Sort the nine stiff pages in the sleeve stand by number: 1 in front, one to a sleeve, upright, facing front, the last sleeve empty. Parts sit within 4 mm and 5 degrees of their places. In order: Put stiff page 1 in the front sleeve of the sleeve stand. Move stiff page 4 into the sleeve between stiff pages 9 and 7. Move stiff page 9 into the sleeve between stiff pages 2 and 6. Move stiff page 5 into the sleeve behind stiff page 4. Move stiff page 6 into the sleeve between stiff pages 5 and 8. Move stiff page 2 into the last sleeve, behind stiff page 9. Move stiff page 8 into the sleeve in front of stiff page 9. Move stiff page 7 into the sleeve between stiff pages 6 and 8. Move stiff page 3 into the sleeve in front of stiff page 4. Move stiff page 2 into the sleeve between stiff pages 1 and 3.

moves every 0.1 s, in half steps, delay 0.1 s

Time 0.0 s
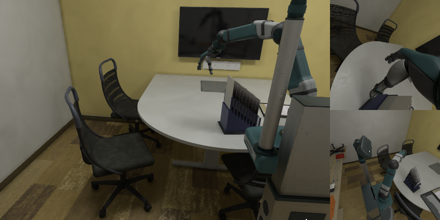C524 R565589599500600500449500586096t515488623i521606624m504606625e628524501

hold
R500496500
R500488500e500488500
R500476500e500476500
R500466500e500464500
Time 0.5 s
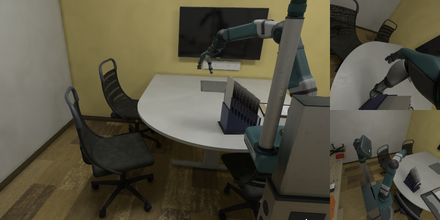C524 R565587599500600500449500586096t515488623i521606624m504606625e628523501

R500456500e500460500
R500446500e501456497
R502448499e501456497
R502456499e500458500
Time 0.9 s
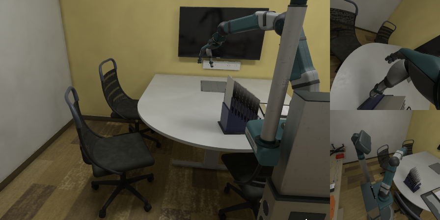C524 R565577599500600500449500586096t515488623i521606624m504606625e628515501

R500458500e500458500
R500462500e500458500
R500460500e500458500
R500458500e500458500
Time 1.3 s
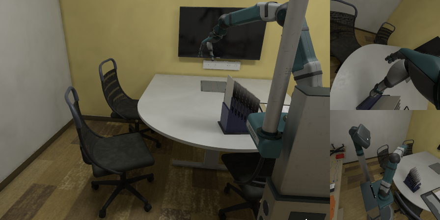C524 R565569599500600500449500586096t515488623i521606624m504606625e628506501

R500456500e500458500
R500460500e500458500
R500460500e500458500
R500458500e500458500
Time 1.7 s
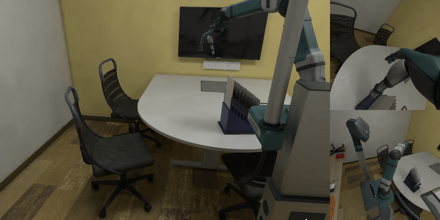C524 R565560599500600500449500586096t515488623i521606624m504606625e628497501

R502456499e500458500
R502458499e500458500
R500458500e500458500
R500460500e500458500
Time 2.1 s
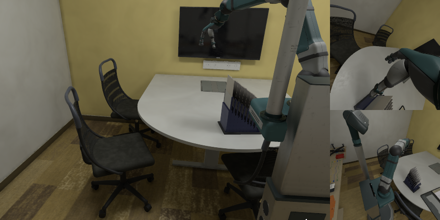C524 R565550599500600500449500586096t515488623i521606624m504606625e628488501

R500460500e500458500
R500466500e500458500
R500474500e499464503
Re500480500
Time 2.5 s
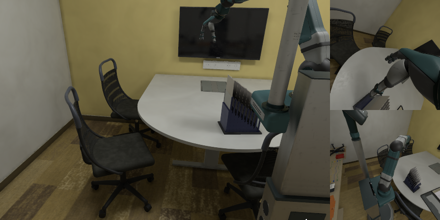C524 R565543599500600500449500586096t515488623i521606624m504606625e628479501

R500496500
hold
hold
hold
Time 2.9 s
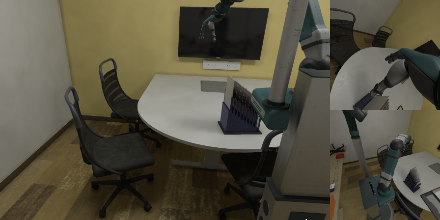C524 R565542599500600500449500586096t515488623i521606624m504606625e628477501

hold
B500500502
B500500506
B499500513
B498500521
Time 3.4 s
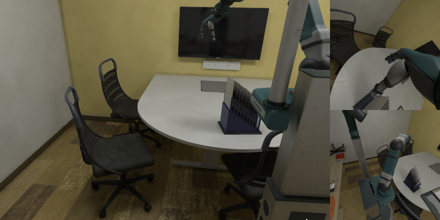C524 R563542599500600500448500585096t515488623i521606624m504606625e627477501

B498500528
R499498498 B498500533
B498500539
R500500500 B497500545
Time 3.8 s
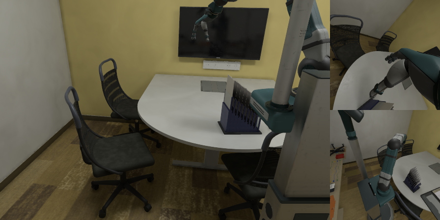C524 R551542590500600500441500581096t515488623i521606624m504606625e624477498

B497500551
B496500556
R500498498 B496500562
B495500566
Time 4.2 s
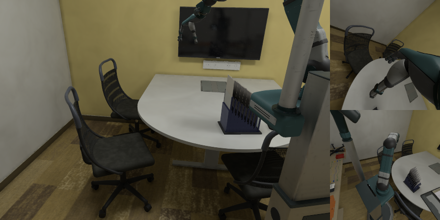C524 R531542572500600500429500571096t515488623i521606624m504606625e617477493

B495500570
R500500498 B495500574
B495500578
B495500581
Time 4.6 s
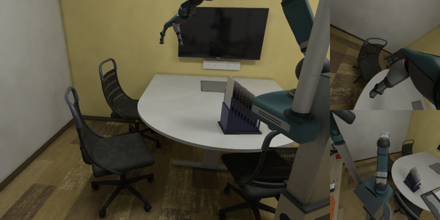C524 R508542543500600500416500554096t515488623i521606624m504606625e609477484

B495500583
B494499585
B494499586
R501498498 B494499587
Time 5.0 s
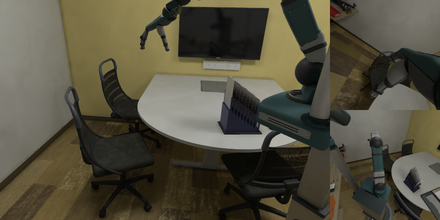C524 R490542504500600500405500532096t515488623i521606624m504606625e603477472

B494499587
R500500500 B494499588
B494499587
B495499585
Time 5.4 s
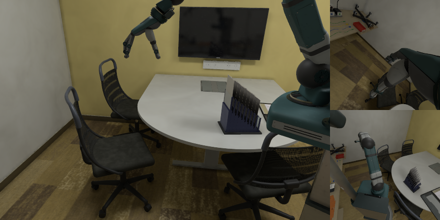C524 R483542459500600500400500506096t515488623i521606624m504606625e599477458

B495499583
B495499581
B495499578
B495499574
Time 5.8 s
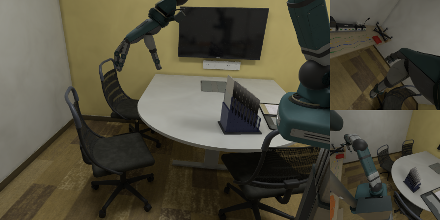C524 R486542417500600500402500482096t515488623i521606624m504606625e600477443

B495500571
B495500567
R499500503 B496500563
B497500558
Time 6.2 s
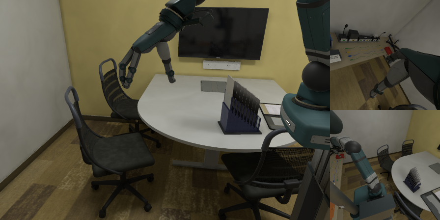C524 R497542383500600500407500462096t515488623i521606624m504606625e603477432

B497500553
B497500547
B497500541
B498500535
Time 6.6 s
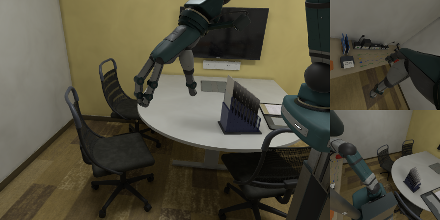C524 R509542360500600500414500449096t515488623i521606624m504606625e606477423

B498500529
R499500503 B498500523
B499500516
R501498502 B500500509
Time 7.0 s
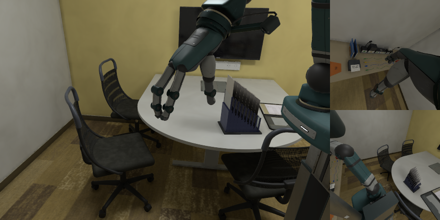C524 R517542348500600500419500442096t515488623i521606624m504606625e609477419

B501500502
B504500495
B509500488
B516499480
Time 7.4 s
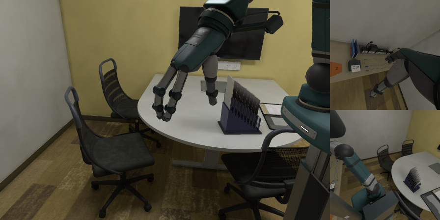C524 R516541348500600500419500442096t515488623i521606624m504606625e609477419

B522499473
R492502502 B527499467
B532499462
R501500502 B538498454
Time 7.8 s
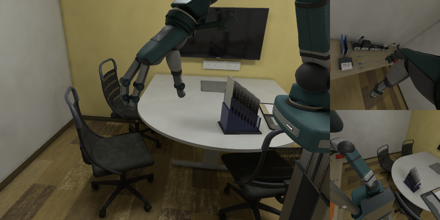C524 R498542361500600500414500449096t515488623i521606624m504606625e599477422

B543498448
R495502504 B547497442
B551497438
B555496433
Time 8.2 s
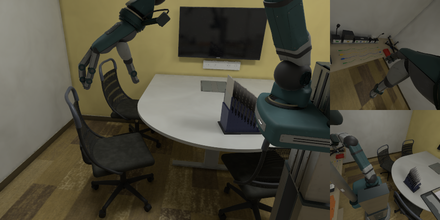C524 R468542389500600500407500464096t515488623i521606624m504606625e579477432

B558496429
R498500504 B561495425
B564495423
B566495420
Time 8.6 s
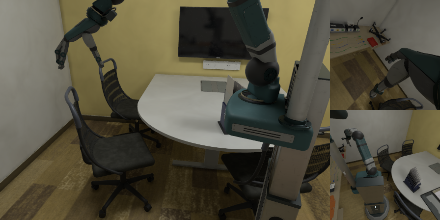C524 R436542433500600501401500485096t515488623i521606624m504606625e554477451

B567495418
B568494415
B570494414
B570494416
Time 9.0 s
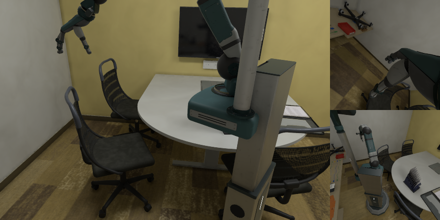C524 R412542490500600501401500510096t515488623i521606624m504606625e531477478

B569494417
B567494417
R504498502 B566494419
B565494422
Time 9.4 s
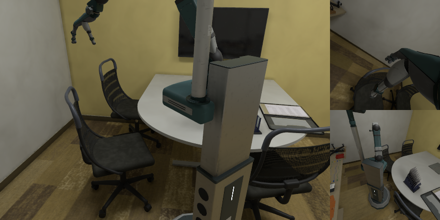C524 R402542553500600500406500535096t515488623i521606624m504606625e514477512

B563495425
B559495430
B556496433
B552496438
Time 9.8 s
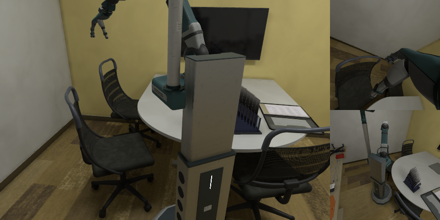C524 R408542611500600500417500555096t515488623i521606624m504606625e507477545

R502498498 B548497444
B544497450
B540497456
B534498462
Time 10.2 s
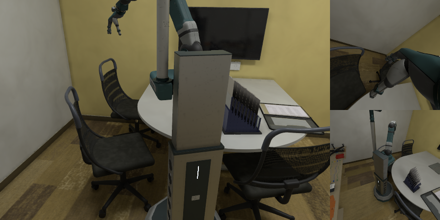C524 R421542653500600500428500569096t515488623i521606624m504606625e508477572

B528498470
R499498496 B523499477
R499498496 B518499484
R499500496 B512499490
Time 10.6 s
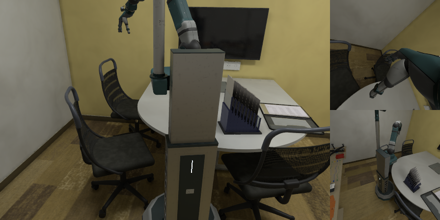C524 R432542675500600500435500576096t515488623i521606624m504606625e510477588

B507499494
hold
hold
hold
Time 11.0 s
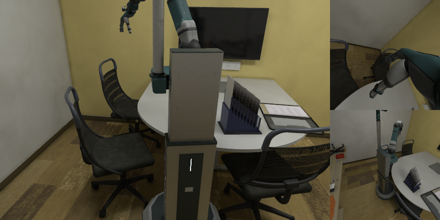C524 R433542679500600500436500577096t515488623i521606624m504606625e511477592

hold
hold
hold
hold
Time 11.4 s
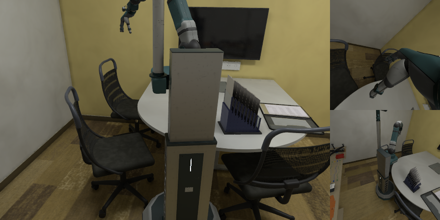C524 R434542679500600500436500577096t515488623i521606624m504606625e511477592

hold
R507504505500502500500t500505501i500495501m500494500 B500500500
R518508509498504500500t500512501i500488501m500488500
R534514518498508498500i500486501m500488500
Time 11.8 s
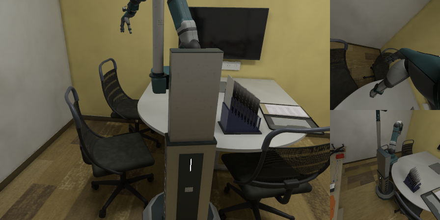C524 R435542680500600500437500577096t515491624i521602625m504603625e511477592

R550522527496512499500t500513500i500489500m500488500
R570534535494518499500t500512500i500489500m500488500
R585540540491522498500t500513500i500489500m500488500
R596540540491522498500t500513500i500489500m500488500
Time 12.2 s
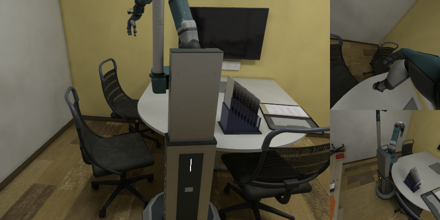C524 R446548685501600496445504584065t515507624i521586626m504587625e513477593

R601540537493524497500t500511500i500489500m500488500
R605538534494524499500t500510500i500488500m500488500
R607534534494524499500t500509500i500487500m500488500
R608532532493524497500t500509500i500487500m500488500
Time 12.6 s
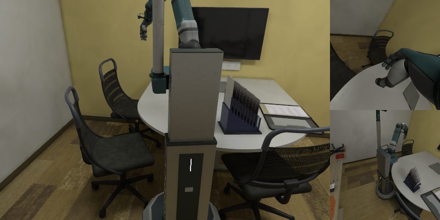C524 R467556693500600490461509592037t515520624i521572626m504572625e518476596

R609532527493524497500t500510500i500489500m500488500
R612530523494524499500t500510500m500494500
R614528520496524499500t500504500i500498500m500499500
R613528516496524499500t501507498i500493498m500496499
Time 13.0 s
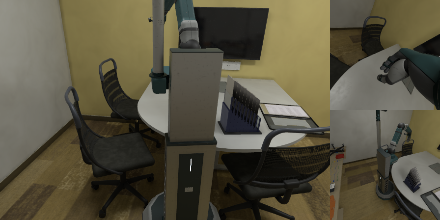C524 R489563698499599486478514597014t515531625i521560626m504561626e524477599

R614530512494524499500t500503500i500499500m500498500
R613532506494524499500t500508498i500494498m500497499
R615534502496524499500t501515495i499491496m500495498
R613534496496524501500t500499500i500502500m499500500
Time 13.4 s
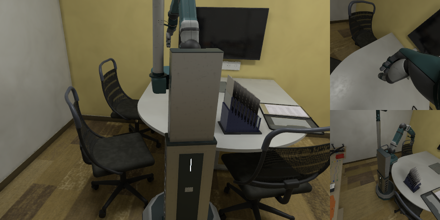C524 R512570700496598482495518598004t515537623i521555624m504558625e530477601

R613534492494524501500m500501501
R612536488494526501500
R611538484494526501500
R610538480496524501500t500499501
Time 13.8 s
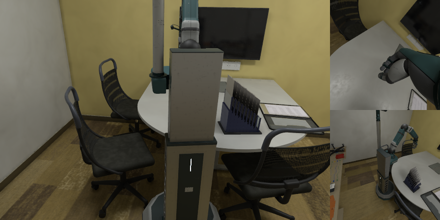C524 R535577698491597479514522597008t515535624i521558625m504558625e536477602

R610536478496524501500
R611534476496526501500
R611534472496526501500
R610534468498526500500
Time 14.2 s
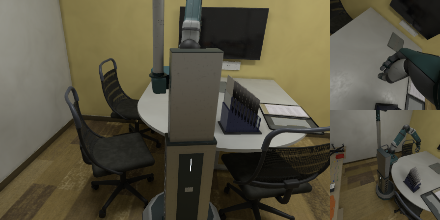C524 R557585693486597478531525592008t515535624i521558625m504558625e543479604

R610532466498526500500
R609530462498526500500
R608528460500526500500
R608526458500528502500
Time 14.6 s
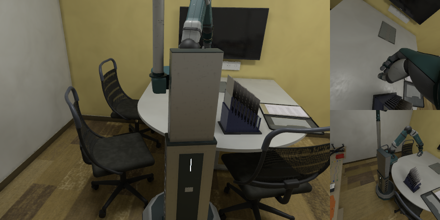C524 R579591686481596480548526584008t515535624i521558625m504558625e552480604

R607522454500528502500
R606522451500528500500
R603522445500526500500
R601522442500526500500
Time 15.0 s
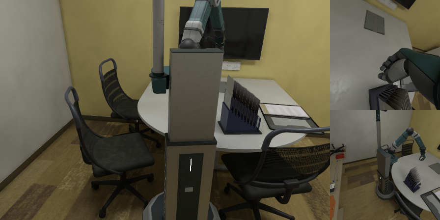C524 R600597677476596485564527572008t515535624i521558625m504558625e560482603

R600522438502526500500
R595522432502528500500
R590522427500528500500
R587524424500526500500
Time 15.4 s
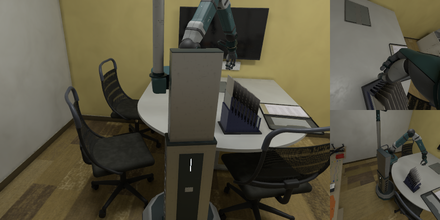C524 R620601664473596491577527558008t515535624i521558625m504558625e569484600

R586526420500526500500
R581528417502528500500
R575528416502528500500
R569530413500528502500
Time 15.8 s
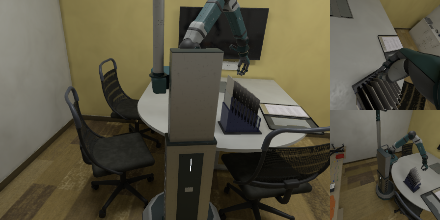C524 R637607648471596497587527542008t515535624i521558625m504558625e578487596

R565528414500526502500
R554526422502524500500
R540520435502518500500
R526514454500512500500
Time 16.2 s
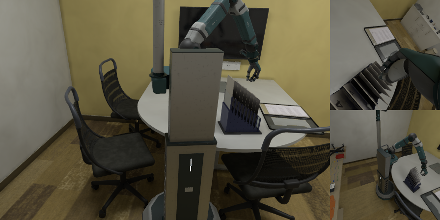C524 R649613632471595504593528525008t515535624i521558625m504558625e586490591

R515508473500508500500
R507504486
hold
hold
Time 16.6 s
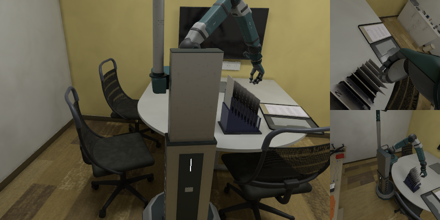C524 R652614627471595505594528521008t515535624i521558625m504558625e589491588

hold
Rt500491500i500489496m501488493
hold
Rm500489493
Rm500495496
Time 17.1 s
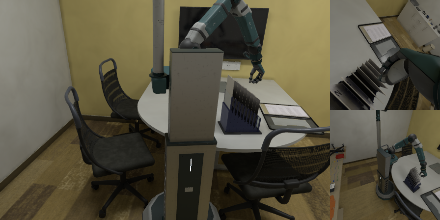C524 R652614627471595505594528521006t515528625i521549622m505548619e589491588

hold
hold
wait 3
R502512500
R504528499
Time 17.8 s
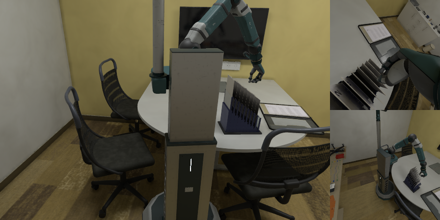C524 R652614627471595505594528521005t515526624i521547621m505544616e589491588

R504548499
R504562499
R502566500
R500562500
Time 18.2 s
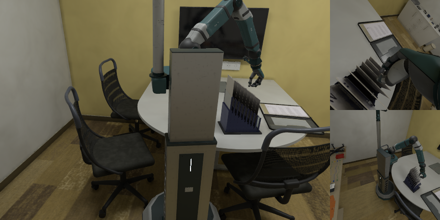C524 R653623627471595505594528521005t515526624i521547621m505544616e593496590

R498546498
R496532499
R496518499
R496510499
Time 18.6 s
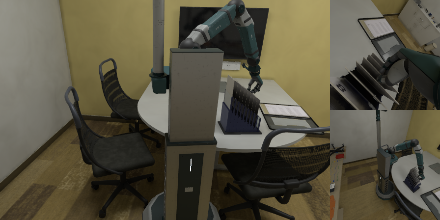C524 R653634627471595505594528521005t515526624i521547621m505544616e598503592

hold
R500500500500502500500
R500500500m500501500
hold
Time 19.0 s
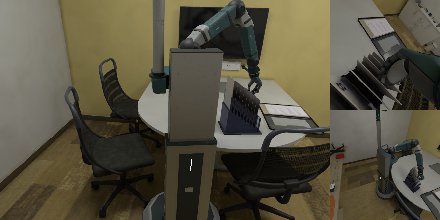C524 R652635627471595506594528520005t515526624i521547621m505544616e598503593

Rt499509500
Rt500512499m500501500
Rt500512498m500502500
Rt501514497i499500500
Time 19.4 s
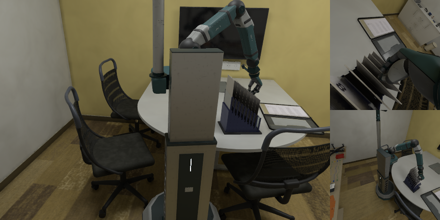C524 R652635627471595506594528520000t515533625i521548621m505545616e598503593

Rt501515496i499499500m500500501
R500502500500500500500t501516496i499498500m500498501
Rt500517495i499496499m500496500
Ri500494498m500494500
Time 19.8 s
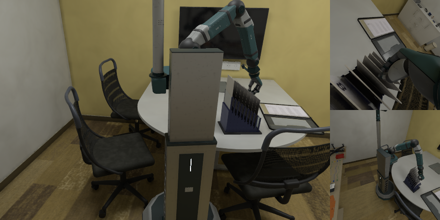C524 R652635627471595506594527520000t515536625i520549622m505547617e598503593

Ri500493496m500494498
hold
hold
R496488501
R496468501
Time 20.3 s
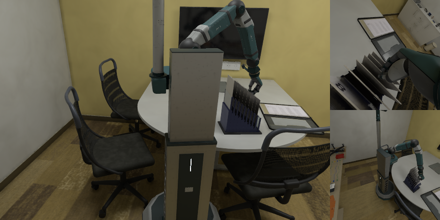C524 R652635626471595506594528520000t515535625i520547621m506546619e598503593

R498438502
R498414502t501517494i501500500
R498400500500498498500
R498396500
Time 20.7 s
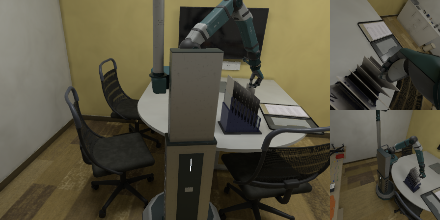C524 R652620627471596506594527520000t515535625i521548622m506547619e593495590

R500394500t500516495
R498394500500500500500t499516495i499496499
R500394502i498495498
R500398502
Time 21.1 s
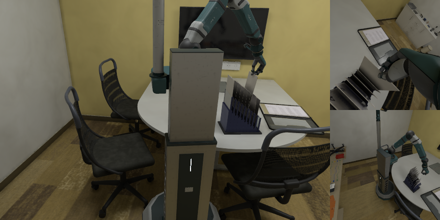C524 R652598627472596506594526521000t515536625i521550622m506547620e581484584

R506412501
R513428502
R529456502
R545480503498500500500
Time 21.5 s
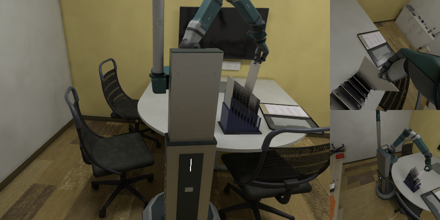C524 R654580627472596506594526521000t515536625i520549622m506547620e574478580

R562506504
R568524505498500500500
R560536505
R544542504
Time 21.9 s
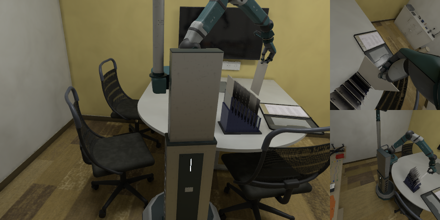C524 R667582628472596504594527520000t515536625i520549622m506547620e582483583

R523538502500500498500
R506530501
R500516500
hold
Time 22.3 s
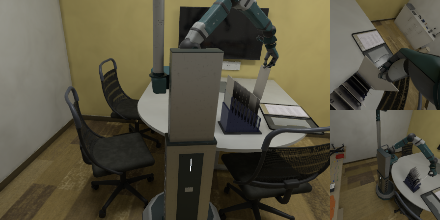C524 R671590628472596504594526520000t515536625i520549622m506547620e588489585

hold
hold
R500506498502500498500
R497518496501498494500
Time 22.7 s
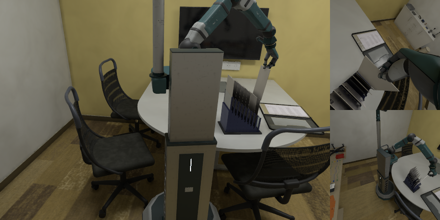C524 R671590628473596504594526520000t515536625i520549622m506547620e588489585

R495536497502498491500
R495550495504500491500
R495564495504500489500
R497572494504498489500
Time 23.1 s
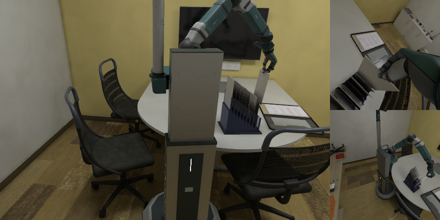C524 R670598627478597506596520522000t515536625i520549622m506547620e589490585

R497572496502498491500
R498568498503500493500
R498556498
R498544498
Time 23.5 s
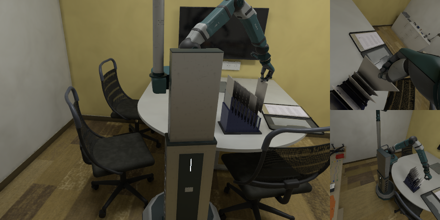C524 R670613627484598508596514523000t515536625i520549622m506547620e594495587

R500526498
R500510500
R500502500
hold
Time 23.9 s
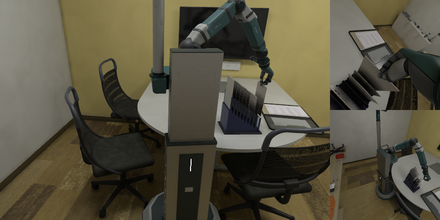C524 R670618627484598508596513523000t515536625i520549622m506547620e596498588

R500500500
hold
hold
hold
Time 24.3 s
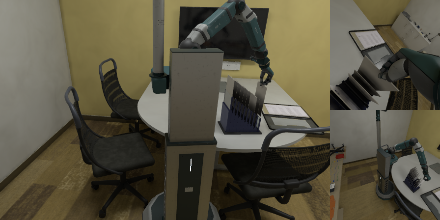C524 R670618627484598508596514523000t515536625i520549622m506547620e596498588

hold
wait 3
R498502502500498500500
R498512502
R500518500
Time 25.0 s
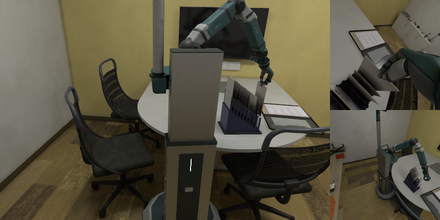C524 R670618627484598508596513523000t515536625i520549622m506547620e596498588

R500516500500500500500
R500510500
hold
hold
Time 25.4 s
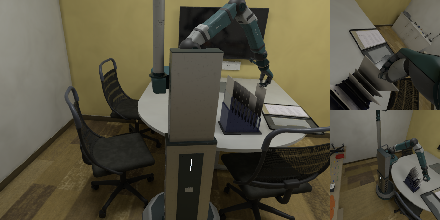C524 R670622627484598508596514523000t515536625i520549622m506547620e598500589

hold
R500518500
R500540500
R500562500499500504500
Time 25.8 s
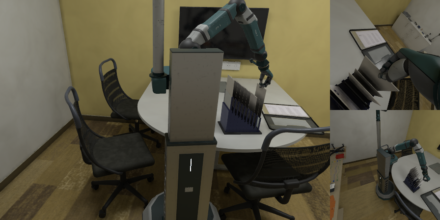C524 R670623627484598508596514523000t515536625i520549622m506547620e598501589

R502574500497500507500
R502580500496500509500
R500576500496500509500
R498552500
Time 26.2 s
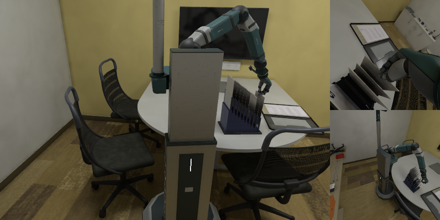C524 R670638627480598506596518523000t515536625i520549622m506547620e604512592

R498524500
hold
R500500498
hold
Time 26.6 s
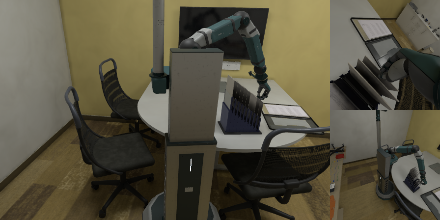C524 R670645627478597505595521523000t515536625i520549622m506547620e607517593

hold
Rt500497500i501498499m499497497
Rt502492499i501496497m499496496
Rt504494499i501495497
Rt504494498i500495497m500497496
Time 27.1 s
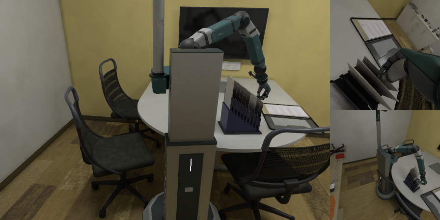C524 R670645627478597505595521523000t515532625i521548621m505545617e607517593

Rt501490499i500497499m500500499
Rt498493500i500499500m500501500
Rt496497501i499501501
Rt495504500i499503502m500501501
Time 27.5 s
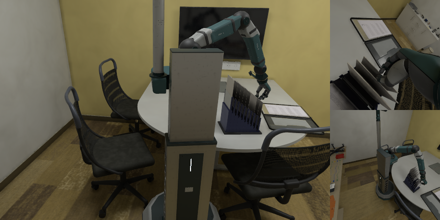C524 R670645627478597505595521523005t518524623i521545620m505543615e607517593

Rt494509500i499504502
Rt495509500i500502501
Rt499501501
Rt503495501
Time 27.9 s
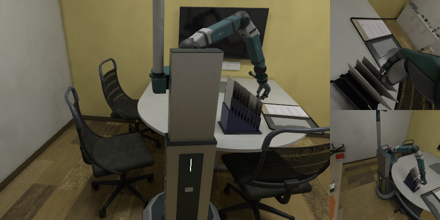C524 R670645627478597505595521523001t512531624i520548622m505544616e607517593

Rt506487501i501499499
Rt504492500
R500498500t501498500
R498484500
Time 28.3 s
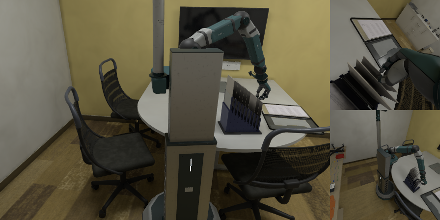C524 R670645627478597505595521523007t516524625i521547621m505545616e607517593

R496468501t498500500
R494446499498502502500
R485434499499502506500t498500500
R463432499499502506500t500501500
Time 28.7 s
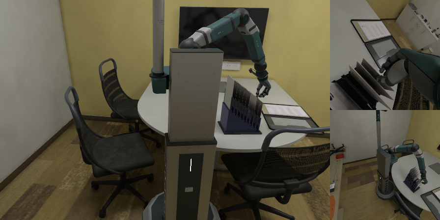C524 R669639627477597505595521522006t514524625i521547621m505545616e605512592

R441438499499502506500t501502499
R424442499502504508500
R416442498502504508500t501501500
R414440499
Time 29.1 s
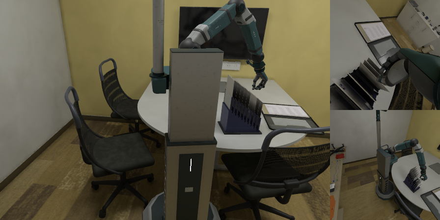C524 R658625627473596506594526521005t515526624i521547621m505545616e596499590

R414438499502500502500
R412440499502500502500
R412440499502500502500
R418444500502500502500
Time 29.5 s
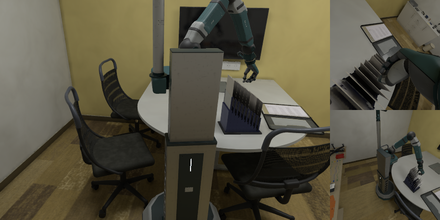C524 R640612626471595508594527520005t515526625i521547621m505545616e581485586

R429452500504500501500
R447476502
R466502503
R484532503
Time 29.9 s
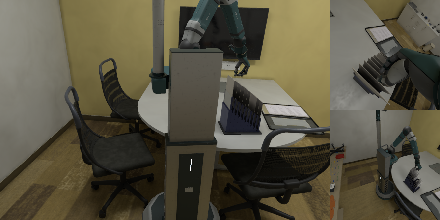C524 R625603625471595511594526521005t515526625i521547621m505545616e568476582

R494550503
R496548503
R496532501500500500500
R496518499
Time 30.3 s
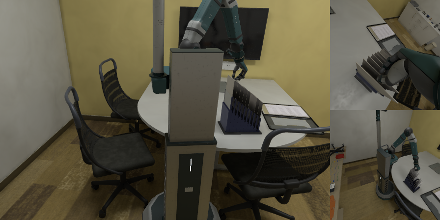C524 R623611626470595510594527521005t515526625i521547621m505545616e573479585

R496510499
hold
hold
Rm500500501
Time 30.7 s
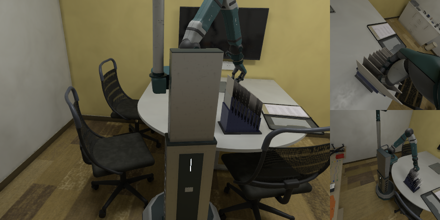C524 R622614626470595511594527521005t515526625i521547621m505544616e574480586

hold
Rt500509500m500501501
Rt500512499
Rt500513498
Rt501515497i499500501
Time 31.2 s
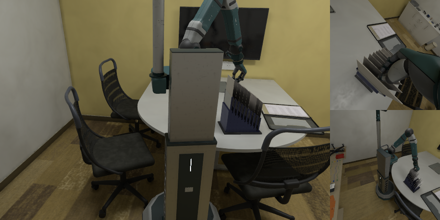C524 R622613626471595511594527521000t515533625i521547621m505545617e574480586

Rt501516496m500500499
Rt500515496i499498500m500498498
Ri499497499m500496497
Ri499495497m500493496
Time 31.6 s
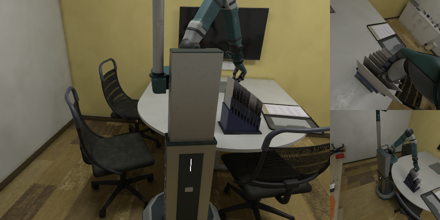C524 R622613625471595511594527521000t515536625i520549623m505547617e574480586

R500502502i500494497m499492496
hold
R500502500
hold
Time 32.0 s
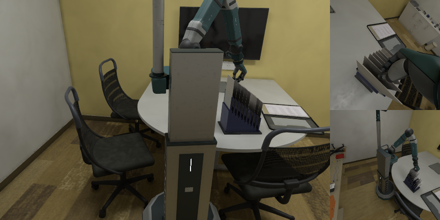C524 R622613626471595511594527521000t515535625i520548622m506546617e574480586

hold
R498492500
R496478501
R496456501
R498438500502500498500
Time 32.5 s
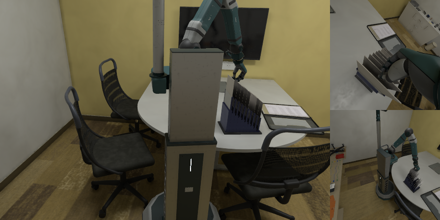C524 R622611626471595511594527521000t515535625i521548622m506546617e573479585

R500428500
R500430500
R498446502500498500500
R498466502
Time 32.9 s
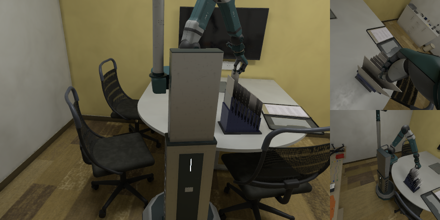C524 R622598625472595511594525522000t515535625i521548622m506546617e563473579

R500484502
R500496500500500500500
hold
hold
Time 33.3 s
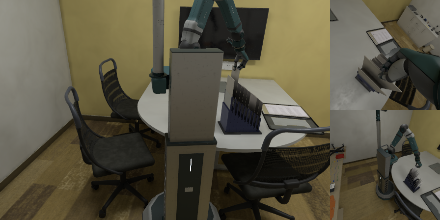C524 R622593625472595511594525522000t515535625i521548622m506546617e560472577

R500484502
R500466502
R500440500
R498418498
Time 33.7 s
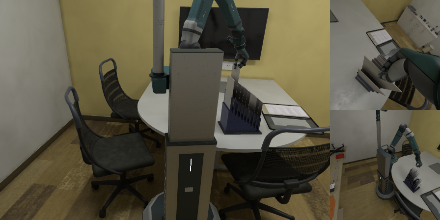C524 R622588626472595511594525522000t515535625i521548622m506546617e557471575

R498402500
R500400500
R502408502
R506420501
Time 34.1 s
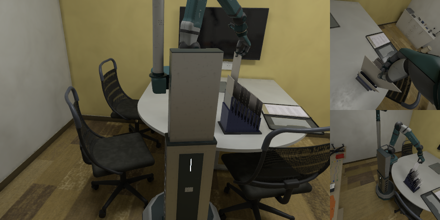C524 R622568625472595511594525522000t515535625i521548622m506546618e547468568

R519446502
R533470504498500500500
R550500506496500501500
R565520508496500501500
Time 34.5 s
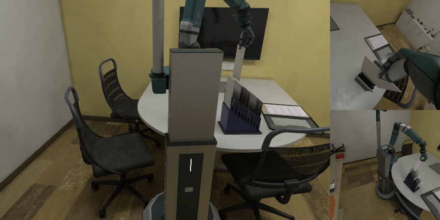C524 R627558626472596510594525522000t515535625i521548622m506546617e544468567

R573532506
R573536506498500498500
R573536506498500498500
R571538507498500498500
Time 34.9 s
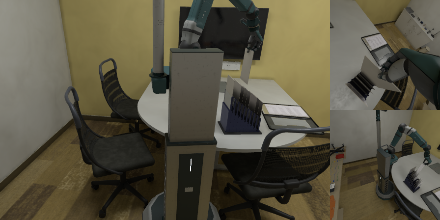C524 R642565627472596508594526521000t515535625i521548622m506546618e557471574

R556544505
R540546504
R521538502
R506528501
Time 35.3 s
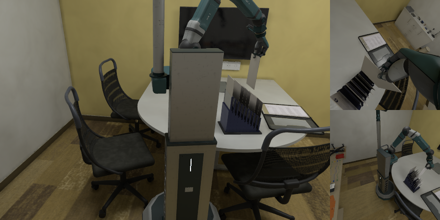C524 R653574629472596507594526521000t515535625i521548622m506546617e570476579

R500516500500500500500
hold
hold
hold
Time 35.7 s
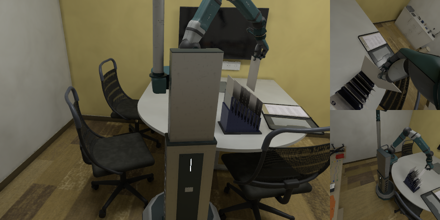C524 R653577629472596507594526521000t515535625i521548622m506546617e572477580

R500520498
R499544496500498500500
R499566496
R502578498500498500500
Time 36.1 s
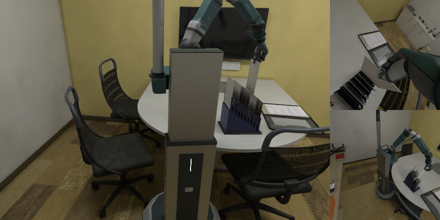C524 R653583628472596506594526522000t515535625i521548622m506546617e574478581

R500588498
R500588500
R500578500
R500560498
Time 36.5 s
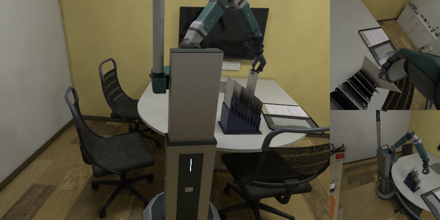C524 R653601628472596505594526522000t515535625i521548622m506546617e581484585

R500534498
R500514498
R500502500
R500500500500500500500
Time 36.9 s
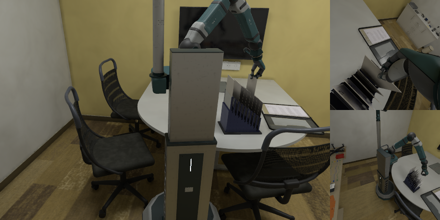C524 R653608628472596506594526522000t515535625i521548622m506546617e586488587

hold
hold
hold
hold
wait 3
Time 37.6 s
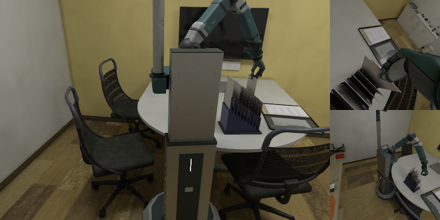C524 R653608628472596506594526522000t515535625i521548622m506546617e586488587

hold
R498502500
R498512500
R500518500
R502516500
R500510500
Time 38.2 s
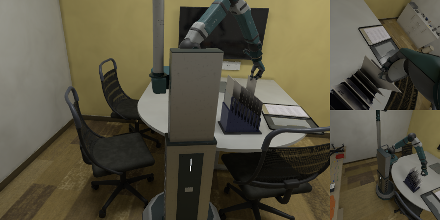C524 R653610628472596506594526522000t515535625i521548622m506546617e587489587

hold
hold
R500500500
hold
R500504500
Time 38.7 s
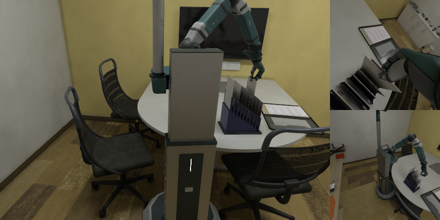C524 R653611628472596506594526522000t515535625i521548622m506546617e587489588

R500518500
R500538498
R500560498500498498500
R497574496501498496500
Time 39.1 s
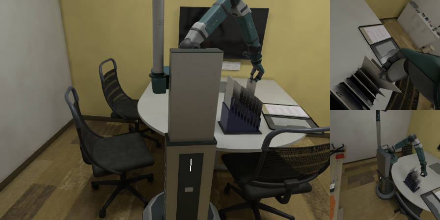C524 R653615628472596506594526522000t515535625i521548622m506546617e589491589

R497578494503500495500
R496574493503500495500
R496550493
R499524496
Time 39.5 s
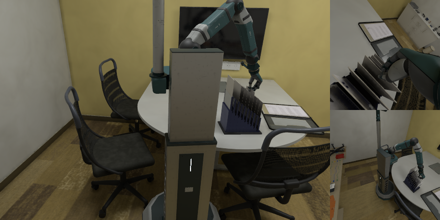C524 R652631627475597506595523523000t515535625i521548622m506546617e596500592

hold
R500500500500500500500
hold
hold
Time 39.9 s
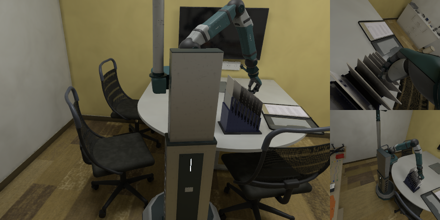C524 R652634627475597506595523523000t515535625i521548622m506546617e598502592

Rt500491500i500499499m499497497
Rt501492500m499496496
Rt502493499m499495495
Rt501491499m500499499
Rt499496499m500502501
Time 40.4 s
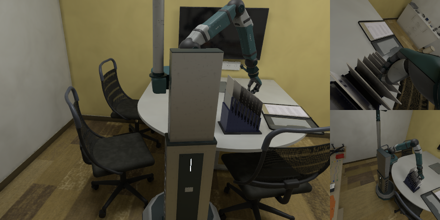C524 R652634627475597506595523523002t516528625i521547621m505542614e598502592

Rt498499500i500501500m500503503
Rt498501501
Rt498505500
Rt499501500
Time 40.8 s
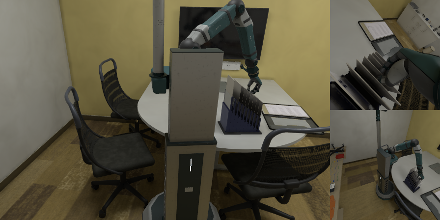C524 R652634627475597506595523523006t515525624i521547621m505544615e598502592

hold
Rt501499500
hold
R500498500
R500488500
R500474500
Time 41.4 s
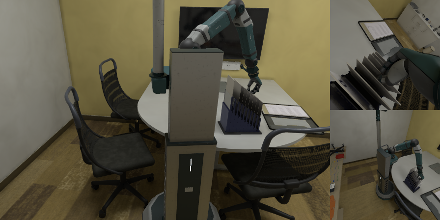C524 R652634627475597506595523523005t515526624i521547621m505544616e597502592

R500452500500502502500
R496434499499502504500
R487438498499502504500
R478456500499502504500
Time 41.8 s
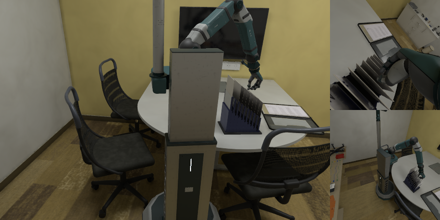C524 R652625627474596506595524522005t515526624i521547621m505544616e593496590

R476482501499502504500
R482508502499502504500
R490536502
R496552501
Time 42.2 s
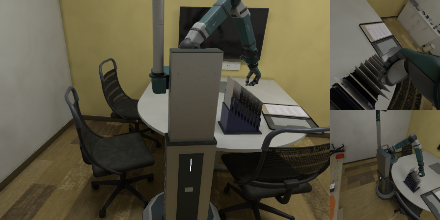C524 R647620626471596507594527521005t515526624i521547621m505544616e589492589

R498546500
R496532499500500500500
R496518499
R498510498
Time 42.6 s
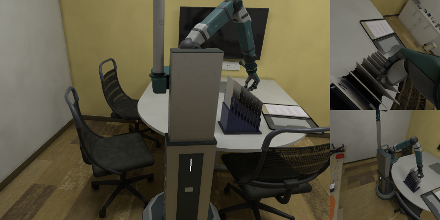C524 R647629627471595506594527520005t515526624i521547621m505544616e594497592

hold
R500502500
hold
hold
Rt500509500
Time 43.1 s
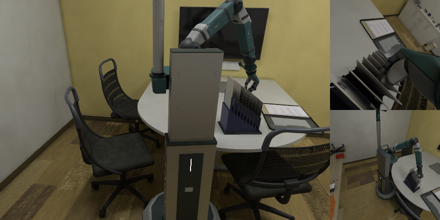C524 R646631627471595506594527520005t515526624i521547621m505544616e594498592

Rt500512499
Rt500512498
Rt501514497i500500501
Rt501515496i500499501
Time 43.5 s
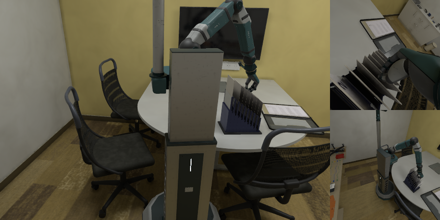C524 R646631627471595506594527521000t515533624i521548621m505545616e594498592

Ri500497500m500498500
Rt500514496m500496499
Rt499513496i499495498m500495498
Ri499495497m500493497
Ri499496497m501493495
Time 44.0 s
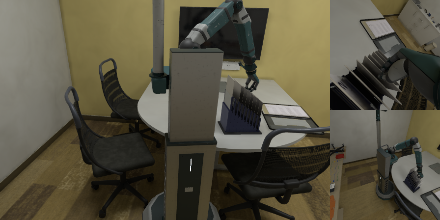C524 R646630627471595506594527520000t515535625i520548622m505545617e594498592

hold
Rt501513496i501500500m500499499
R498498500i501500500m501499498
R498486500
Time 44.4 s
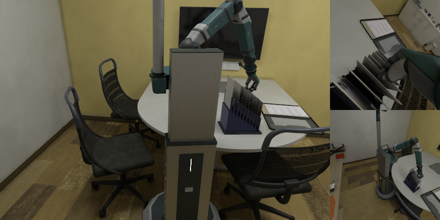C524 R646630627471595506594527521000t515535625i520548622m504546617e594498592

R498470500t500513496i501497498m500496496
R498440500i500495497m500493494
R498414500t499512496i499493496m500492494
R498400498500500498500
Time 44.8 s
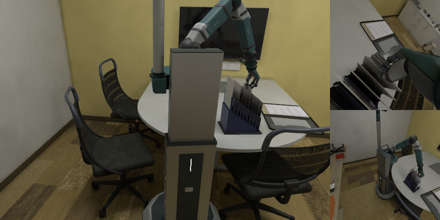C524 R646622627471595507594527521000t515536625i522549622m504546616e591494590

R500396500
R500396500500498498500t501512496i499498500m500498500
R500396502t500512496i499497500m500496501
R500396500500500500500i499495499m500494500
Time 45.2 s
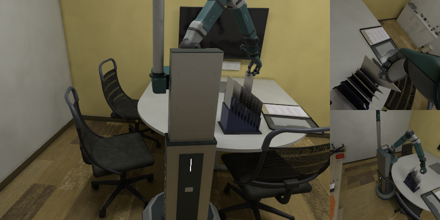C524 R646600626472596507594526521000t515536625i521549622m505546616e579482584

R500394500t499512496i499494498
R500396500i499492497m501493497
R498400500i499491496m501494495
R490410500
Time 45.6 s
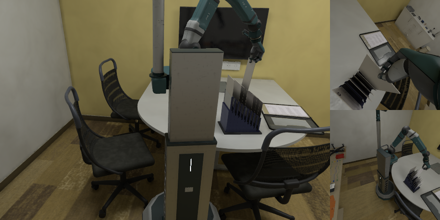C524 R646578626473596507594525521000t515535625i520548622m504544618e568475578

R478424500
R457438498502500500500
R440446495
R429450493502500502500
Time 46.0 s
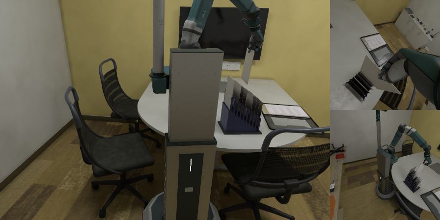C524 R639562626473596508594525522000t515534625i518547622m505544617e558471573

R429456493502500502500
R440468494502500502500
R452482495
R471500498
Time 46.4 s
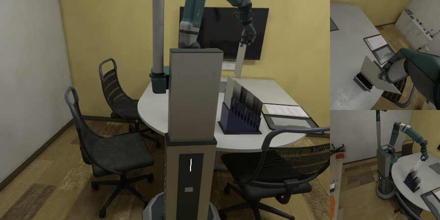C524 R626554624473596510594525522000t515534625i518546622m505544617e544468566

R487512498500500500500
R496512501
R498506500
hold
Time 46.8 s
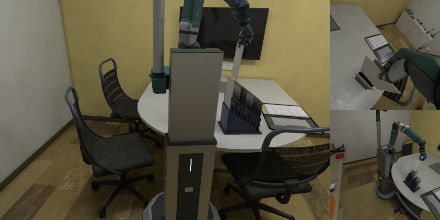C524 R623556624472596510594525522000t515534625i518546622m505544617e541467564

hold
R505522505498498500500
R508546511498494500500
R509568513498492500500
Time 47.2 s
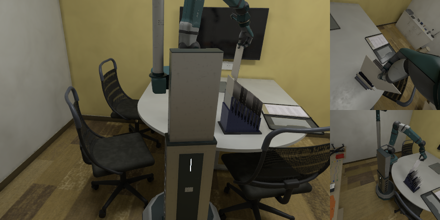C524 R623559624472596509594525523000t515534625i518546622m505544617e542467565

R506580511498494500500
R503588506500496500500
R500588502
R500578500
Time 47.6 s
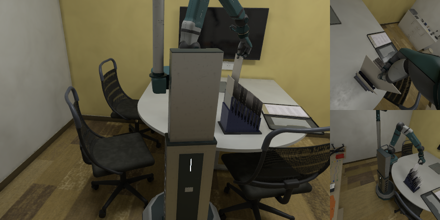C524 R624576626472596507593526526000t515534625i518546622m505544617e551469571

R500560500500500500500
R500536500
R500514498
R500502498
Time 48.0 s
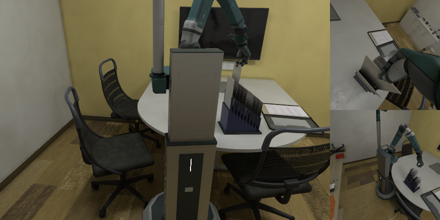C524 R625587626472596507593526527000t515534625i518546622m505544617e558471575

hold
hold
hold
R500500500
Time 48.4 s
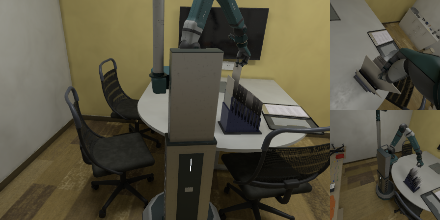C524 R625587626472596507593526526000t515534625i518546622m505544617e558471576

hold
hold
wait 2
R500502498
R500510498
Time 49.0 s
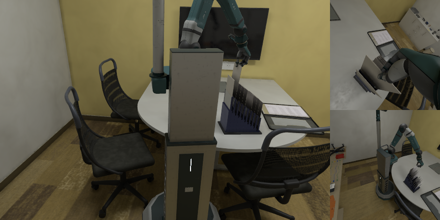C524 R625587626472596507593526527000t515534625i518546622m505544617e558471576

R500516500
R500514500
R500508500
R500504500
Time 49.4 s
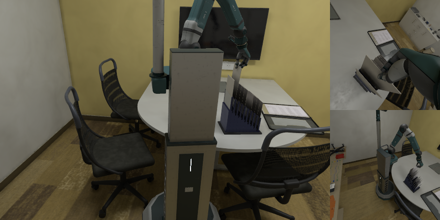C524 R625590626472596507593526526000t515534625i518546622m505544617e559472576

hold
hold
hold
R498518500
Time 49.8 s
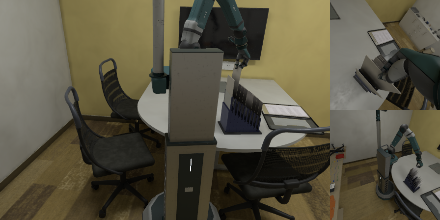C524 R625590626472596507593526526000t515534625i518546622m505544617e560472577

R494540499
R492560500502500498500
R490572500503500495500
R492578500503500495500
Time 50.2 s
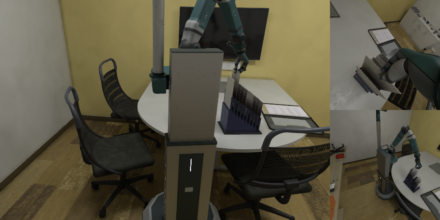C524 R623600626473596508593524527000t515534625i518546622m505544617e564474579

R494574499503500495500
R496550499
R498524498
hold
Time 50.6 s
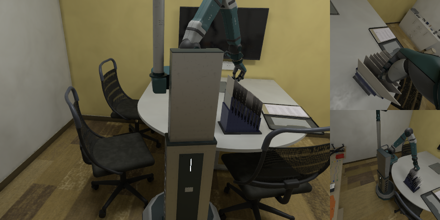C524 R622613626475596509594522527000t515534625i518546622m505544617e573479586

R500500500
hold
hold
Rt500494500i501503500m500501499
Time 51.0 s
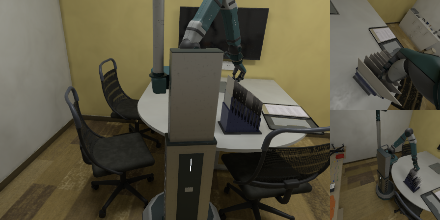C524 R622613626475596509594522527000t515534625i518546622m505544617e573480586

Rt501491500i501505501
Rt502491500i501505501m500502499
Rt501490500i501502500m500501500
Rt500497499i501498499
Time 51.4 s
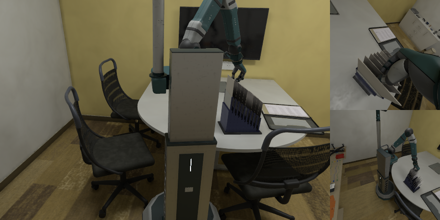C524 R622613626475596509594522527008t516525625i520551623m505545616e573480586

Rt499501500i501497499
Rt498503500m500499500
Rt498503500
Rt499502500i500499500
Rt501501500
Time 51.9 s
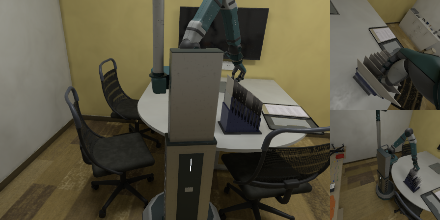C524 R622613626475596509594522527006t514526625i521548621m505545616e573480586

Rt501500500
hold
R500498500
R500488500
R500474500
R504462499500502502500
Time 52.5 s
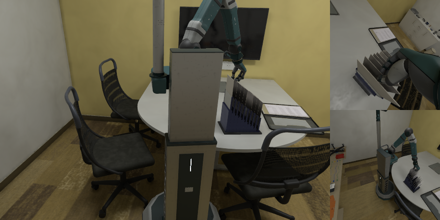C524 R622611626475596509594522527005t515526625i521547622m505545616e573479585

R512458500499504504500
R531474500497506505500
R551494502497506505500
R568512503495506505500
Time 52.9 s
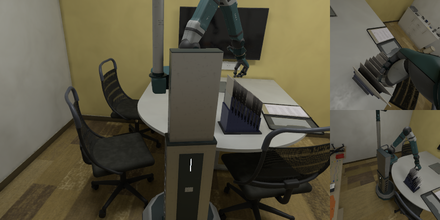C524 R626605626473596509594524524005t515526625i521547621m505545616e569477583

R576520503
R562528502496502503500
R538536499498502500500
R518544498
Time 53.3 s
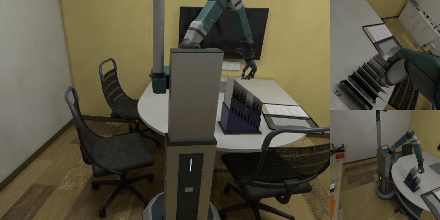C524 R640610627470595507594528521005t515526625i521547622m505545616e579483586

R506552499
R500556500
R498552498
R496540499
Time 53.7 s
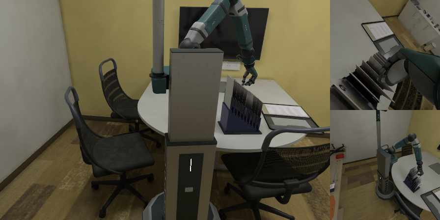C524 R641621626470595507594528521005t515526625i521547622m505545616e586489589

R494528499
R496518499
R498510498
R500504500
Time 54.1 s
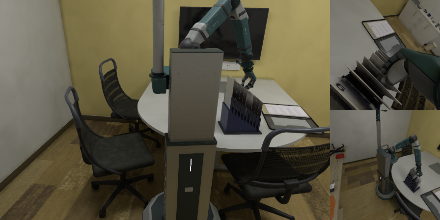C524 R640626626471595507594527521005t515526625i521547622m505545616e590493591

hold
hold
Rt500509500
Rt500512499
Rt500513498
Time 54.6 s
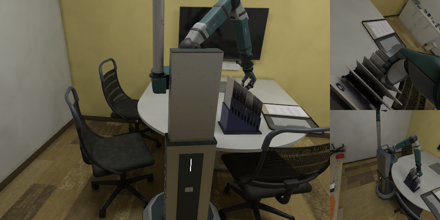C524 R640627626471595507594527521003t515528625i521547621m505545616e590493591

Rt501515496
Rt501516495i500499499
Ri500498498m500498500
Ri500496497m500496499
Rt500515495i500495497m500495498
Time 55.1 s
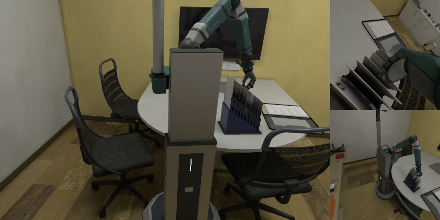C524 R640626626471595507594527521000t515535624i521549622m505546617e590493591

Ri499494497m501493497
hold
R500500500
hold
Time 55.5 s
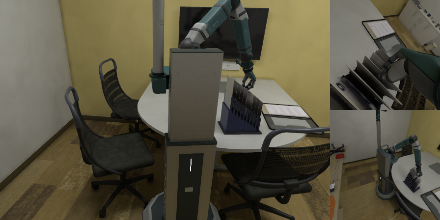C524 R640626626471595507594527521000t515535624i520547621m504545618e590493591

R500498500t502515495i501500501m501499498
R498488500t501515495i501499501m501499497
R498472500i501497500
R498446500i500495499m501496496
R498424498500500500500t500514495i499493497m501494495
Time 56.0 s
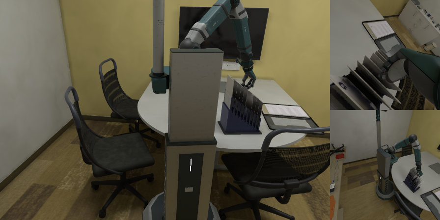C524 R640624626471595507594527521000t515536624i521549623m504547617e588491590

R498410498500498498500t499514495i498492496m501492495
R500406500
R504408501
R509416502500500500500t501515495i500500499m500499500
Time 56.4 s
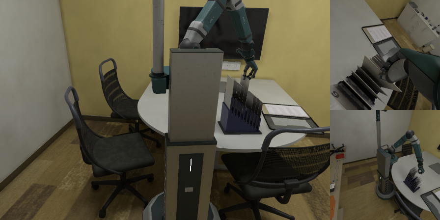C524 R640606626472596507594526522000t515535624i520548622m505545616e578482585

R519432502i501500499m500498501
R529448502t500515495i501500499
R523464502498500500500i501497498m501495499
R510474500t499514495i500494497m501493497
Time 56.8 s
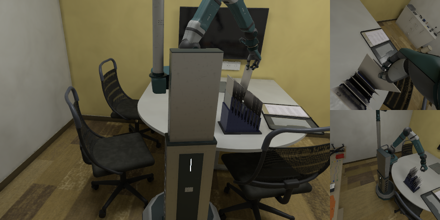C524 R644591627472596507594526521000t516537624i521550622m504547618e572477581

R502486500t498514495i499492496m500492494
hold
R500500500
hold
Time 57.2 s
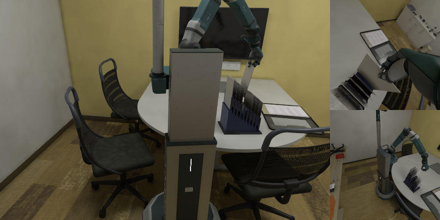C524 R645588627472596507594526521000t516536624i522549621m505546618e571477580

hold
R499504496501498496500
R501508494503498493500
R502516489502496489500
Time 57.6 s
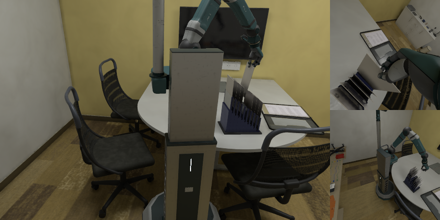C524 R645588626473596507594525522000t516536624i522549621m506546618e571477580

R502524487502496487500
R501532485504496487500
R502536487502496487500
R502538489502496489500
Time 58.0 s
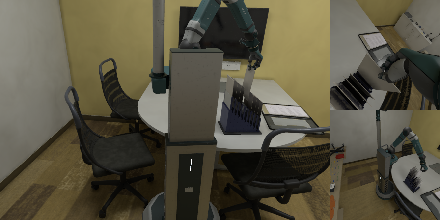C524 R646593624481598508595517525000t516536624i522549621m506546618e571477580

R502536491500498492500
R501530496
R500522498
R500514500500500500500
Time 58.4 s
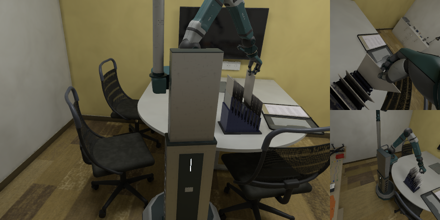C524 R646600622486599509596511527000t516536624i522549621m506546618e575479581

hold
R500500500
hold
hold
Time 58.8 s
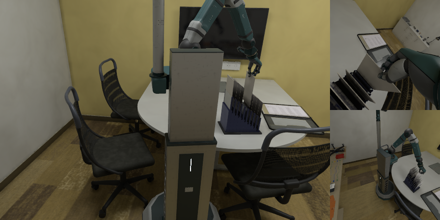C524 R646602622486599509596511527000t516536624i522549621m506546618e576480581

hold
hold
hold
hold
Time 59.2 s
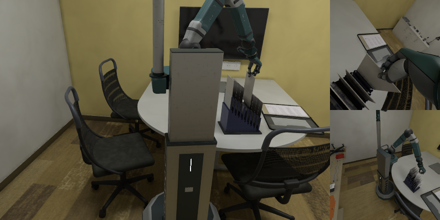C524 R646602622486599509596511527000t516536624i522549621m506546618e576480581

hold
hold
hold
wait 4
R496502501
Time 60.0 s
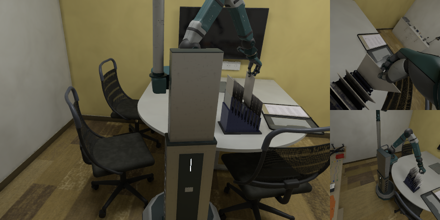C524 R646602622486599509596511527000t516536624i522549621m506546618e576480581

R492502502
R492502502502502500500
R492502502
R494502503
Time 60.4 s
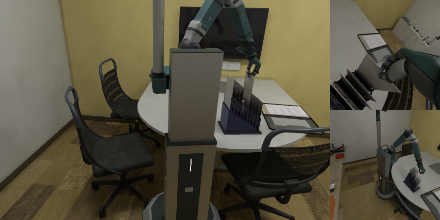C524 R645603622487599510596511526000t516536624i522549621m506546618e576480581

hold
hold
R500500500
hold
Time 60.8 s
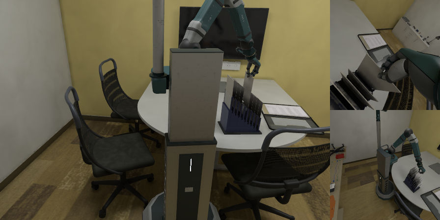C524 R645603623486599510596511526000t516536624i522549621m506546618e576480582

hold
R500500500
R502504500
R502516500
R500528500
R500526500
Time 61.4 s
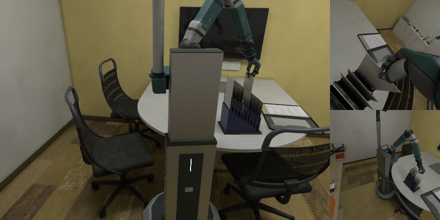C524 R645604623487599510596510526000t516536624i522549621m506546618e577480582

R500514500
hold
hold
hold
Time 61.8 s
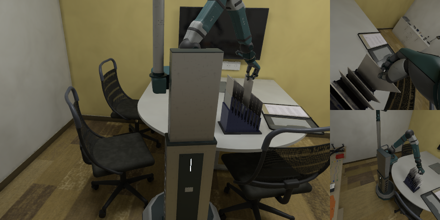C524 R645608623487599510596510526000t516536624i522549621m506546618e579482583

R500520502
R499540506
R502560512497500507500
R505570515494500513500
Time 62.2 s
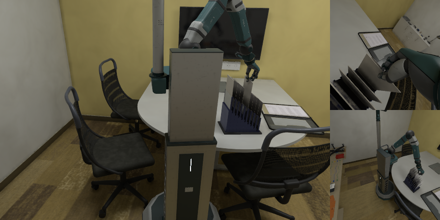C524 R645612623486599510596511526000t516536624i522549621m506546618e582484585

R507578515493498516500
R509574513492498514500
R505548507496500509500
R502522502
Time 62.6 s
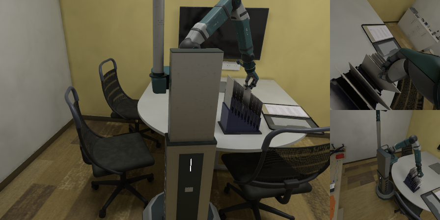C524 R646628626476597505594522526000t516535624i522548621m506546618e592495591

hold
hold
hold
hold
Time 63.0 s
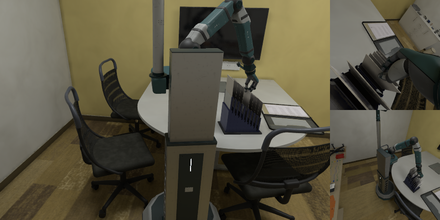C524 R646630626475597504594523526000t516535624i522548621m506546618e594497592

Rt500491500i499498500m499498498
Ri498495499
Rt501492499
Rt501490499
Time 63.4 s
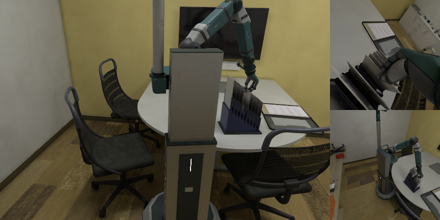C524 R646630626475597505594523526001t516530624i521547621m505544616e594497592

Rt500496500i500501500
Rt499500501i501504501
Ri502506502
Rt499503500i501503501
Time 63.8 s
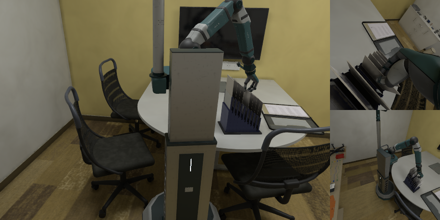C524 R646630626475597505594523526007t516523624i520546621m505544616e594497592

Ri500499500
hold
hold
R500482500
R500462500
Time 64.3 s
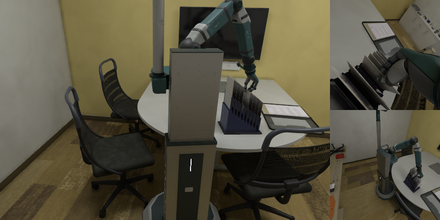C524 R646630626475597505594523526005t515526624i521547622m505544616e594497592

R496440501500502502500
R487426498501504504500
R465426499501506504500
R440436497503506506500
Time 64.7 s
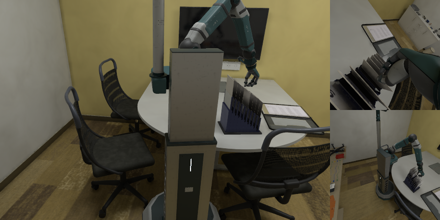C524 R645619626474596505594524525004t515526624i521547621m505544616e587490589

R422440497503504506500
R412440499505504505500
R412442499
R420450499504500501500
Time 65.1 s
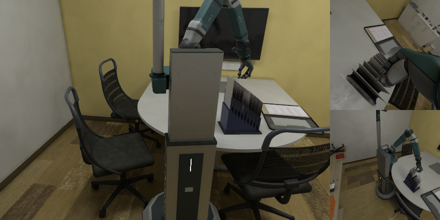C524 R630605625472595509594526522004t515526624i521547621m505544616e572478583

R441472499504500501500
R462500501
R482530503
R495550505
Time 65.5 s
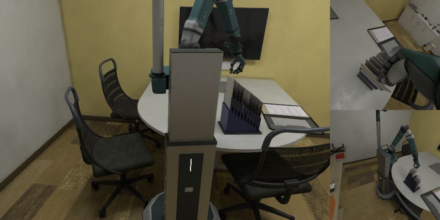C524 R617599625471595512594526522004t515526624i521547621m505544616e561473579

R499548504
R500532500
R498518498
R500508500
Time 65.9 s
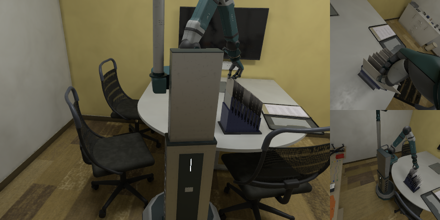C524 R616608625471595512594526522004t515526624i521547621m505544616e567476583

R500504500
hold
hold
R500500500t500506500
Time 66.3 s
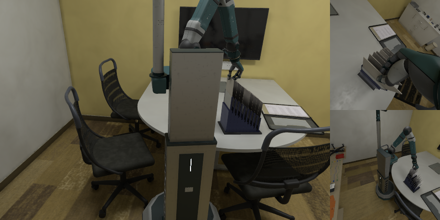C524 R616609625471595512594526522004t515526624i521547621m505544615e568477584

Rt500511499
Rt500511499
Rt501512498
Rt500513498i500500499
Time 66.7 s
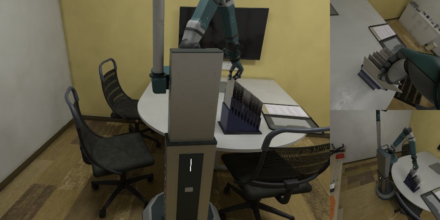C524 R616609625471595512594526522000t515533624i521548622m505544616e568477584

Rt499514497
Rt499515495i500498498
Ri500496498m500498499
Rt499514496i499495498m500497498
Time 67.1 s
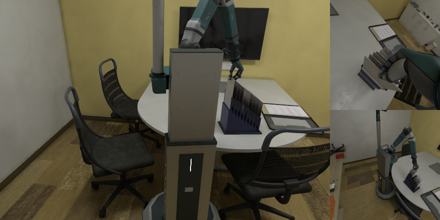C524 R616609625471595512594526522000t515536625i521549621m504546616e568476584

Ri499493498
hold
hold
R498488500t502513496i500498499
R496470501i501498498m501498498
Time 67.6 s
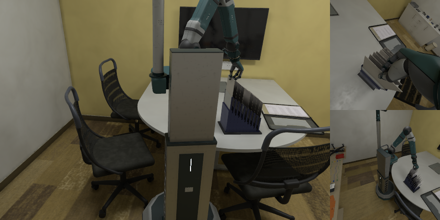C524 R616609625471595512594526522000t514536625i520548622m504546616e568477584

R498442500i501498498
R498416498i501497498
R500400500502500498500i499494497
R500396500t500512496i498491496
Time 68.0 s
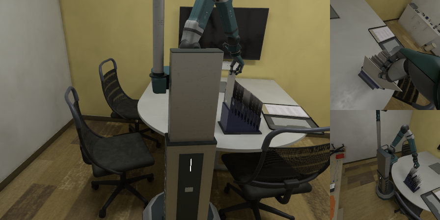C524 R616598625471595512594526522000t515537625i522550622m504547616e560472578

R500396500
R498396502500498500500
R498396502
R500400502
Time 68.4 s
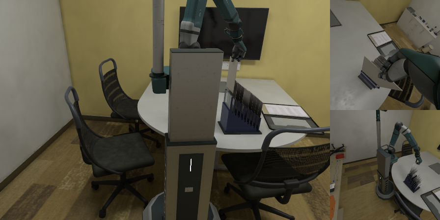C524 R616576625472595513594524523000t515536625i520549622m504547616e545468568

R504412501
R511428502
R523454502498500500500
R538478505496500501500
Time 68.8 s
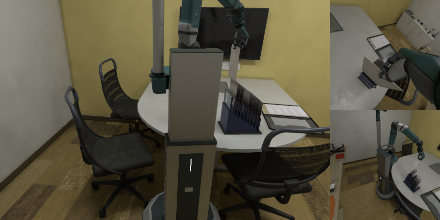C524 R617557625472595512594524523000t515536625i520549622m504547616e537467562

R556504507496500501500
R569522507496500501500
R575532508496500499500
R571534508
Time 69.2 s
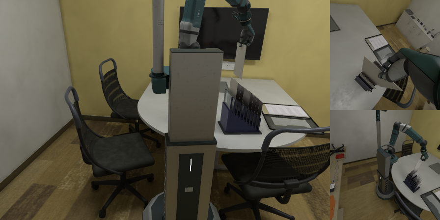C524 R627556626472595510594526522000t515536625i520549622m504547616e545468567

R558540505498500498500
R542544504
R521540502
R506530501
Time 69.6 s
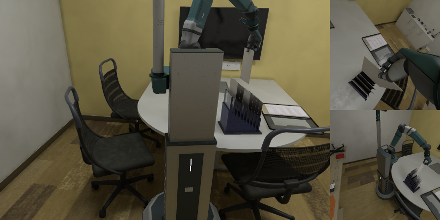C524 R640564628472596508594526522000t515536625i520549622m504547616e558471574

R500516500
hold
hold
hold
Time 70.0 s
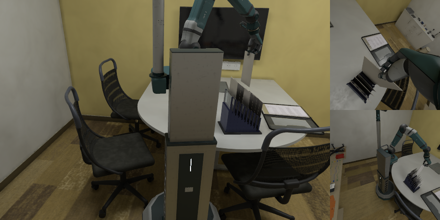C524 R641568628472596508594525522000t515536625i520549622m504547616e560472575

R497520496502502500500
R493544493502504500500
R492566491502506500500
R492580491502506500500
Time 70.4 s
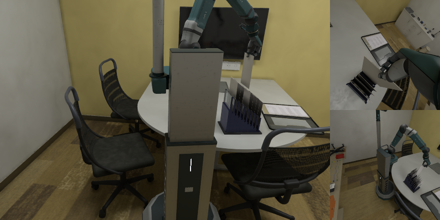C524 R640573628473596509595525521000t515536625i520549622m504547616e561472576

R495588495
R498588498500502500500
R500578500
R500562498
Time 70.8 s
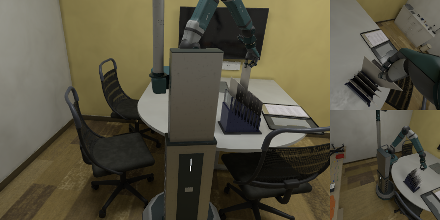C524 R639591627473596511595525518000t515536625i520549622m504547616e568476580

R500536498
R500514498
R500502500
hold
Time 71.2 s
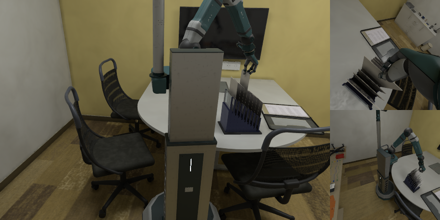C524 R639599627473596511595525518000t515536625i520549622m504547616e573479582

hold
hold
hold
hold
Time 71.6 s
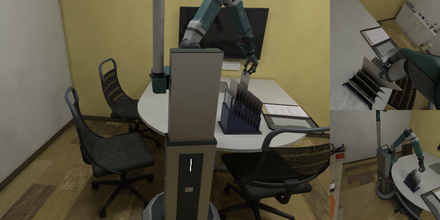C524 R639600627473596511595525518000t515536625i520549622m504547616e573479582

hold
hold
hold
hold
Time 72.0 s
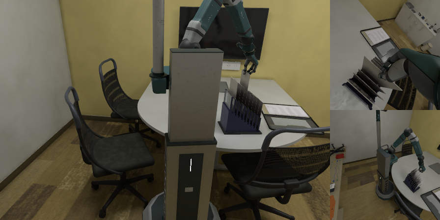C524 R639600627473596511595525518000t515536625i520549622m504547616e573479582

hold
hold
hold
R500500498
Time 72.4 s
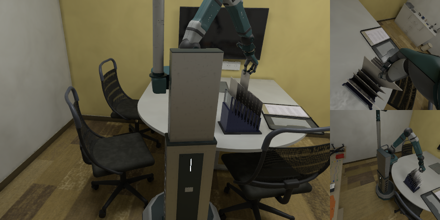C524 R639599627473596511595525518000t515536625i520549622m504547616e573479582

R500502498
R500510498
R500516500
R500516500
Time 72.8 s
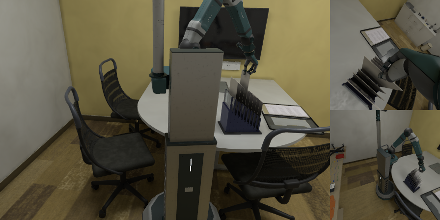C524 R639600626473596511595525518000t515536625i520549622m504547616e574479583

R500510500
hold
hold
hold
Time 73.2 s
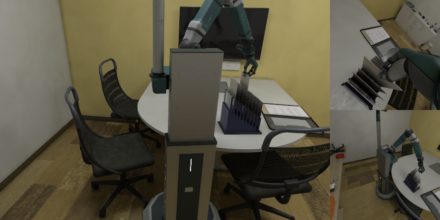C524 R639603626473596511595525518000t515536625i520549622m504547616e575480583

R500520500
R500540500t501512496i500498499
R500562500500500498500i500497499m500498498
R502572500501500496500i500496498
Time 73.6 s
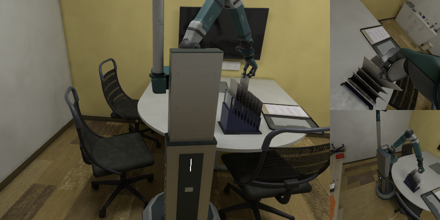C524 R639607626473596511595525518000t515536625i520549622m504547616e578482585

R504578497503500495500i500493497
R504574497503500495500t500512496i500492497
R504550497
R502524498
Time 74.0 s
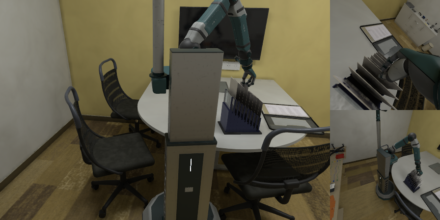C524 R640623626475596512596522519000t515536625i522549622m503547616e587490590

Rt501512496i498498498
Ri498497498
R500500500500500500500t500512496
Ri499494496
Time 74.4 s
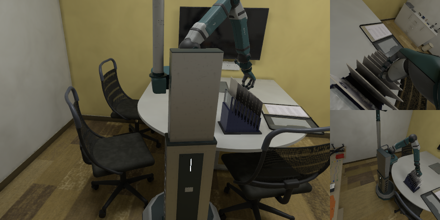C524 R640626626476596512596522519000t516537625i521550622m503547616e589492590

Rt498494500i499492496m501495501
Rt500493499i499490495m501494500
Rt502494499i500492497
Rt503494498m501497499
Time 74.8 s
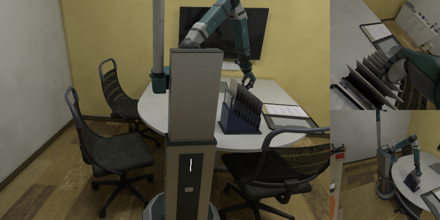C524 R640626626476596512596522519000t515530625i519544619m504543616e589492590

Rt503491499i501500501m500501500
Rt501488500i501503502m500502500
Rt499494501i502507503
Rt498501501
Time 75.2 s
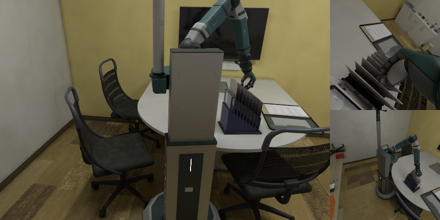C524 R640626626476596512596521519005t517524623i520545621m505543616e589492590

Rt497504500i500502500m500501500
Rt496503500
Rt496502500i499498499
hold
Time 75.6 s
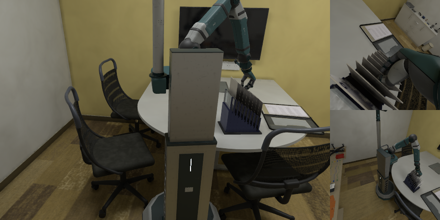C524 R640626626476596512596522519004t514528624i521548621m505544616e589492590

Rt501500500
R500496500t504500500
R500482500
R500464500t503500501
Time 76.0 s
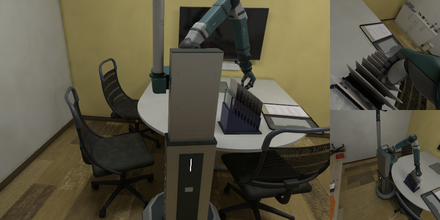C524 R640625626476596512596522519003t514528624i520547621m505544616e589492590

R496440501498498502500
R488426500
R469430500497496505500t501500500
R453446499
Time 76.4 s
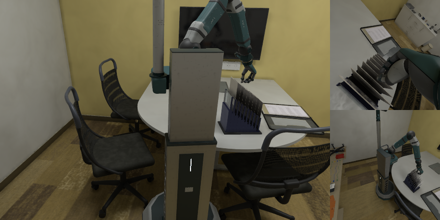C524 R638612626475596511595523519003t516528625i520547621m505544616e582485587

R455472501499498506500
R468500502497498507500
R484532503
R494552501
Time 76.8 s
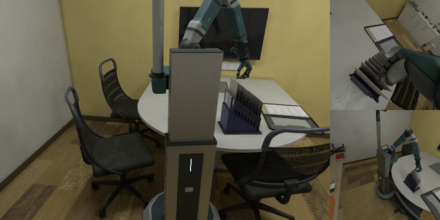C524 R630608626471595509594527521003t517528624i520547621m505544616e574480584

R496548501
R494532499
R492518500
R496510501
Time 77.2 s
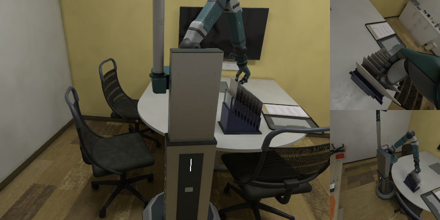C524 R629617626470595509594527521003t517528624i520547621m505544616e579484588

hold
R500500500
hold
hold
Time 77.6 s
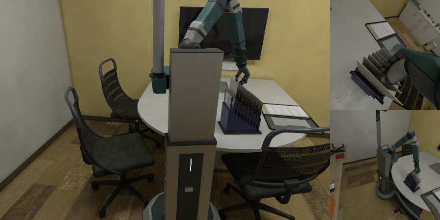C524 R628618626470595509594527521003t517528624i520547621m505544616e580484588

Rt499506500
Rt499511499
Rt499512498
Rt499513497
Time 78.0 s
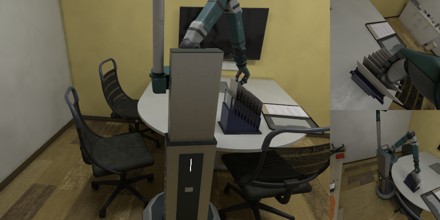C524 R628618626470595509594527521000t516533624i520548621m505545616e580484588

Rt498515496i500499500
Rt498515496i500498500m500498500
Rt497514496i500496499m501496499
Ri500494497m501494498
Rt497514495m500492496
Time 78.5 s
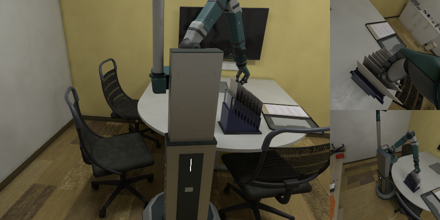C524 R628618626470595509594527521000t515536625i521549622m505547617e580484588

hold
hold
R498488500
R496470501
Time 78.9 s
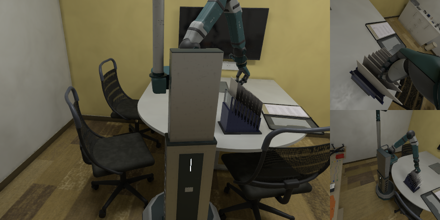C524 R628618626470595509594527521000t515535625i521547622m506546618e580484588

R496442501
R498418500502500498500
R498404500
R498400500500498498500
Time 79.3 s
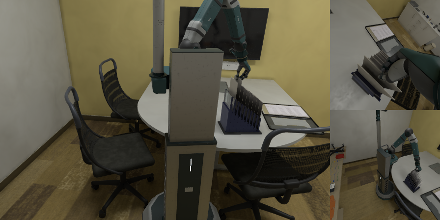C524 R628607626471595510594526521000t515535625i521547621m506546618e572478584

R500398500
R500398502
R500398502500500500500
R498400502
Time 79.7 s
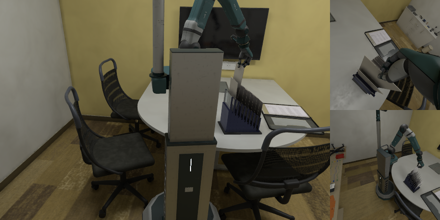C524 R628585625472596510594525522000t515535625i521547621m506546618e559471575

R498400500
R498404500
R496418499
R487434498
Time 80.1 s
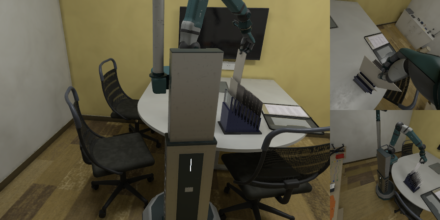C524 R628564625473596510594525522000t515535625i521547621m506546618e548468569

R469456498502500502500
R453476497
R448498494
R454514495502500500500
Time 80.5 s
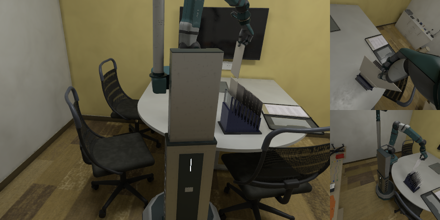C524 R622554625472595511594525522000t515535625i521547621m506546618e540467564

R473524497502500500500
R489524498
R498516500
hold
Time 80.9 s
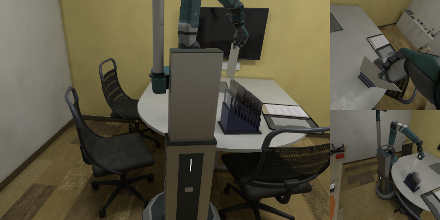C524 R615558624472595512594524523000t515535625i521547621m506546618e536467561

hold
hold
R506524497
R511550496500502500500
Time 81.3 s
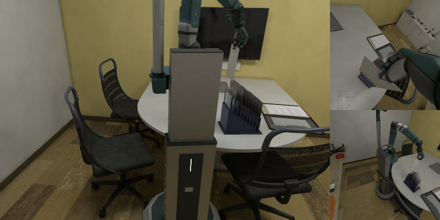C524 R615558624472595512594524523000t515535625i521547621m506546618e536467562

R513572495500504500500
R513584495500504500500
R507580495
R503568495
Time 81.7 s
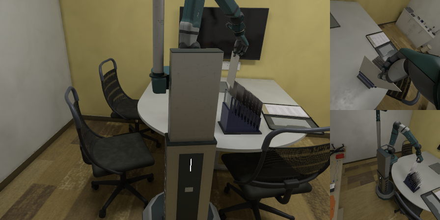C524 R618572623472595512595525521000t515535625i521547621m506546618e544468566

R502540498
R500518498
hold
hold
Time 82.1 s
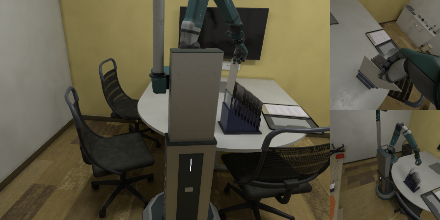C524 R618582623472595512595525521000t515535625i521547621m506546618e549469570

hold
hold
hold
hold
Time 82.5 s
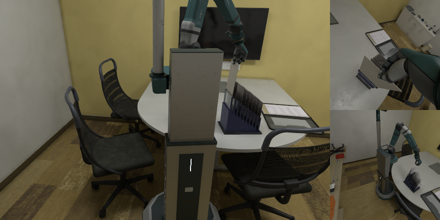C524 R618582622473595513595525521000t515535625i521547621m506546618e549469570

hold
hold
hold
R500514500
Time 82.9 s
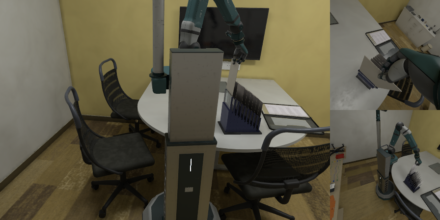C524 R618582622473595513595525521000t515535625i521547621m506546618e549469570

R500526500
R500524502
R500512502
hold
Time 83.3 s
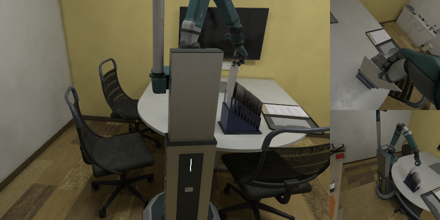C524 R618586623473595513595525521000t515535625i521547621m506546618e552469571

hold
hold
hold
R498520500
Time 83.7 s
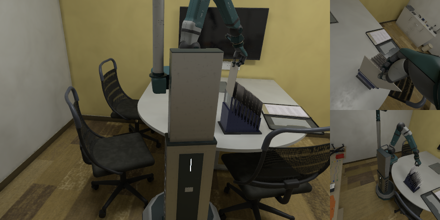C524 R618586623473595513595525521000t515535625i521547621m506546618e552469572

R496542501
R493560505502500500500
R492570512506500497500
R492576512505500495500
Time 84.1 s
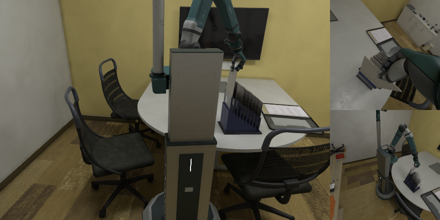C524 R617596623473595513595524521000t515535625i521547621m506546618e557471575

R494572509505500495500
R497548507
R498524502
hold
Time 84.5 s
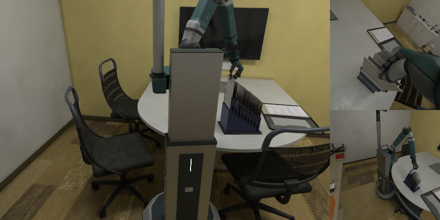C524 R616609625475596516595521522000t515535625i521547621m506546618e567476583

hold
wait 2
Rt501491500i499500500m499498497
Rt502492499i499500499
Rt504493499m500498497
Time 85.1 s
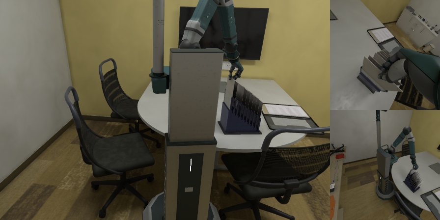C524 R616609625475596516595521522000t515533625i521547621m505545618e567476583

Rt501490500m500500499
Rt499496500m500501500
Rt498499500i500500501m500501501
Rt498503500
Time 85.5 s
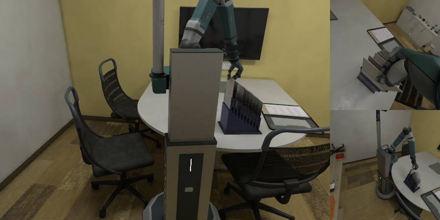C524 R616609625475596516595521522008t517523624i520547620m505544615e567476583

hold
hold
hold
R500486500
R500472500
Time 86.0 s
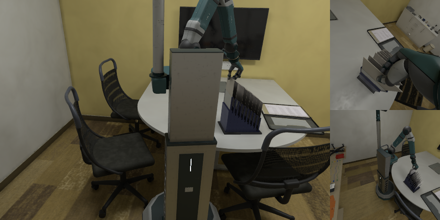C524 R616609625475596516595521522005t515526624i520547621m505545616e567476583

R504462499498500502500
R512462500496500503500
R531482502495498505500
R548506505493498505500
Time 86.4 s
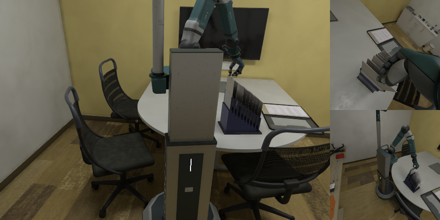C524 R617602625474595515595522521005t515526624i520547621m505545616e563473580

R566524505493498505500
R574534504493498504500
R558544503
R536552499498500500500
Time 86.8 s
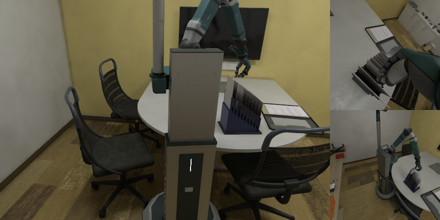C524 R630606626471595509594527521005t515526624i520547621m505545616e572478584

R516556499
R506558499
R500548498
R498532498
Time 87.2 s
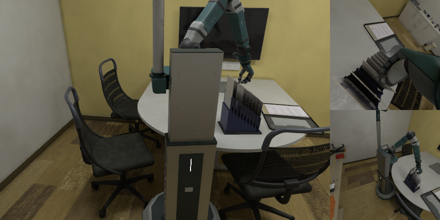C524 R634617626470595508594527521005t515526624i520547621m505545616e582486588

R498518498
R500508498
R500504500
hold
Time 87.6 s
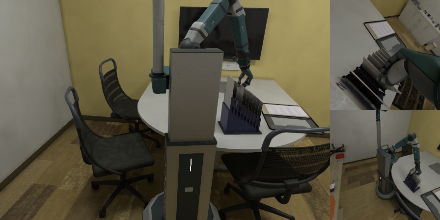C524 R634622626471595508594527521005t515526624i520547621m505545616e585489590

hold
hold
Rt499508500
Rt500511499
Rt500512499
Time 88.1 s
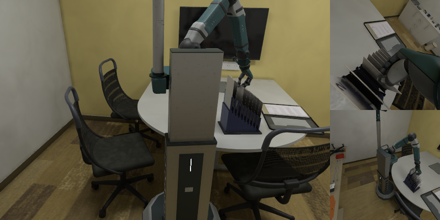C524 R634622626471595508594527521004t515527624i520547621m505545616e585489590

Rt501513498
Rt501514497i501499499
Rt501516495m500498500
Ri501497498m500496500
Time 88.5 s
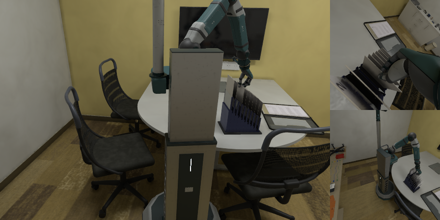C524 R634622626471595508594527521000t515535625i521549622m505546616e585489590

Ri499495497m500494498
Rt500514495i498494497m500493497
Rt499515495i498493496
hold
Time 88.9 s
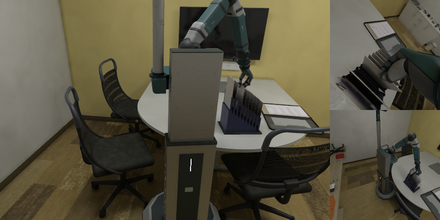C524 R634622626471595508594527521000t515535625i520548621m504545618e585489590

hold
R498488498
R496472499
R498446500
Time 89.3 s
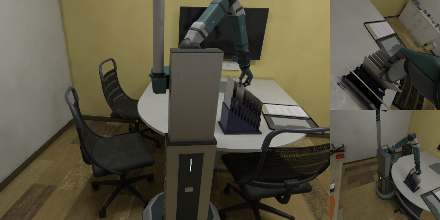C524 R634621626471595508594527521000t514535625i520547621m504545618e584488590

R500422500
R500408500500500498500
R500404500500498498500
R498402502
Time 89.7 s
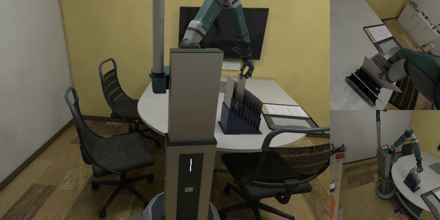C524 R634604626472595508594526521000t514535625i520547621m504545618e575480584

R496402501500500500500t502515495i501500501
R488404500502500500500i501498500
R480408500i501497500m502494497
R479418498t500514496i500494499
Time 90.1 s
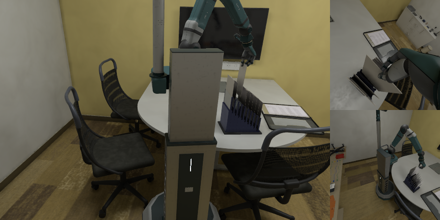C524 R632584626472596509594525522000t515536625i521549622m504545618e562473577

R484430499i499493498m502494497
R492450500t499515495i499492496
R498470498
R500486500
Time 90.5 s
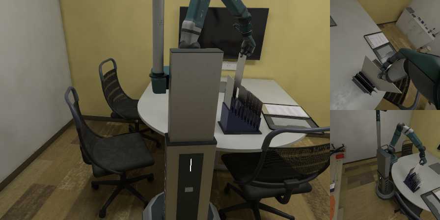C524 R629570625472596509594525522000t515535625i521547622m504544618e552469571

hold
hold
hold
R501522504500498500500
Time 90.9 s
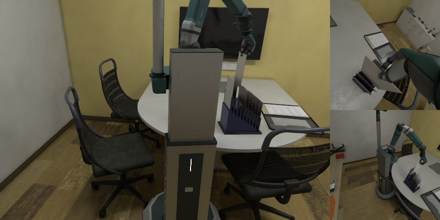C524 R629569625472596509594525522000t515534625i522547622m504544618e552469571

R502544508500496500500
R504566509498496500500
R504578509498496500500
R501576506
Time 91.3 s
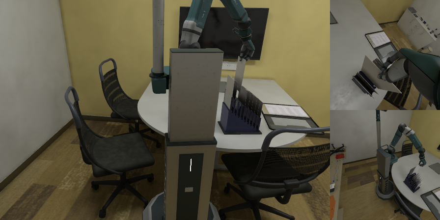C524 R630580627472596507593526524000t515534625i522547622m504544618e556470574

R498562502
R498536500
R500514498
hold
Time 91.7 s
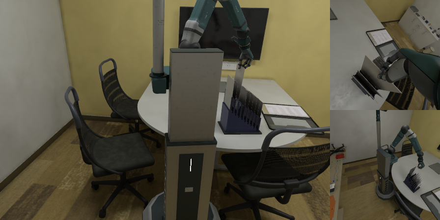C524 R630591627471596507593526525000t515534625i522547622m504544618e564473579

R500500500
R500500500
hold
R500502500
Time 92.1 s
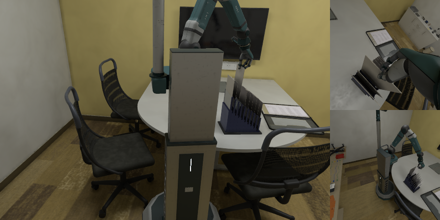C524 R630591627472596507593526525000t515534625i522547622m504544618e564474579

R500510498
R500518498
R500518498
R500512500
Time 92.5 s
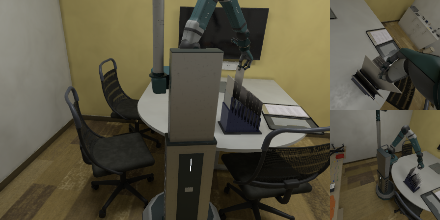C524 R630594627472596507593526525000t515534625i522547622m504544618e565474579

hold
hold
hold
R500518500
R498540498
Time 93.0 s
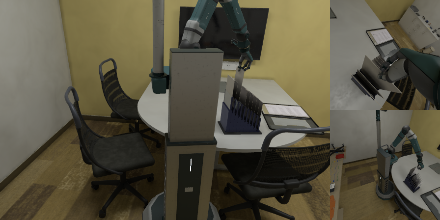C524 R630595627472596507593526525000t515534625i522547622m504544618e566475580

R494562499502500498500
R491572498503500495500
R491578494503500495500
R494574491503500495500
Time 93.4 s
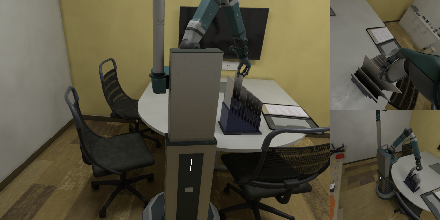C524 R629606627473596508594524525000t515534625i522547622m504544618e572478584

R497550494
R500524498
R500506498
hold
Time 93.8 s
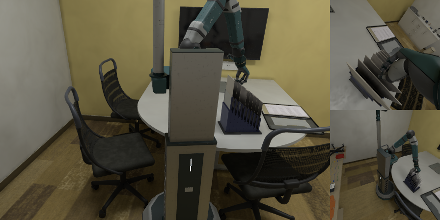C524 R628617626475596509594522525000t515534625i522547622m504544618e579483588

hold
hold
R500500500t500491499i499501499m500503499
Rt501492499i499503500m500506500
Rt502492499
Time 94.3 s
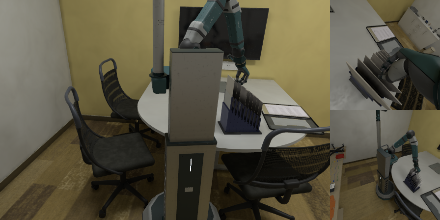C524 R628617626475596509594522525000t515533625i521547622m504544618e579484588

Rt500489500i499501500m501501499
Rt499496500i500499499m501497498
Rt498500500i500498499m501496498
Rt498503500
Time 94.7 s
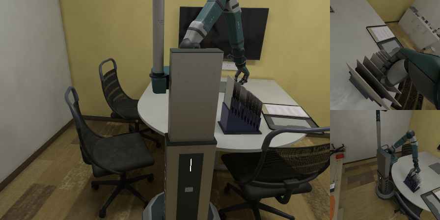C524 R628617626475596509594522525010t516524624i520549621m505547617e579484588

Rt498507500i500499500
Rt499506500m500499500
Rt500501500
Rt501497500
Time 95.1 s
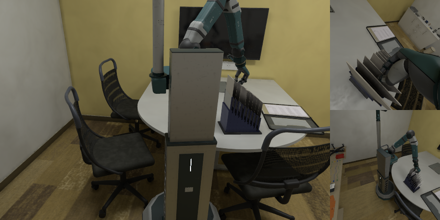C524 R628617626475596509594522525002t514529624i520548621m505545616e579484588

hold
R500498500
R500486500
R500472500
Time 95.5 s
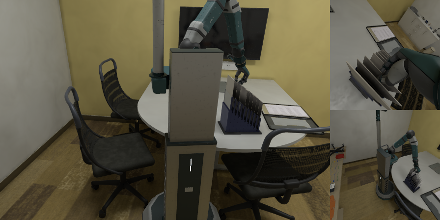C524 R628617626475596509594522525004t515527624i520548621m505544616e579484588

R504462499498502502500
R514462499
R535480501497504505500
R554506504497504505500
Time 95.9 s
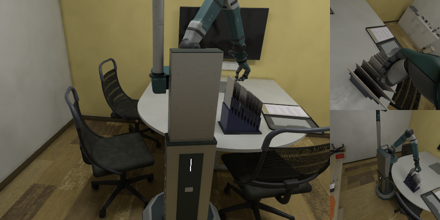C524 R629610626474596509594523524005t515526624i520548621m505544616e575480585

R575528506495504505500
R589536505495504505500
R595538504496502503500
R588538503498500498500
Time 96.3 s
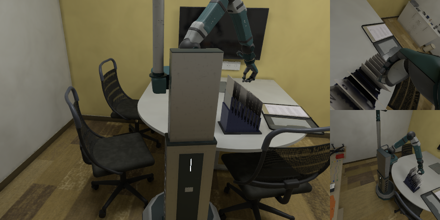C524 R644614627470595506594528521005t515526624i520548621m505544616e585487588

R567542501498500498500
R543546500
R520550498
R506554499
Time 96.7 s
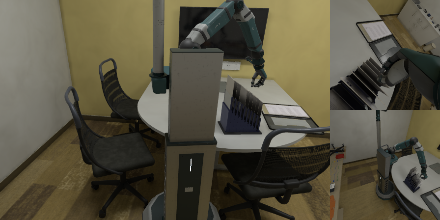C524 R658623627470595505594529520005t515526624i520548621m505544616e596499590

R500554498
R500552498
R498542498
R496530501
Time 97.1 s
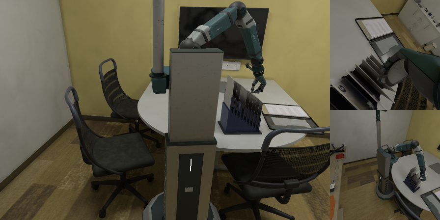C524 R659635627470595505594528520005t515526624i520548621m505544616e601506592

R494518501
R498508500
R498504498
hold
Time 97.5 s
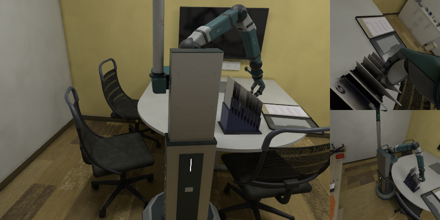C524 R658639627471595505594528520005t515526624i520548621m505544616e602509593

hold
R500500500t500506500
Rt500511499
Rt500511499m500500501
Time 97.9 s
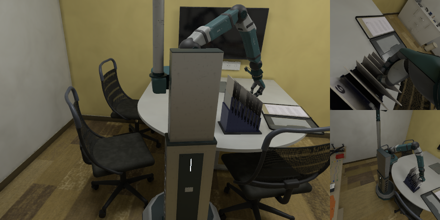C524 R658639627471595505594528520004t515527624i520548621m505544616e602509593

Rt501511498
Rt501511498
Rt500512498i501499501
Ri501497500m500498498
Rt499512497i500496499m500496497
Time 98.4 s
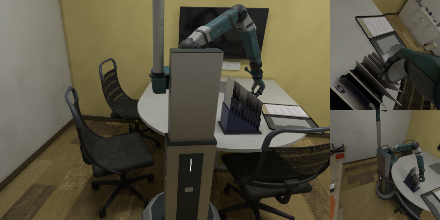C524 R658639627471595505594528520000t515534625i521549622m505546617e602509593

Ri499495498m500495496
Ri499494497m500493494
hold
hold
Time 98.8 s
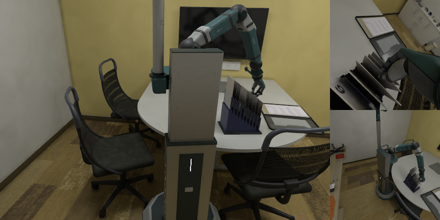C524 R658639627471595505594528520000t515535625i521548622m505546617e602509593

R498488500
R496468501
R496438501
R498414500500498498500
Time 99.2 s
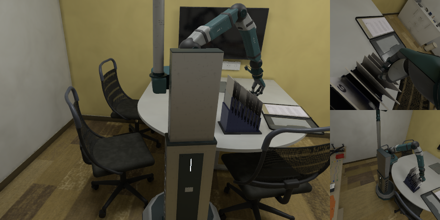C524 R658636627471595505594528520000t515534625i521547622m505545616e601507593

R500400500
R500398500500500498500
R500396500
R498396500500500500500
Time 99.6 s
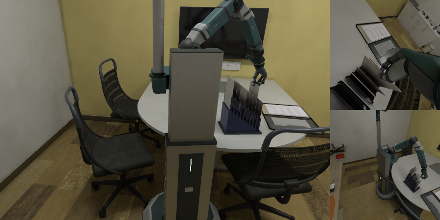C524 R658617627472596505594526521000t515534625i521547622m505545616e592494589

R498394500
R500396502
R500396502
R498400500
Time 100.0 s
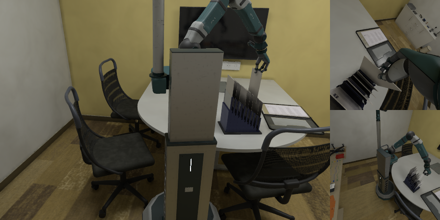C524 R658594627473596505594526521000t515534625i521547622m505545616e582484584

R490410500
R477424498
R456438496502500500500
R440448495
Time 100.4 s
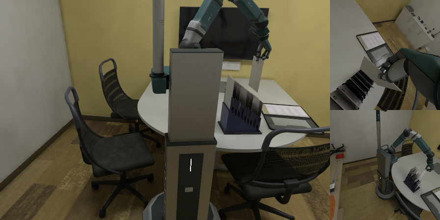C524 R656575627472596505594526521000t515534625i521547622m505545616e573478579

R429452493
R429454493502500502500
R440466495
R455482497
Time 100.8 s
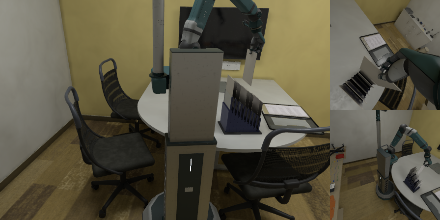C524 R642565625473596507594525521000t515534625i521547622m505545616e559471574

R471500498
R485512499500500500500
R496512501
hold
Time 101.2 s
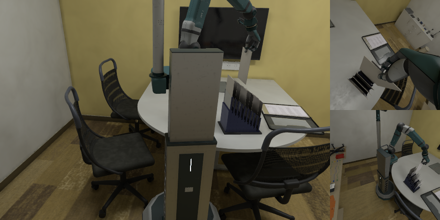C524 R635564624472596508594525522000t515534625i521547622m505545616e553469571

hold
hold
R500520498500502500500
R499544494502504502500
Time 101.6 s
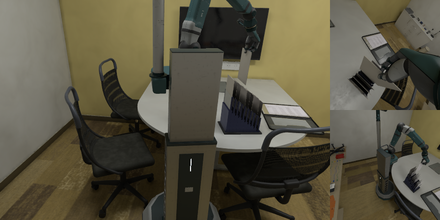C524 R635564624472596508594525522000t515534625i521547622m505545616e553469571

R499566494502506502500
R499578494502506500500
R499586496
R498588498
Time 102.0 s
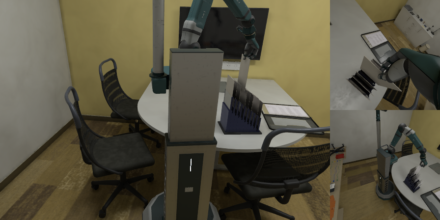C524 R635577624472596510595526519000t515534625i521547622m505545616e558471574

R500578500
R500560500
R500534500
R500514498
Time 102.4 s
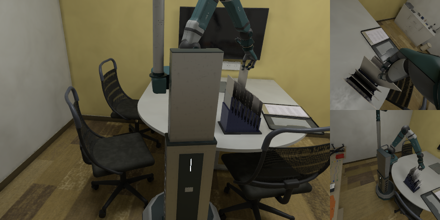C524 R635593624472596510595525518000t515534625i521547622m505545616e567475578

hold
hold
hold
hold
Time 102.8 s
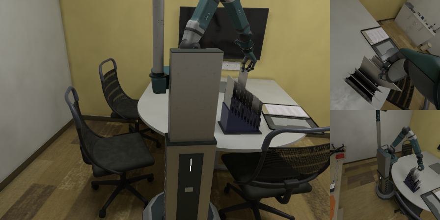C524 R635595623473596511595525518000t515534625i521547622m505545616e568475579

hold
hold
hold
hold
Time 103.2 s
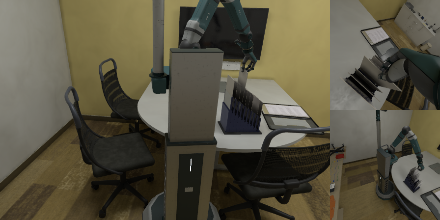C524 R635595623473596511595525518000t515534625i521547622m505545615e568475579

hold
hold
hold
hold
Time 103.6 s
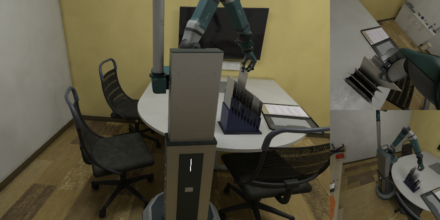C524 R635595623473596511595525518000t515534625i521547622m505545615e568475579

hold
hold
hold
hold
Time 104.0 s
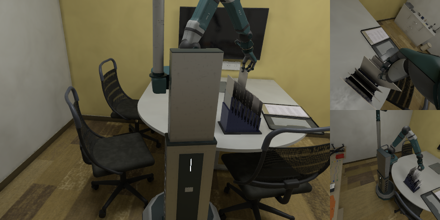C524 R635595623473596511595525518000t515534625i521547622m505545615e568475579

hold
hold
hold
hold
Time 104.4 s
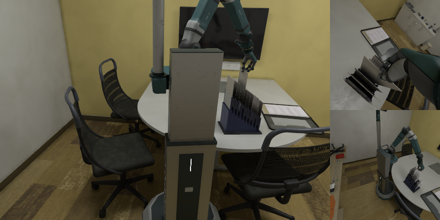C524 R635595623473596511595525518000t515534625i521547622m505545615e568475579

hold
hold
hold
R498500500
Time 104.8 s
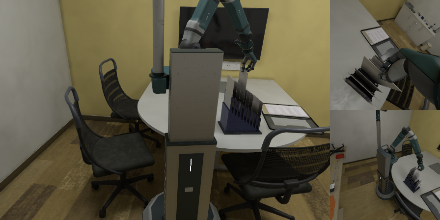C524 R635595623473596511595525518000t515534625i521547622m505545615e568475579

R496500501
R494500499
R494498499
hold
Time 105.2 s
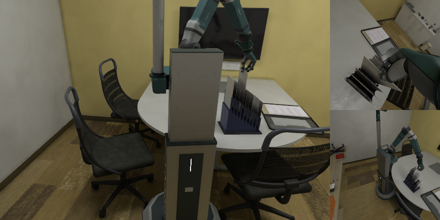C524 R634595623473596511595525518000t515534625i521547622m505545615e567475579

hold
R500500500500502500500
hold
R500500500500500500500
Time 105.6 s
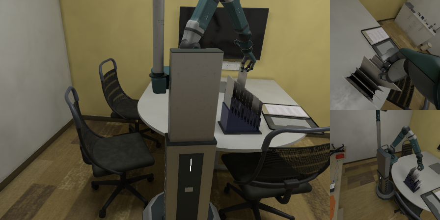C524 R633595623473596511595525518000t515534625i521547622m505545615e567475579

hold
hold
hold
R500504498
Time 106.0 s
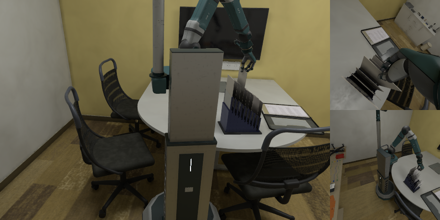C524 R634595623473596511595525518000t515534625i521547622m505545615e567475579

R500514498
R500524500
R502520502
R500512500
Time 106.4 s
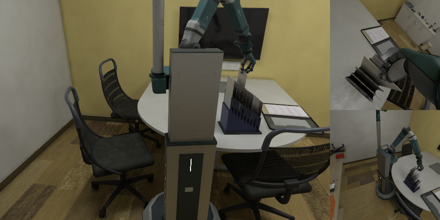C524 R633598623473596511595525518000t515534625i521547622m505545615e569476580

hold
hold
hold
hold
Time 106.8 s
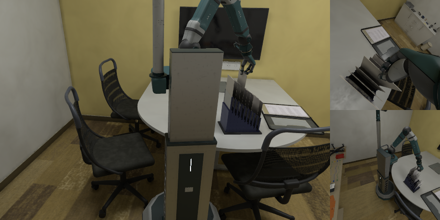C524 R633599623473596511595525518000t515534625i521547622m505545615e570476580

R500520502
R500540502
R501560506502500498500
R502570510503500495500
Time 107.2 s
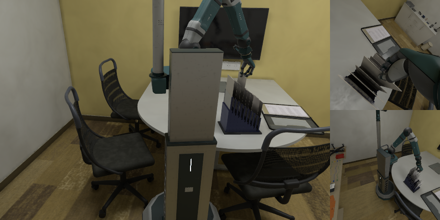C524 R634605623473596511595525518000t515534625i521547622m505545615e572478582

R500576512503500495500
R500572510503500495500
R501550506
R500522502
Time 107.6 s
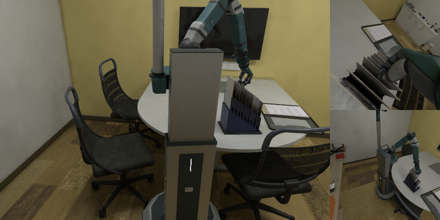C524 R634620626475596513596522519000t515534625i521547622m505545615e582486588

R500506500
hold
hold
Rt500494500i499500499m500499501
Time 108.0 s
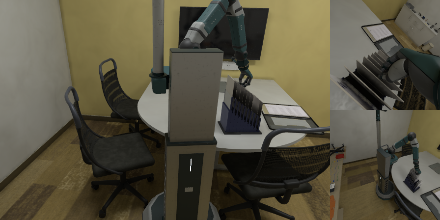C524 R634622626476596513596522519000t514534625i521547622m505545615e584488589

Rt502492499i499501499m500499502
Rt504494499i499502500
Rt503492499i499501500
Rt499494499m500500499
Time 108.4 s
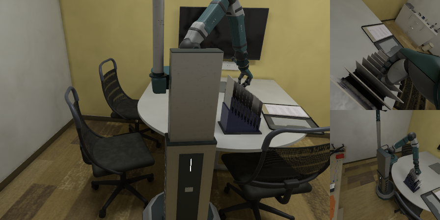C524 R634622626476596513596522519004t517528624i520548621m505544617e584488589

Rt498498500i500499500
Rt496499501
Rt496504500i501499500
Rt496506500
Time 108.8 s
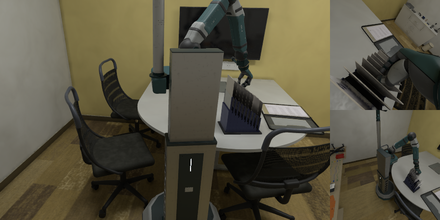C524 R634622626476596513596522519006t515525624i520548621m505544616e584488589

Rt498503500
Rt501499500
Rt502497500
R500496500t503498500
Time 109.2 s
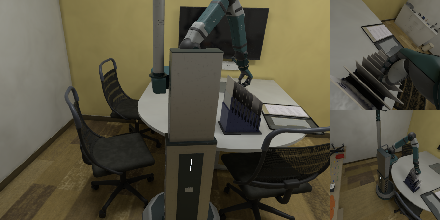C524 R634622626476596513596522519003t513528624i521547621m505544616e584488589

R500484500t502499500
R500470500
R506462501498500502500
R515464501496498503500
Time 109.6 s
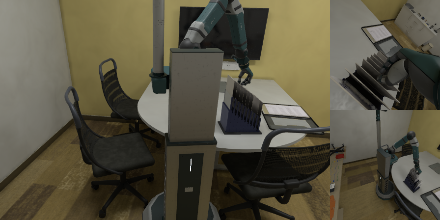C524 R634618626476596513596522519004t515527624i521547621m505544616e582486588

R535488503495496505500
R556516503493496505500
R576540505493496505500
R587548505493496504500
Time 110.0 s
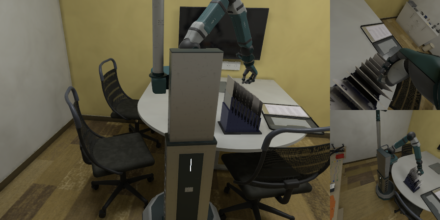C524 R643617626472596508595526520004t515527624i521547621m505544616e584487588

R590550503
R584550502496500501500
R564552502
R539556501500500498500
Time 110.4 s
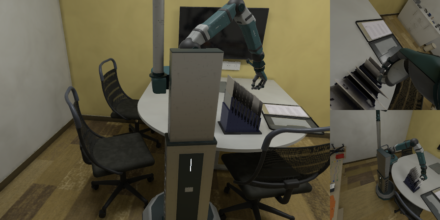C524 R661628627470595504594529520004t515527624i521547621m505544616e597501591

R518560498
R506560499
R500548498
R498532500
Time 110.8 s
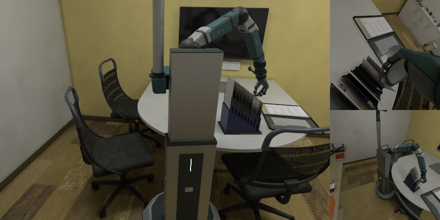C524 R664640627470595504594528520004t515527624i521547621m505544616e604511593

R498518500
R498510500
hold
Rm500501500
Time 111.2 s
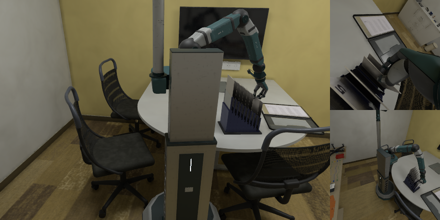C524 R664644627471596504594528520004t515527624i521547621m505544616e605515594

hold
Rm500502501
Rt500508500m500503501
Rt500511499
Rt500511499m500502501
Rt501513498m501499501
Rt500513497m500497500
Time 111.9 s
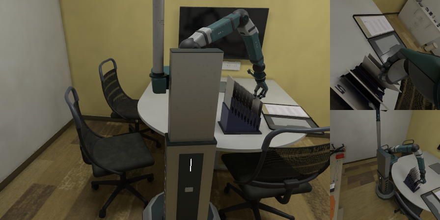C524 R664644627471596504594528520000t515534624i521548622m505546616e605515594

R500502500t500515496i499497499m500496500
Rt499516495i499496498m500493497
Ri499494497m500492496
Ri499493497m501492494
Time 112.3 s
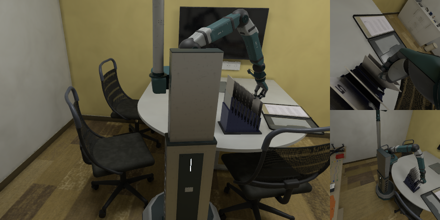C524 R664643627471596504594528520000t515535625i520549622m505546618e605515594

hold
hold
R498490500
R496474499t502516495i501500499
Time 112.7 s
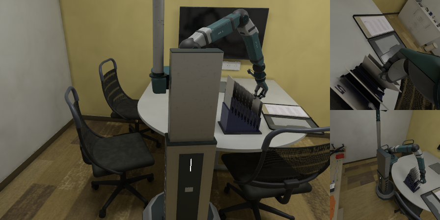C524 R664643627471596504594528520000t515535625i519547621m504545617e605515594

R498446498m501492494
R498422500
R500408500500500498500t501515495i501498499
R500402500i501496498
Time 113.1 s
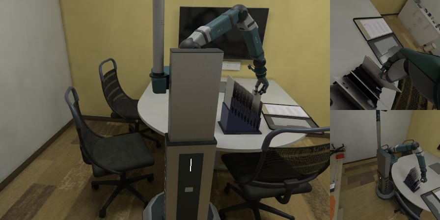C524 R664633627471596504594528520000t515535625i520549621m505546618e602507592

R498402500500500500500t500515495i501495498
R496402501500498500500
R488406500
R480408500500500500500t501515495i499498500
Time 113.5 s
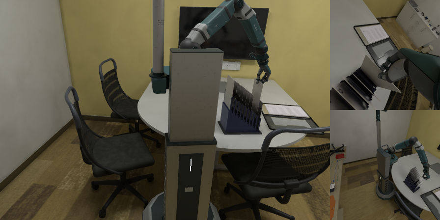C524 R663613627472596505594526521000t515535625i522548621m505546617e593495588

R479416498i498497500
R483428497t500515495i498496499
R492450500i498494498
R498470500t498515495i499492496
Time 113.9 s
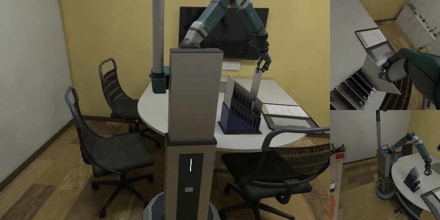C524 R660595627473596505594526521000t516535625i520549623m505545617e583485584

R500486500
hold
hold
hold
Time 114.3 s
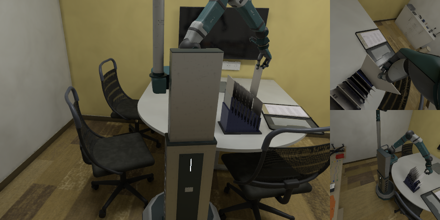C524 R659591627472596505594526521000t515535625i519548622m505545617e581483583

R502522508498494500500
R503544516496490501500
R504566522496488501500
R506574519496488501500
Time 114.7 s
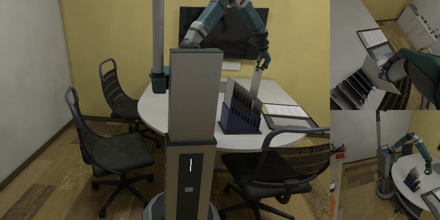C524 R659595628472596502593527524000t515535625i519548622m505545617e584486585

R502572510
R501560504
R498536500
R498514500
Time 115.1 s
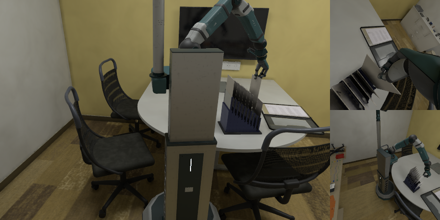C524 R660610630471596499592528529000t515535625i519548622m505545617e591493589

hold
R500500500
R500500500
hold
hold
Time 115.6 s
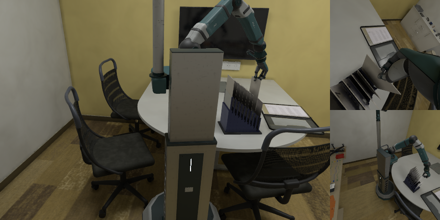C524 R660612631471596499592528528000t515535625i519547622m505544616e592494590

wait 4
R498500498
R495502497
hold
R498502498
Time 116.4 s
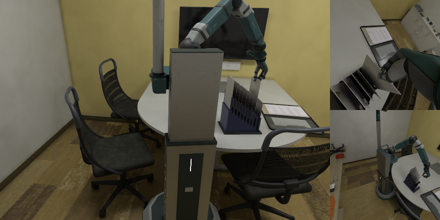C524 R660612630471596499592528528000t515535625i519547622m505544616e591494590

R500514500
R500526500
R500522500
R500510500
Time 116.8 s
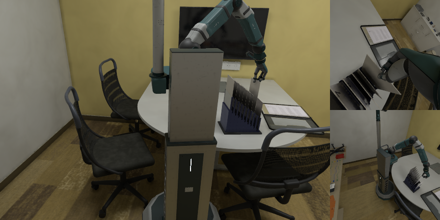C524 R659615630471596499592528528000t515535625i519547622m505544616e593495590

R498504500
hold
R500500500
hold
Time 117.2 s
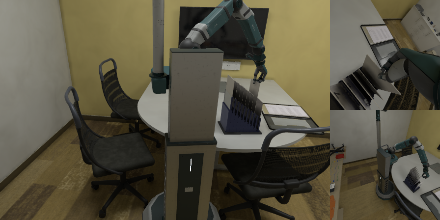C524 R659617630471596499592528528000t515535625i519547622m505544616e593496591

R500502500
R500518498
R498540498502500498500
R496558493
R493570487501500496500
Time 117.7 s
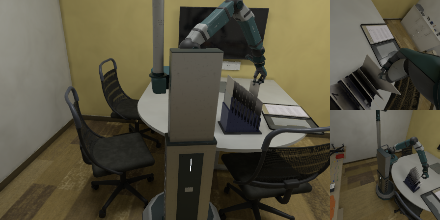C524 R659621630472596499592527529000t515535625i519547622m505544616e595498591

R495576485501500496500
R495572487501500496500
R496548493
R500522498
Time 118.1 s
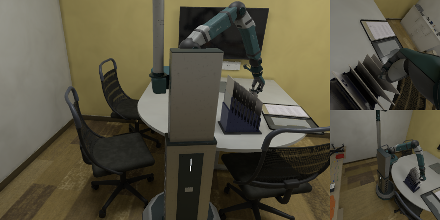C524 R658636627474597500593525529000t515535625i519547622m505544616e600506593

hold
hold
hold
hold
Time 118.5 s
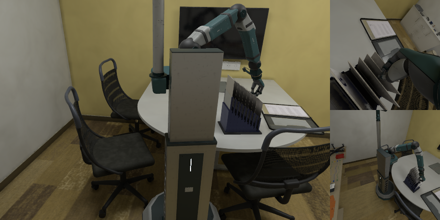C524 R658639627475597500593524529000t515535625i519547622m505544616e601508594

Rt500491500i501500499m500500499
R500500498t502492499i501502499
Rt503493499
Rt501490499i501501500
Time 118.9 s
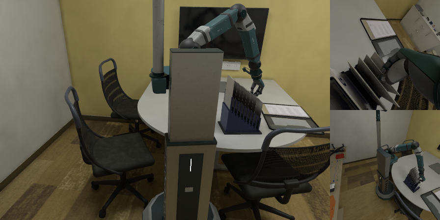C524 R658639627475597500593524529002t516529625i520548621m505544615e601508594

Rt499496500i501499501m500500501
Rt498499501
Rt497503500i500499500
Rt497506500
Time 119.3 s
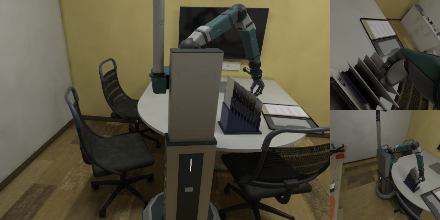C524 R658639627475597500593524529007t516524625i521548622m505544616e601508593

Rt499502500
hold
Rt501498500
hold
R500496500
R500486500
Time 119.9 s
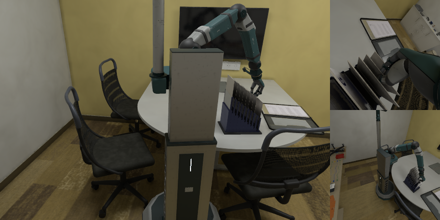C524 R658639627475597500593524529004t514527624i521547621m505544616e601508593

R500470500
R498448500502504502500
R494432499503508504500
R477432496503508504500
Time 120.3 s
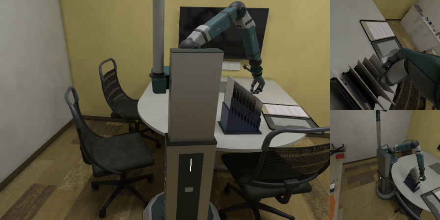C524 R658633627475597501593524528005t515526624i521548621m505544616e599504592

R458440496503508506500
R438444496503508506500
R424444497503508506500
R416442498505504503500
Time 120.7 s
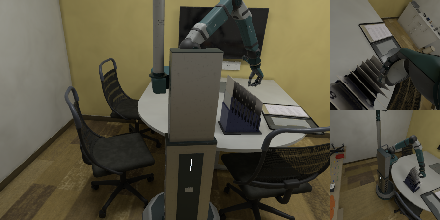C524 R650619626472596505594526522005t515526624i521548621m505544616e590492589

R416442498
R416444498504500501500
R418446498
R424448499504500501500
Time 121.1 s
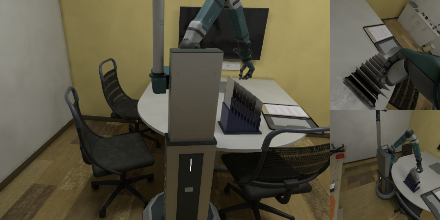C524 R633607626472595509594526521005t515526624i521548621m505544616e575480584

R433456499
R451478501502500502500
R470504502
R486534503500500502500
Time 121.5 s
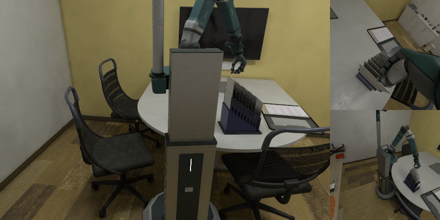C524 R619598625472595511594525522005t515526624i521548621m505544616e562473579

R494552503
R496546503
R496530501
R496518499
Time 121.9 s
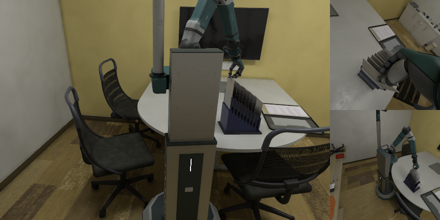C524 R617607625471595512594526522005t515526624i521548621m505544616e567476582

R498510500
hold
hold
R500500500m500501500
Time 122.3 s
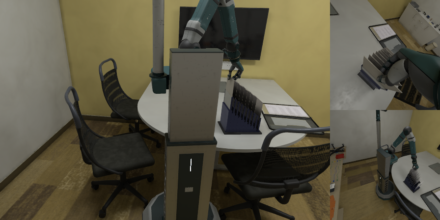C524 R616609625471595512594526522005t515526624i521548621m505544616e568477584

hold
Rt500509500
Rt500512499
Rt501512498
Rt502514497
Rt502515496i500498500m500498499
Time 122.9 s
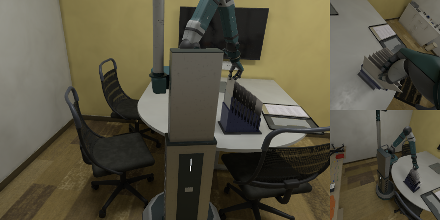C524 R616609625471595512594526522000t515534624i521548621m505546616e568477584

Rt501514496m500497499
Ri499495499m500495498
Rt500513496i499494498m501493497
Ri499493496m501493496
hold
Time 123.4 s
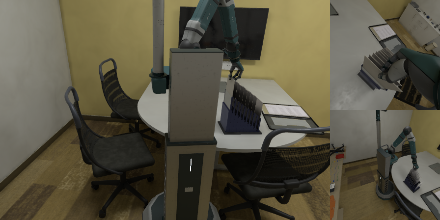C524 R616609625471595512594526522000t515535624i520548622m504545617e568477584

hold
R498486500
R496468499
R496440499
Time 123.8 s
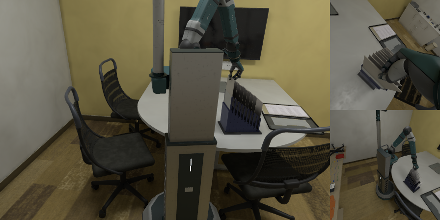C524 R616608625471595512594526522000t515534625i520547621m505545617e567476583

R498414500
R498400500502500498500
R498396500
R500396500
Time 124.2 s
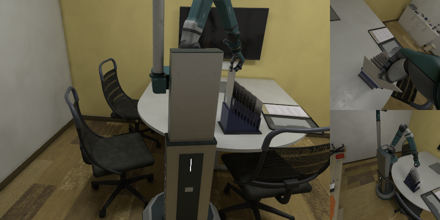C524 R616592625472595512594525522000t515534625i520547621m505545617e555470575

R500394502500498500500
R500396502
R500400502
R502414502
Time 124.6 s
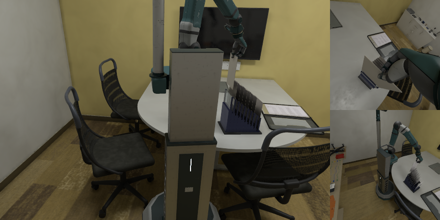C524 R616570625473595512594524523000t515534625i520547621m505545617e542467565

R509430502
R525458503498500500500
R540484504496500501500
R556512505496500501500
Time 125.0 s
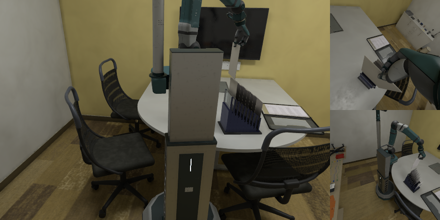C524 R618555625473595512594524523000t515534625i520547621m505545617e538467563

R569532507496500501500
R575542506496500499500
R576544505
R575544506498500498500
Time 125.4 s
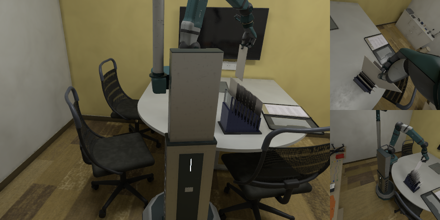C524 R631560627472596509594526522000t515534625i520547621m505545617e550469570

R575542506498500498500
R575542506498500498500
R575544508498500498500
R575544508
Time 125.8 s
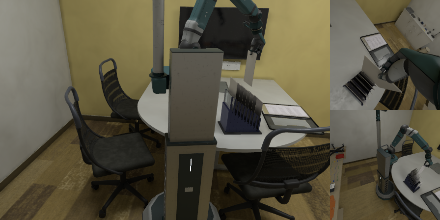C524 R647569628472596507594526522000t515534625i520547621m505545617e565474577

R573542506498500498500
R558546507
R540550506
R521542504
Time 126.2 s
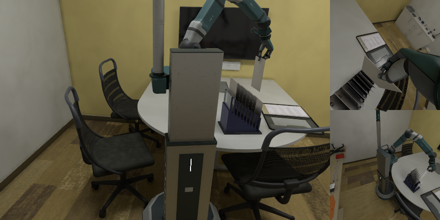C524 R662579630472596505594526522000t515534625i520547621m505545617e579482583

R506530501
R500514500
hold
hold
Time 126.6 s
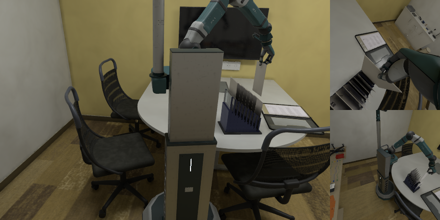C524 R665585631473596505594526522000t515534625i520547621m505545617e583485584

R498522498
R497546496
R499566494
R499576496
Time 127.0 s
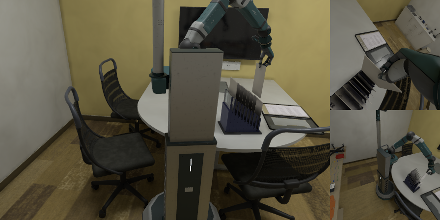C524 R664590630473596505594526522000t515534625i520547621m505545617e584486585

R499586496
R500586498
R500576500
R500560500
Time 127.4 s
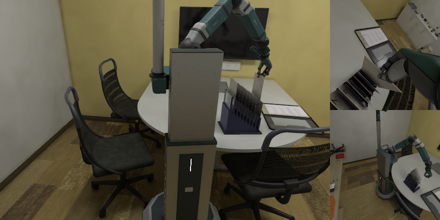C524 R664607630473596505594526521000t515534625i520547621m505545617e591493588

R500536500
hold
R500502500
hold
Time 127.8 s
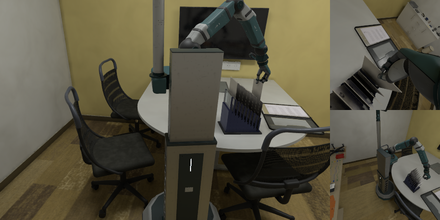C524 R664616630473596505594526521000t515534625i520547621m505545617e595497590

hold
hold
hold
hold
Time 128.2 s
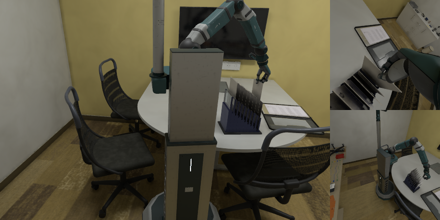C524 R664616630473596505594526521000t515534625i520547621m505545617e595498590

hold
hold
hold
R497500496
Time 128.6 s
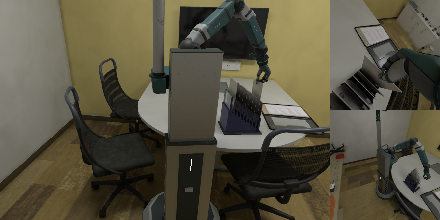C524 R664616630473596505594526521000t515534625i520547621m505545617e595497590

R495502497
R497512496
R500522498
R500522500
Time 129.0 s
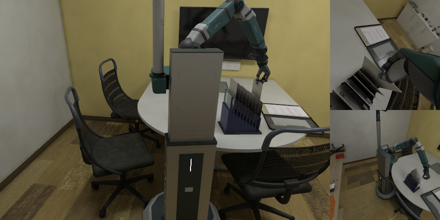C524 R664617629473596505594525521000t515534625i520547621m505545617e595498590

R500512500
R500504500500500500500
hold
hold
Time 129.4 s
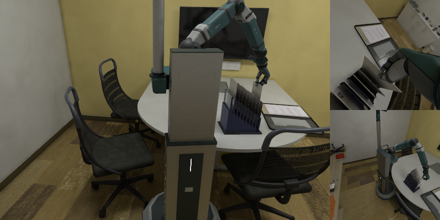C524 R664620629473596505594526521000t515534625i520547621m505545617e596499590

hold
R500518500
R498540498
R499560494500500498500
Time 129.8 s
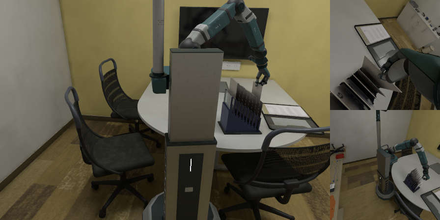C524 R664622629473596505594526521000t515534625i520547621m505545617e597500591

R502570491501500496500
R502576489501500496500
R500572490501500496500
R500550492
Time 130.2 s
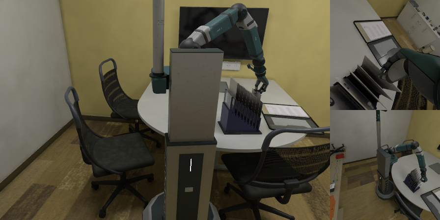C524 R664636628474597505595524521000t515534625i520547621m505545617e602509592

R499524496
hold
hold
hold
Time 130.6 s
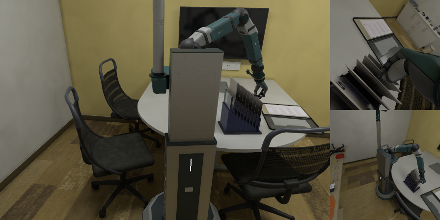C524 R664643627476597506595523522000t515534625i520547621m505545617e605513593

Rt500495500i501501500m500499498
Rt501491500m500499497
Rt502492499
Rt501491500
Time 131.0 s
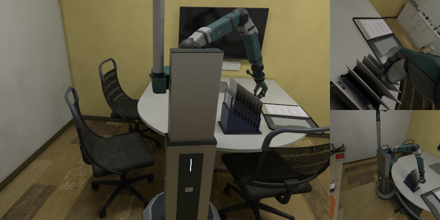C524 R664643627476597506595523522002t516529625i521548621m505544615e605513593

Rt500496500m500500501
Rt498499500
Rt497499500i500499500
Rt497501500
R500500500t497503500
Rt499504500
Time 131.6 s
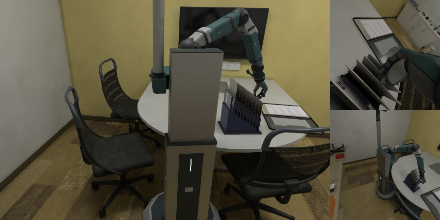C524 R664643627475597505595523522005t514525624i521547621m505544616e605513593

Rt501501500
Rt502499500
R500498500t502498500
R500482500
R500464500
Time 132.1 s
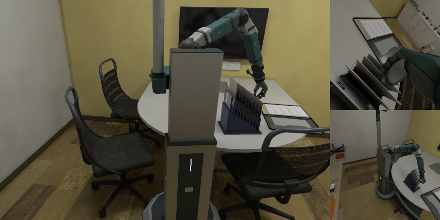C524 R664643627476597505595523522004t514527624i521547621m505544616e605513593

R500440500
R498428500
R500434500
R500454500
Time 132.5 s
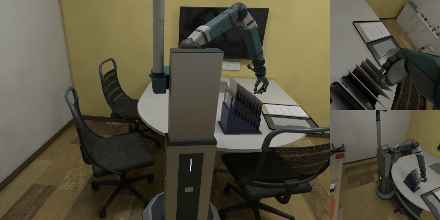C524 R664632627476597506595522522004t515526624i521547621m505544616e601505591

R500474500
R500490500
hold
hold
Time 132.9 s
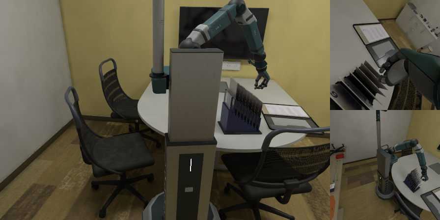C524 R664625627476597505595523522004t515526624i521547621m505544616e598501590

hold
R493488497502500498500t500494500i500526504m499528510
R484472493t500482500i500533505m499535510
R471450485503500495500t500477500i500539503m499538507
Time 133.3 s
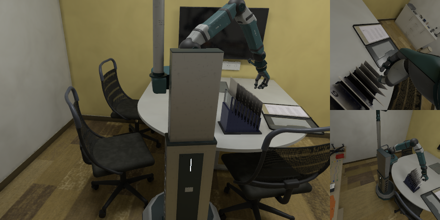C524 R663623626477597506595522522020t515524624i521559624m504557622e597500590

R461430479503500493500
R455420476502500491500m500514500
R453416477504500491500
R453416477505500493500
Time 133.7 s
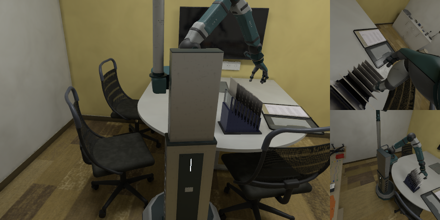C524 R655609622482598508596516522071t515503624i521590625m504588625e587488585

R453416477503500493500
R453416477503500493500
R453416477503500493500
R455418478503502493500
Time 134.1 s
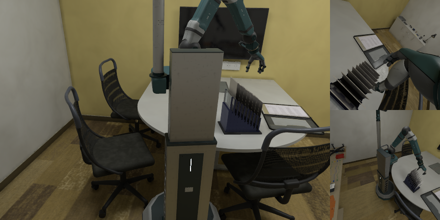C524 R645591617488599511597509522073t515502624i521590625m504590625e570476577

R457422478503502493500
R464434481503500493500
R471448485501500496500
R480464492502500498500
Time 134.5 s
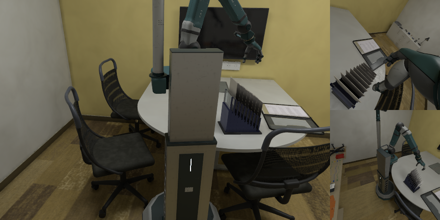C524 R637575613494599514598503522073t515502624i521590625m504590625e552469568

R489478496
R496490499
hold
hold
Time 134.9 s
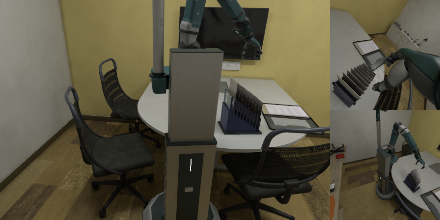C524 R635571612495599514598502521073t515502624i521590625m504590625e545468565

hold
hold
hold
hold
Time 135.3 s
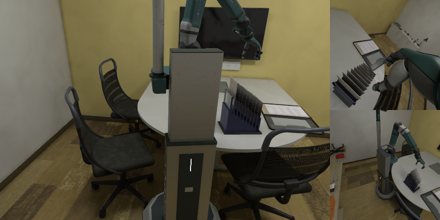C524 R635571612495599514598502522073t515502624i521590625m504590625e545468566

hold
hold
hold
hold
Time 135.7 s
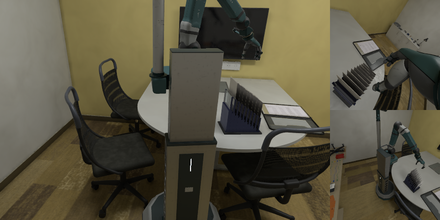C524 R635571612495599514598502522073t515502624i521590625m504590625e545468566

done
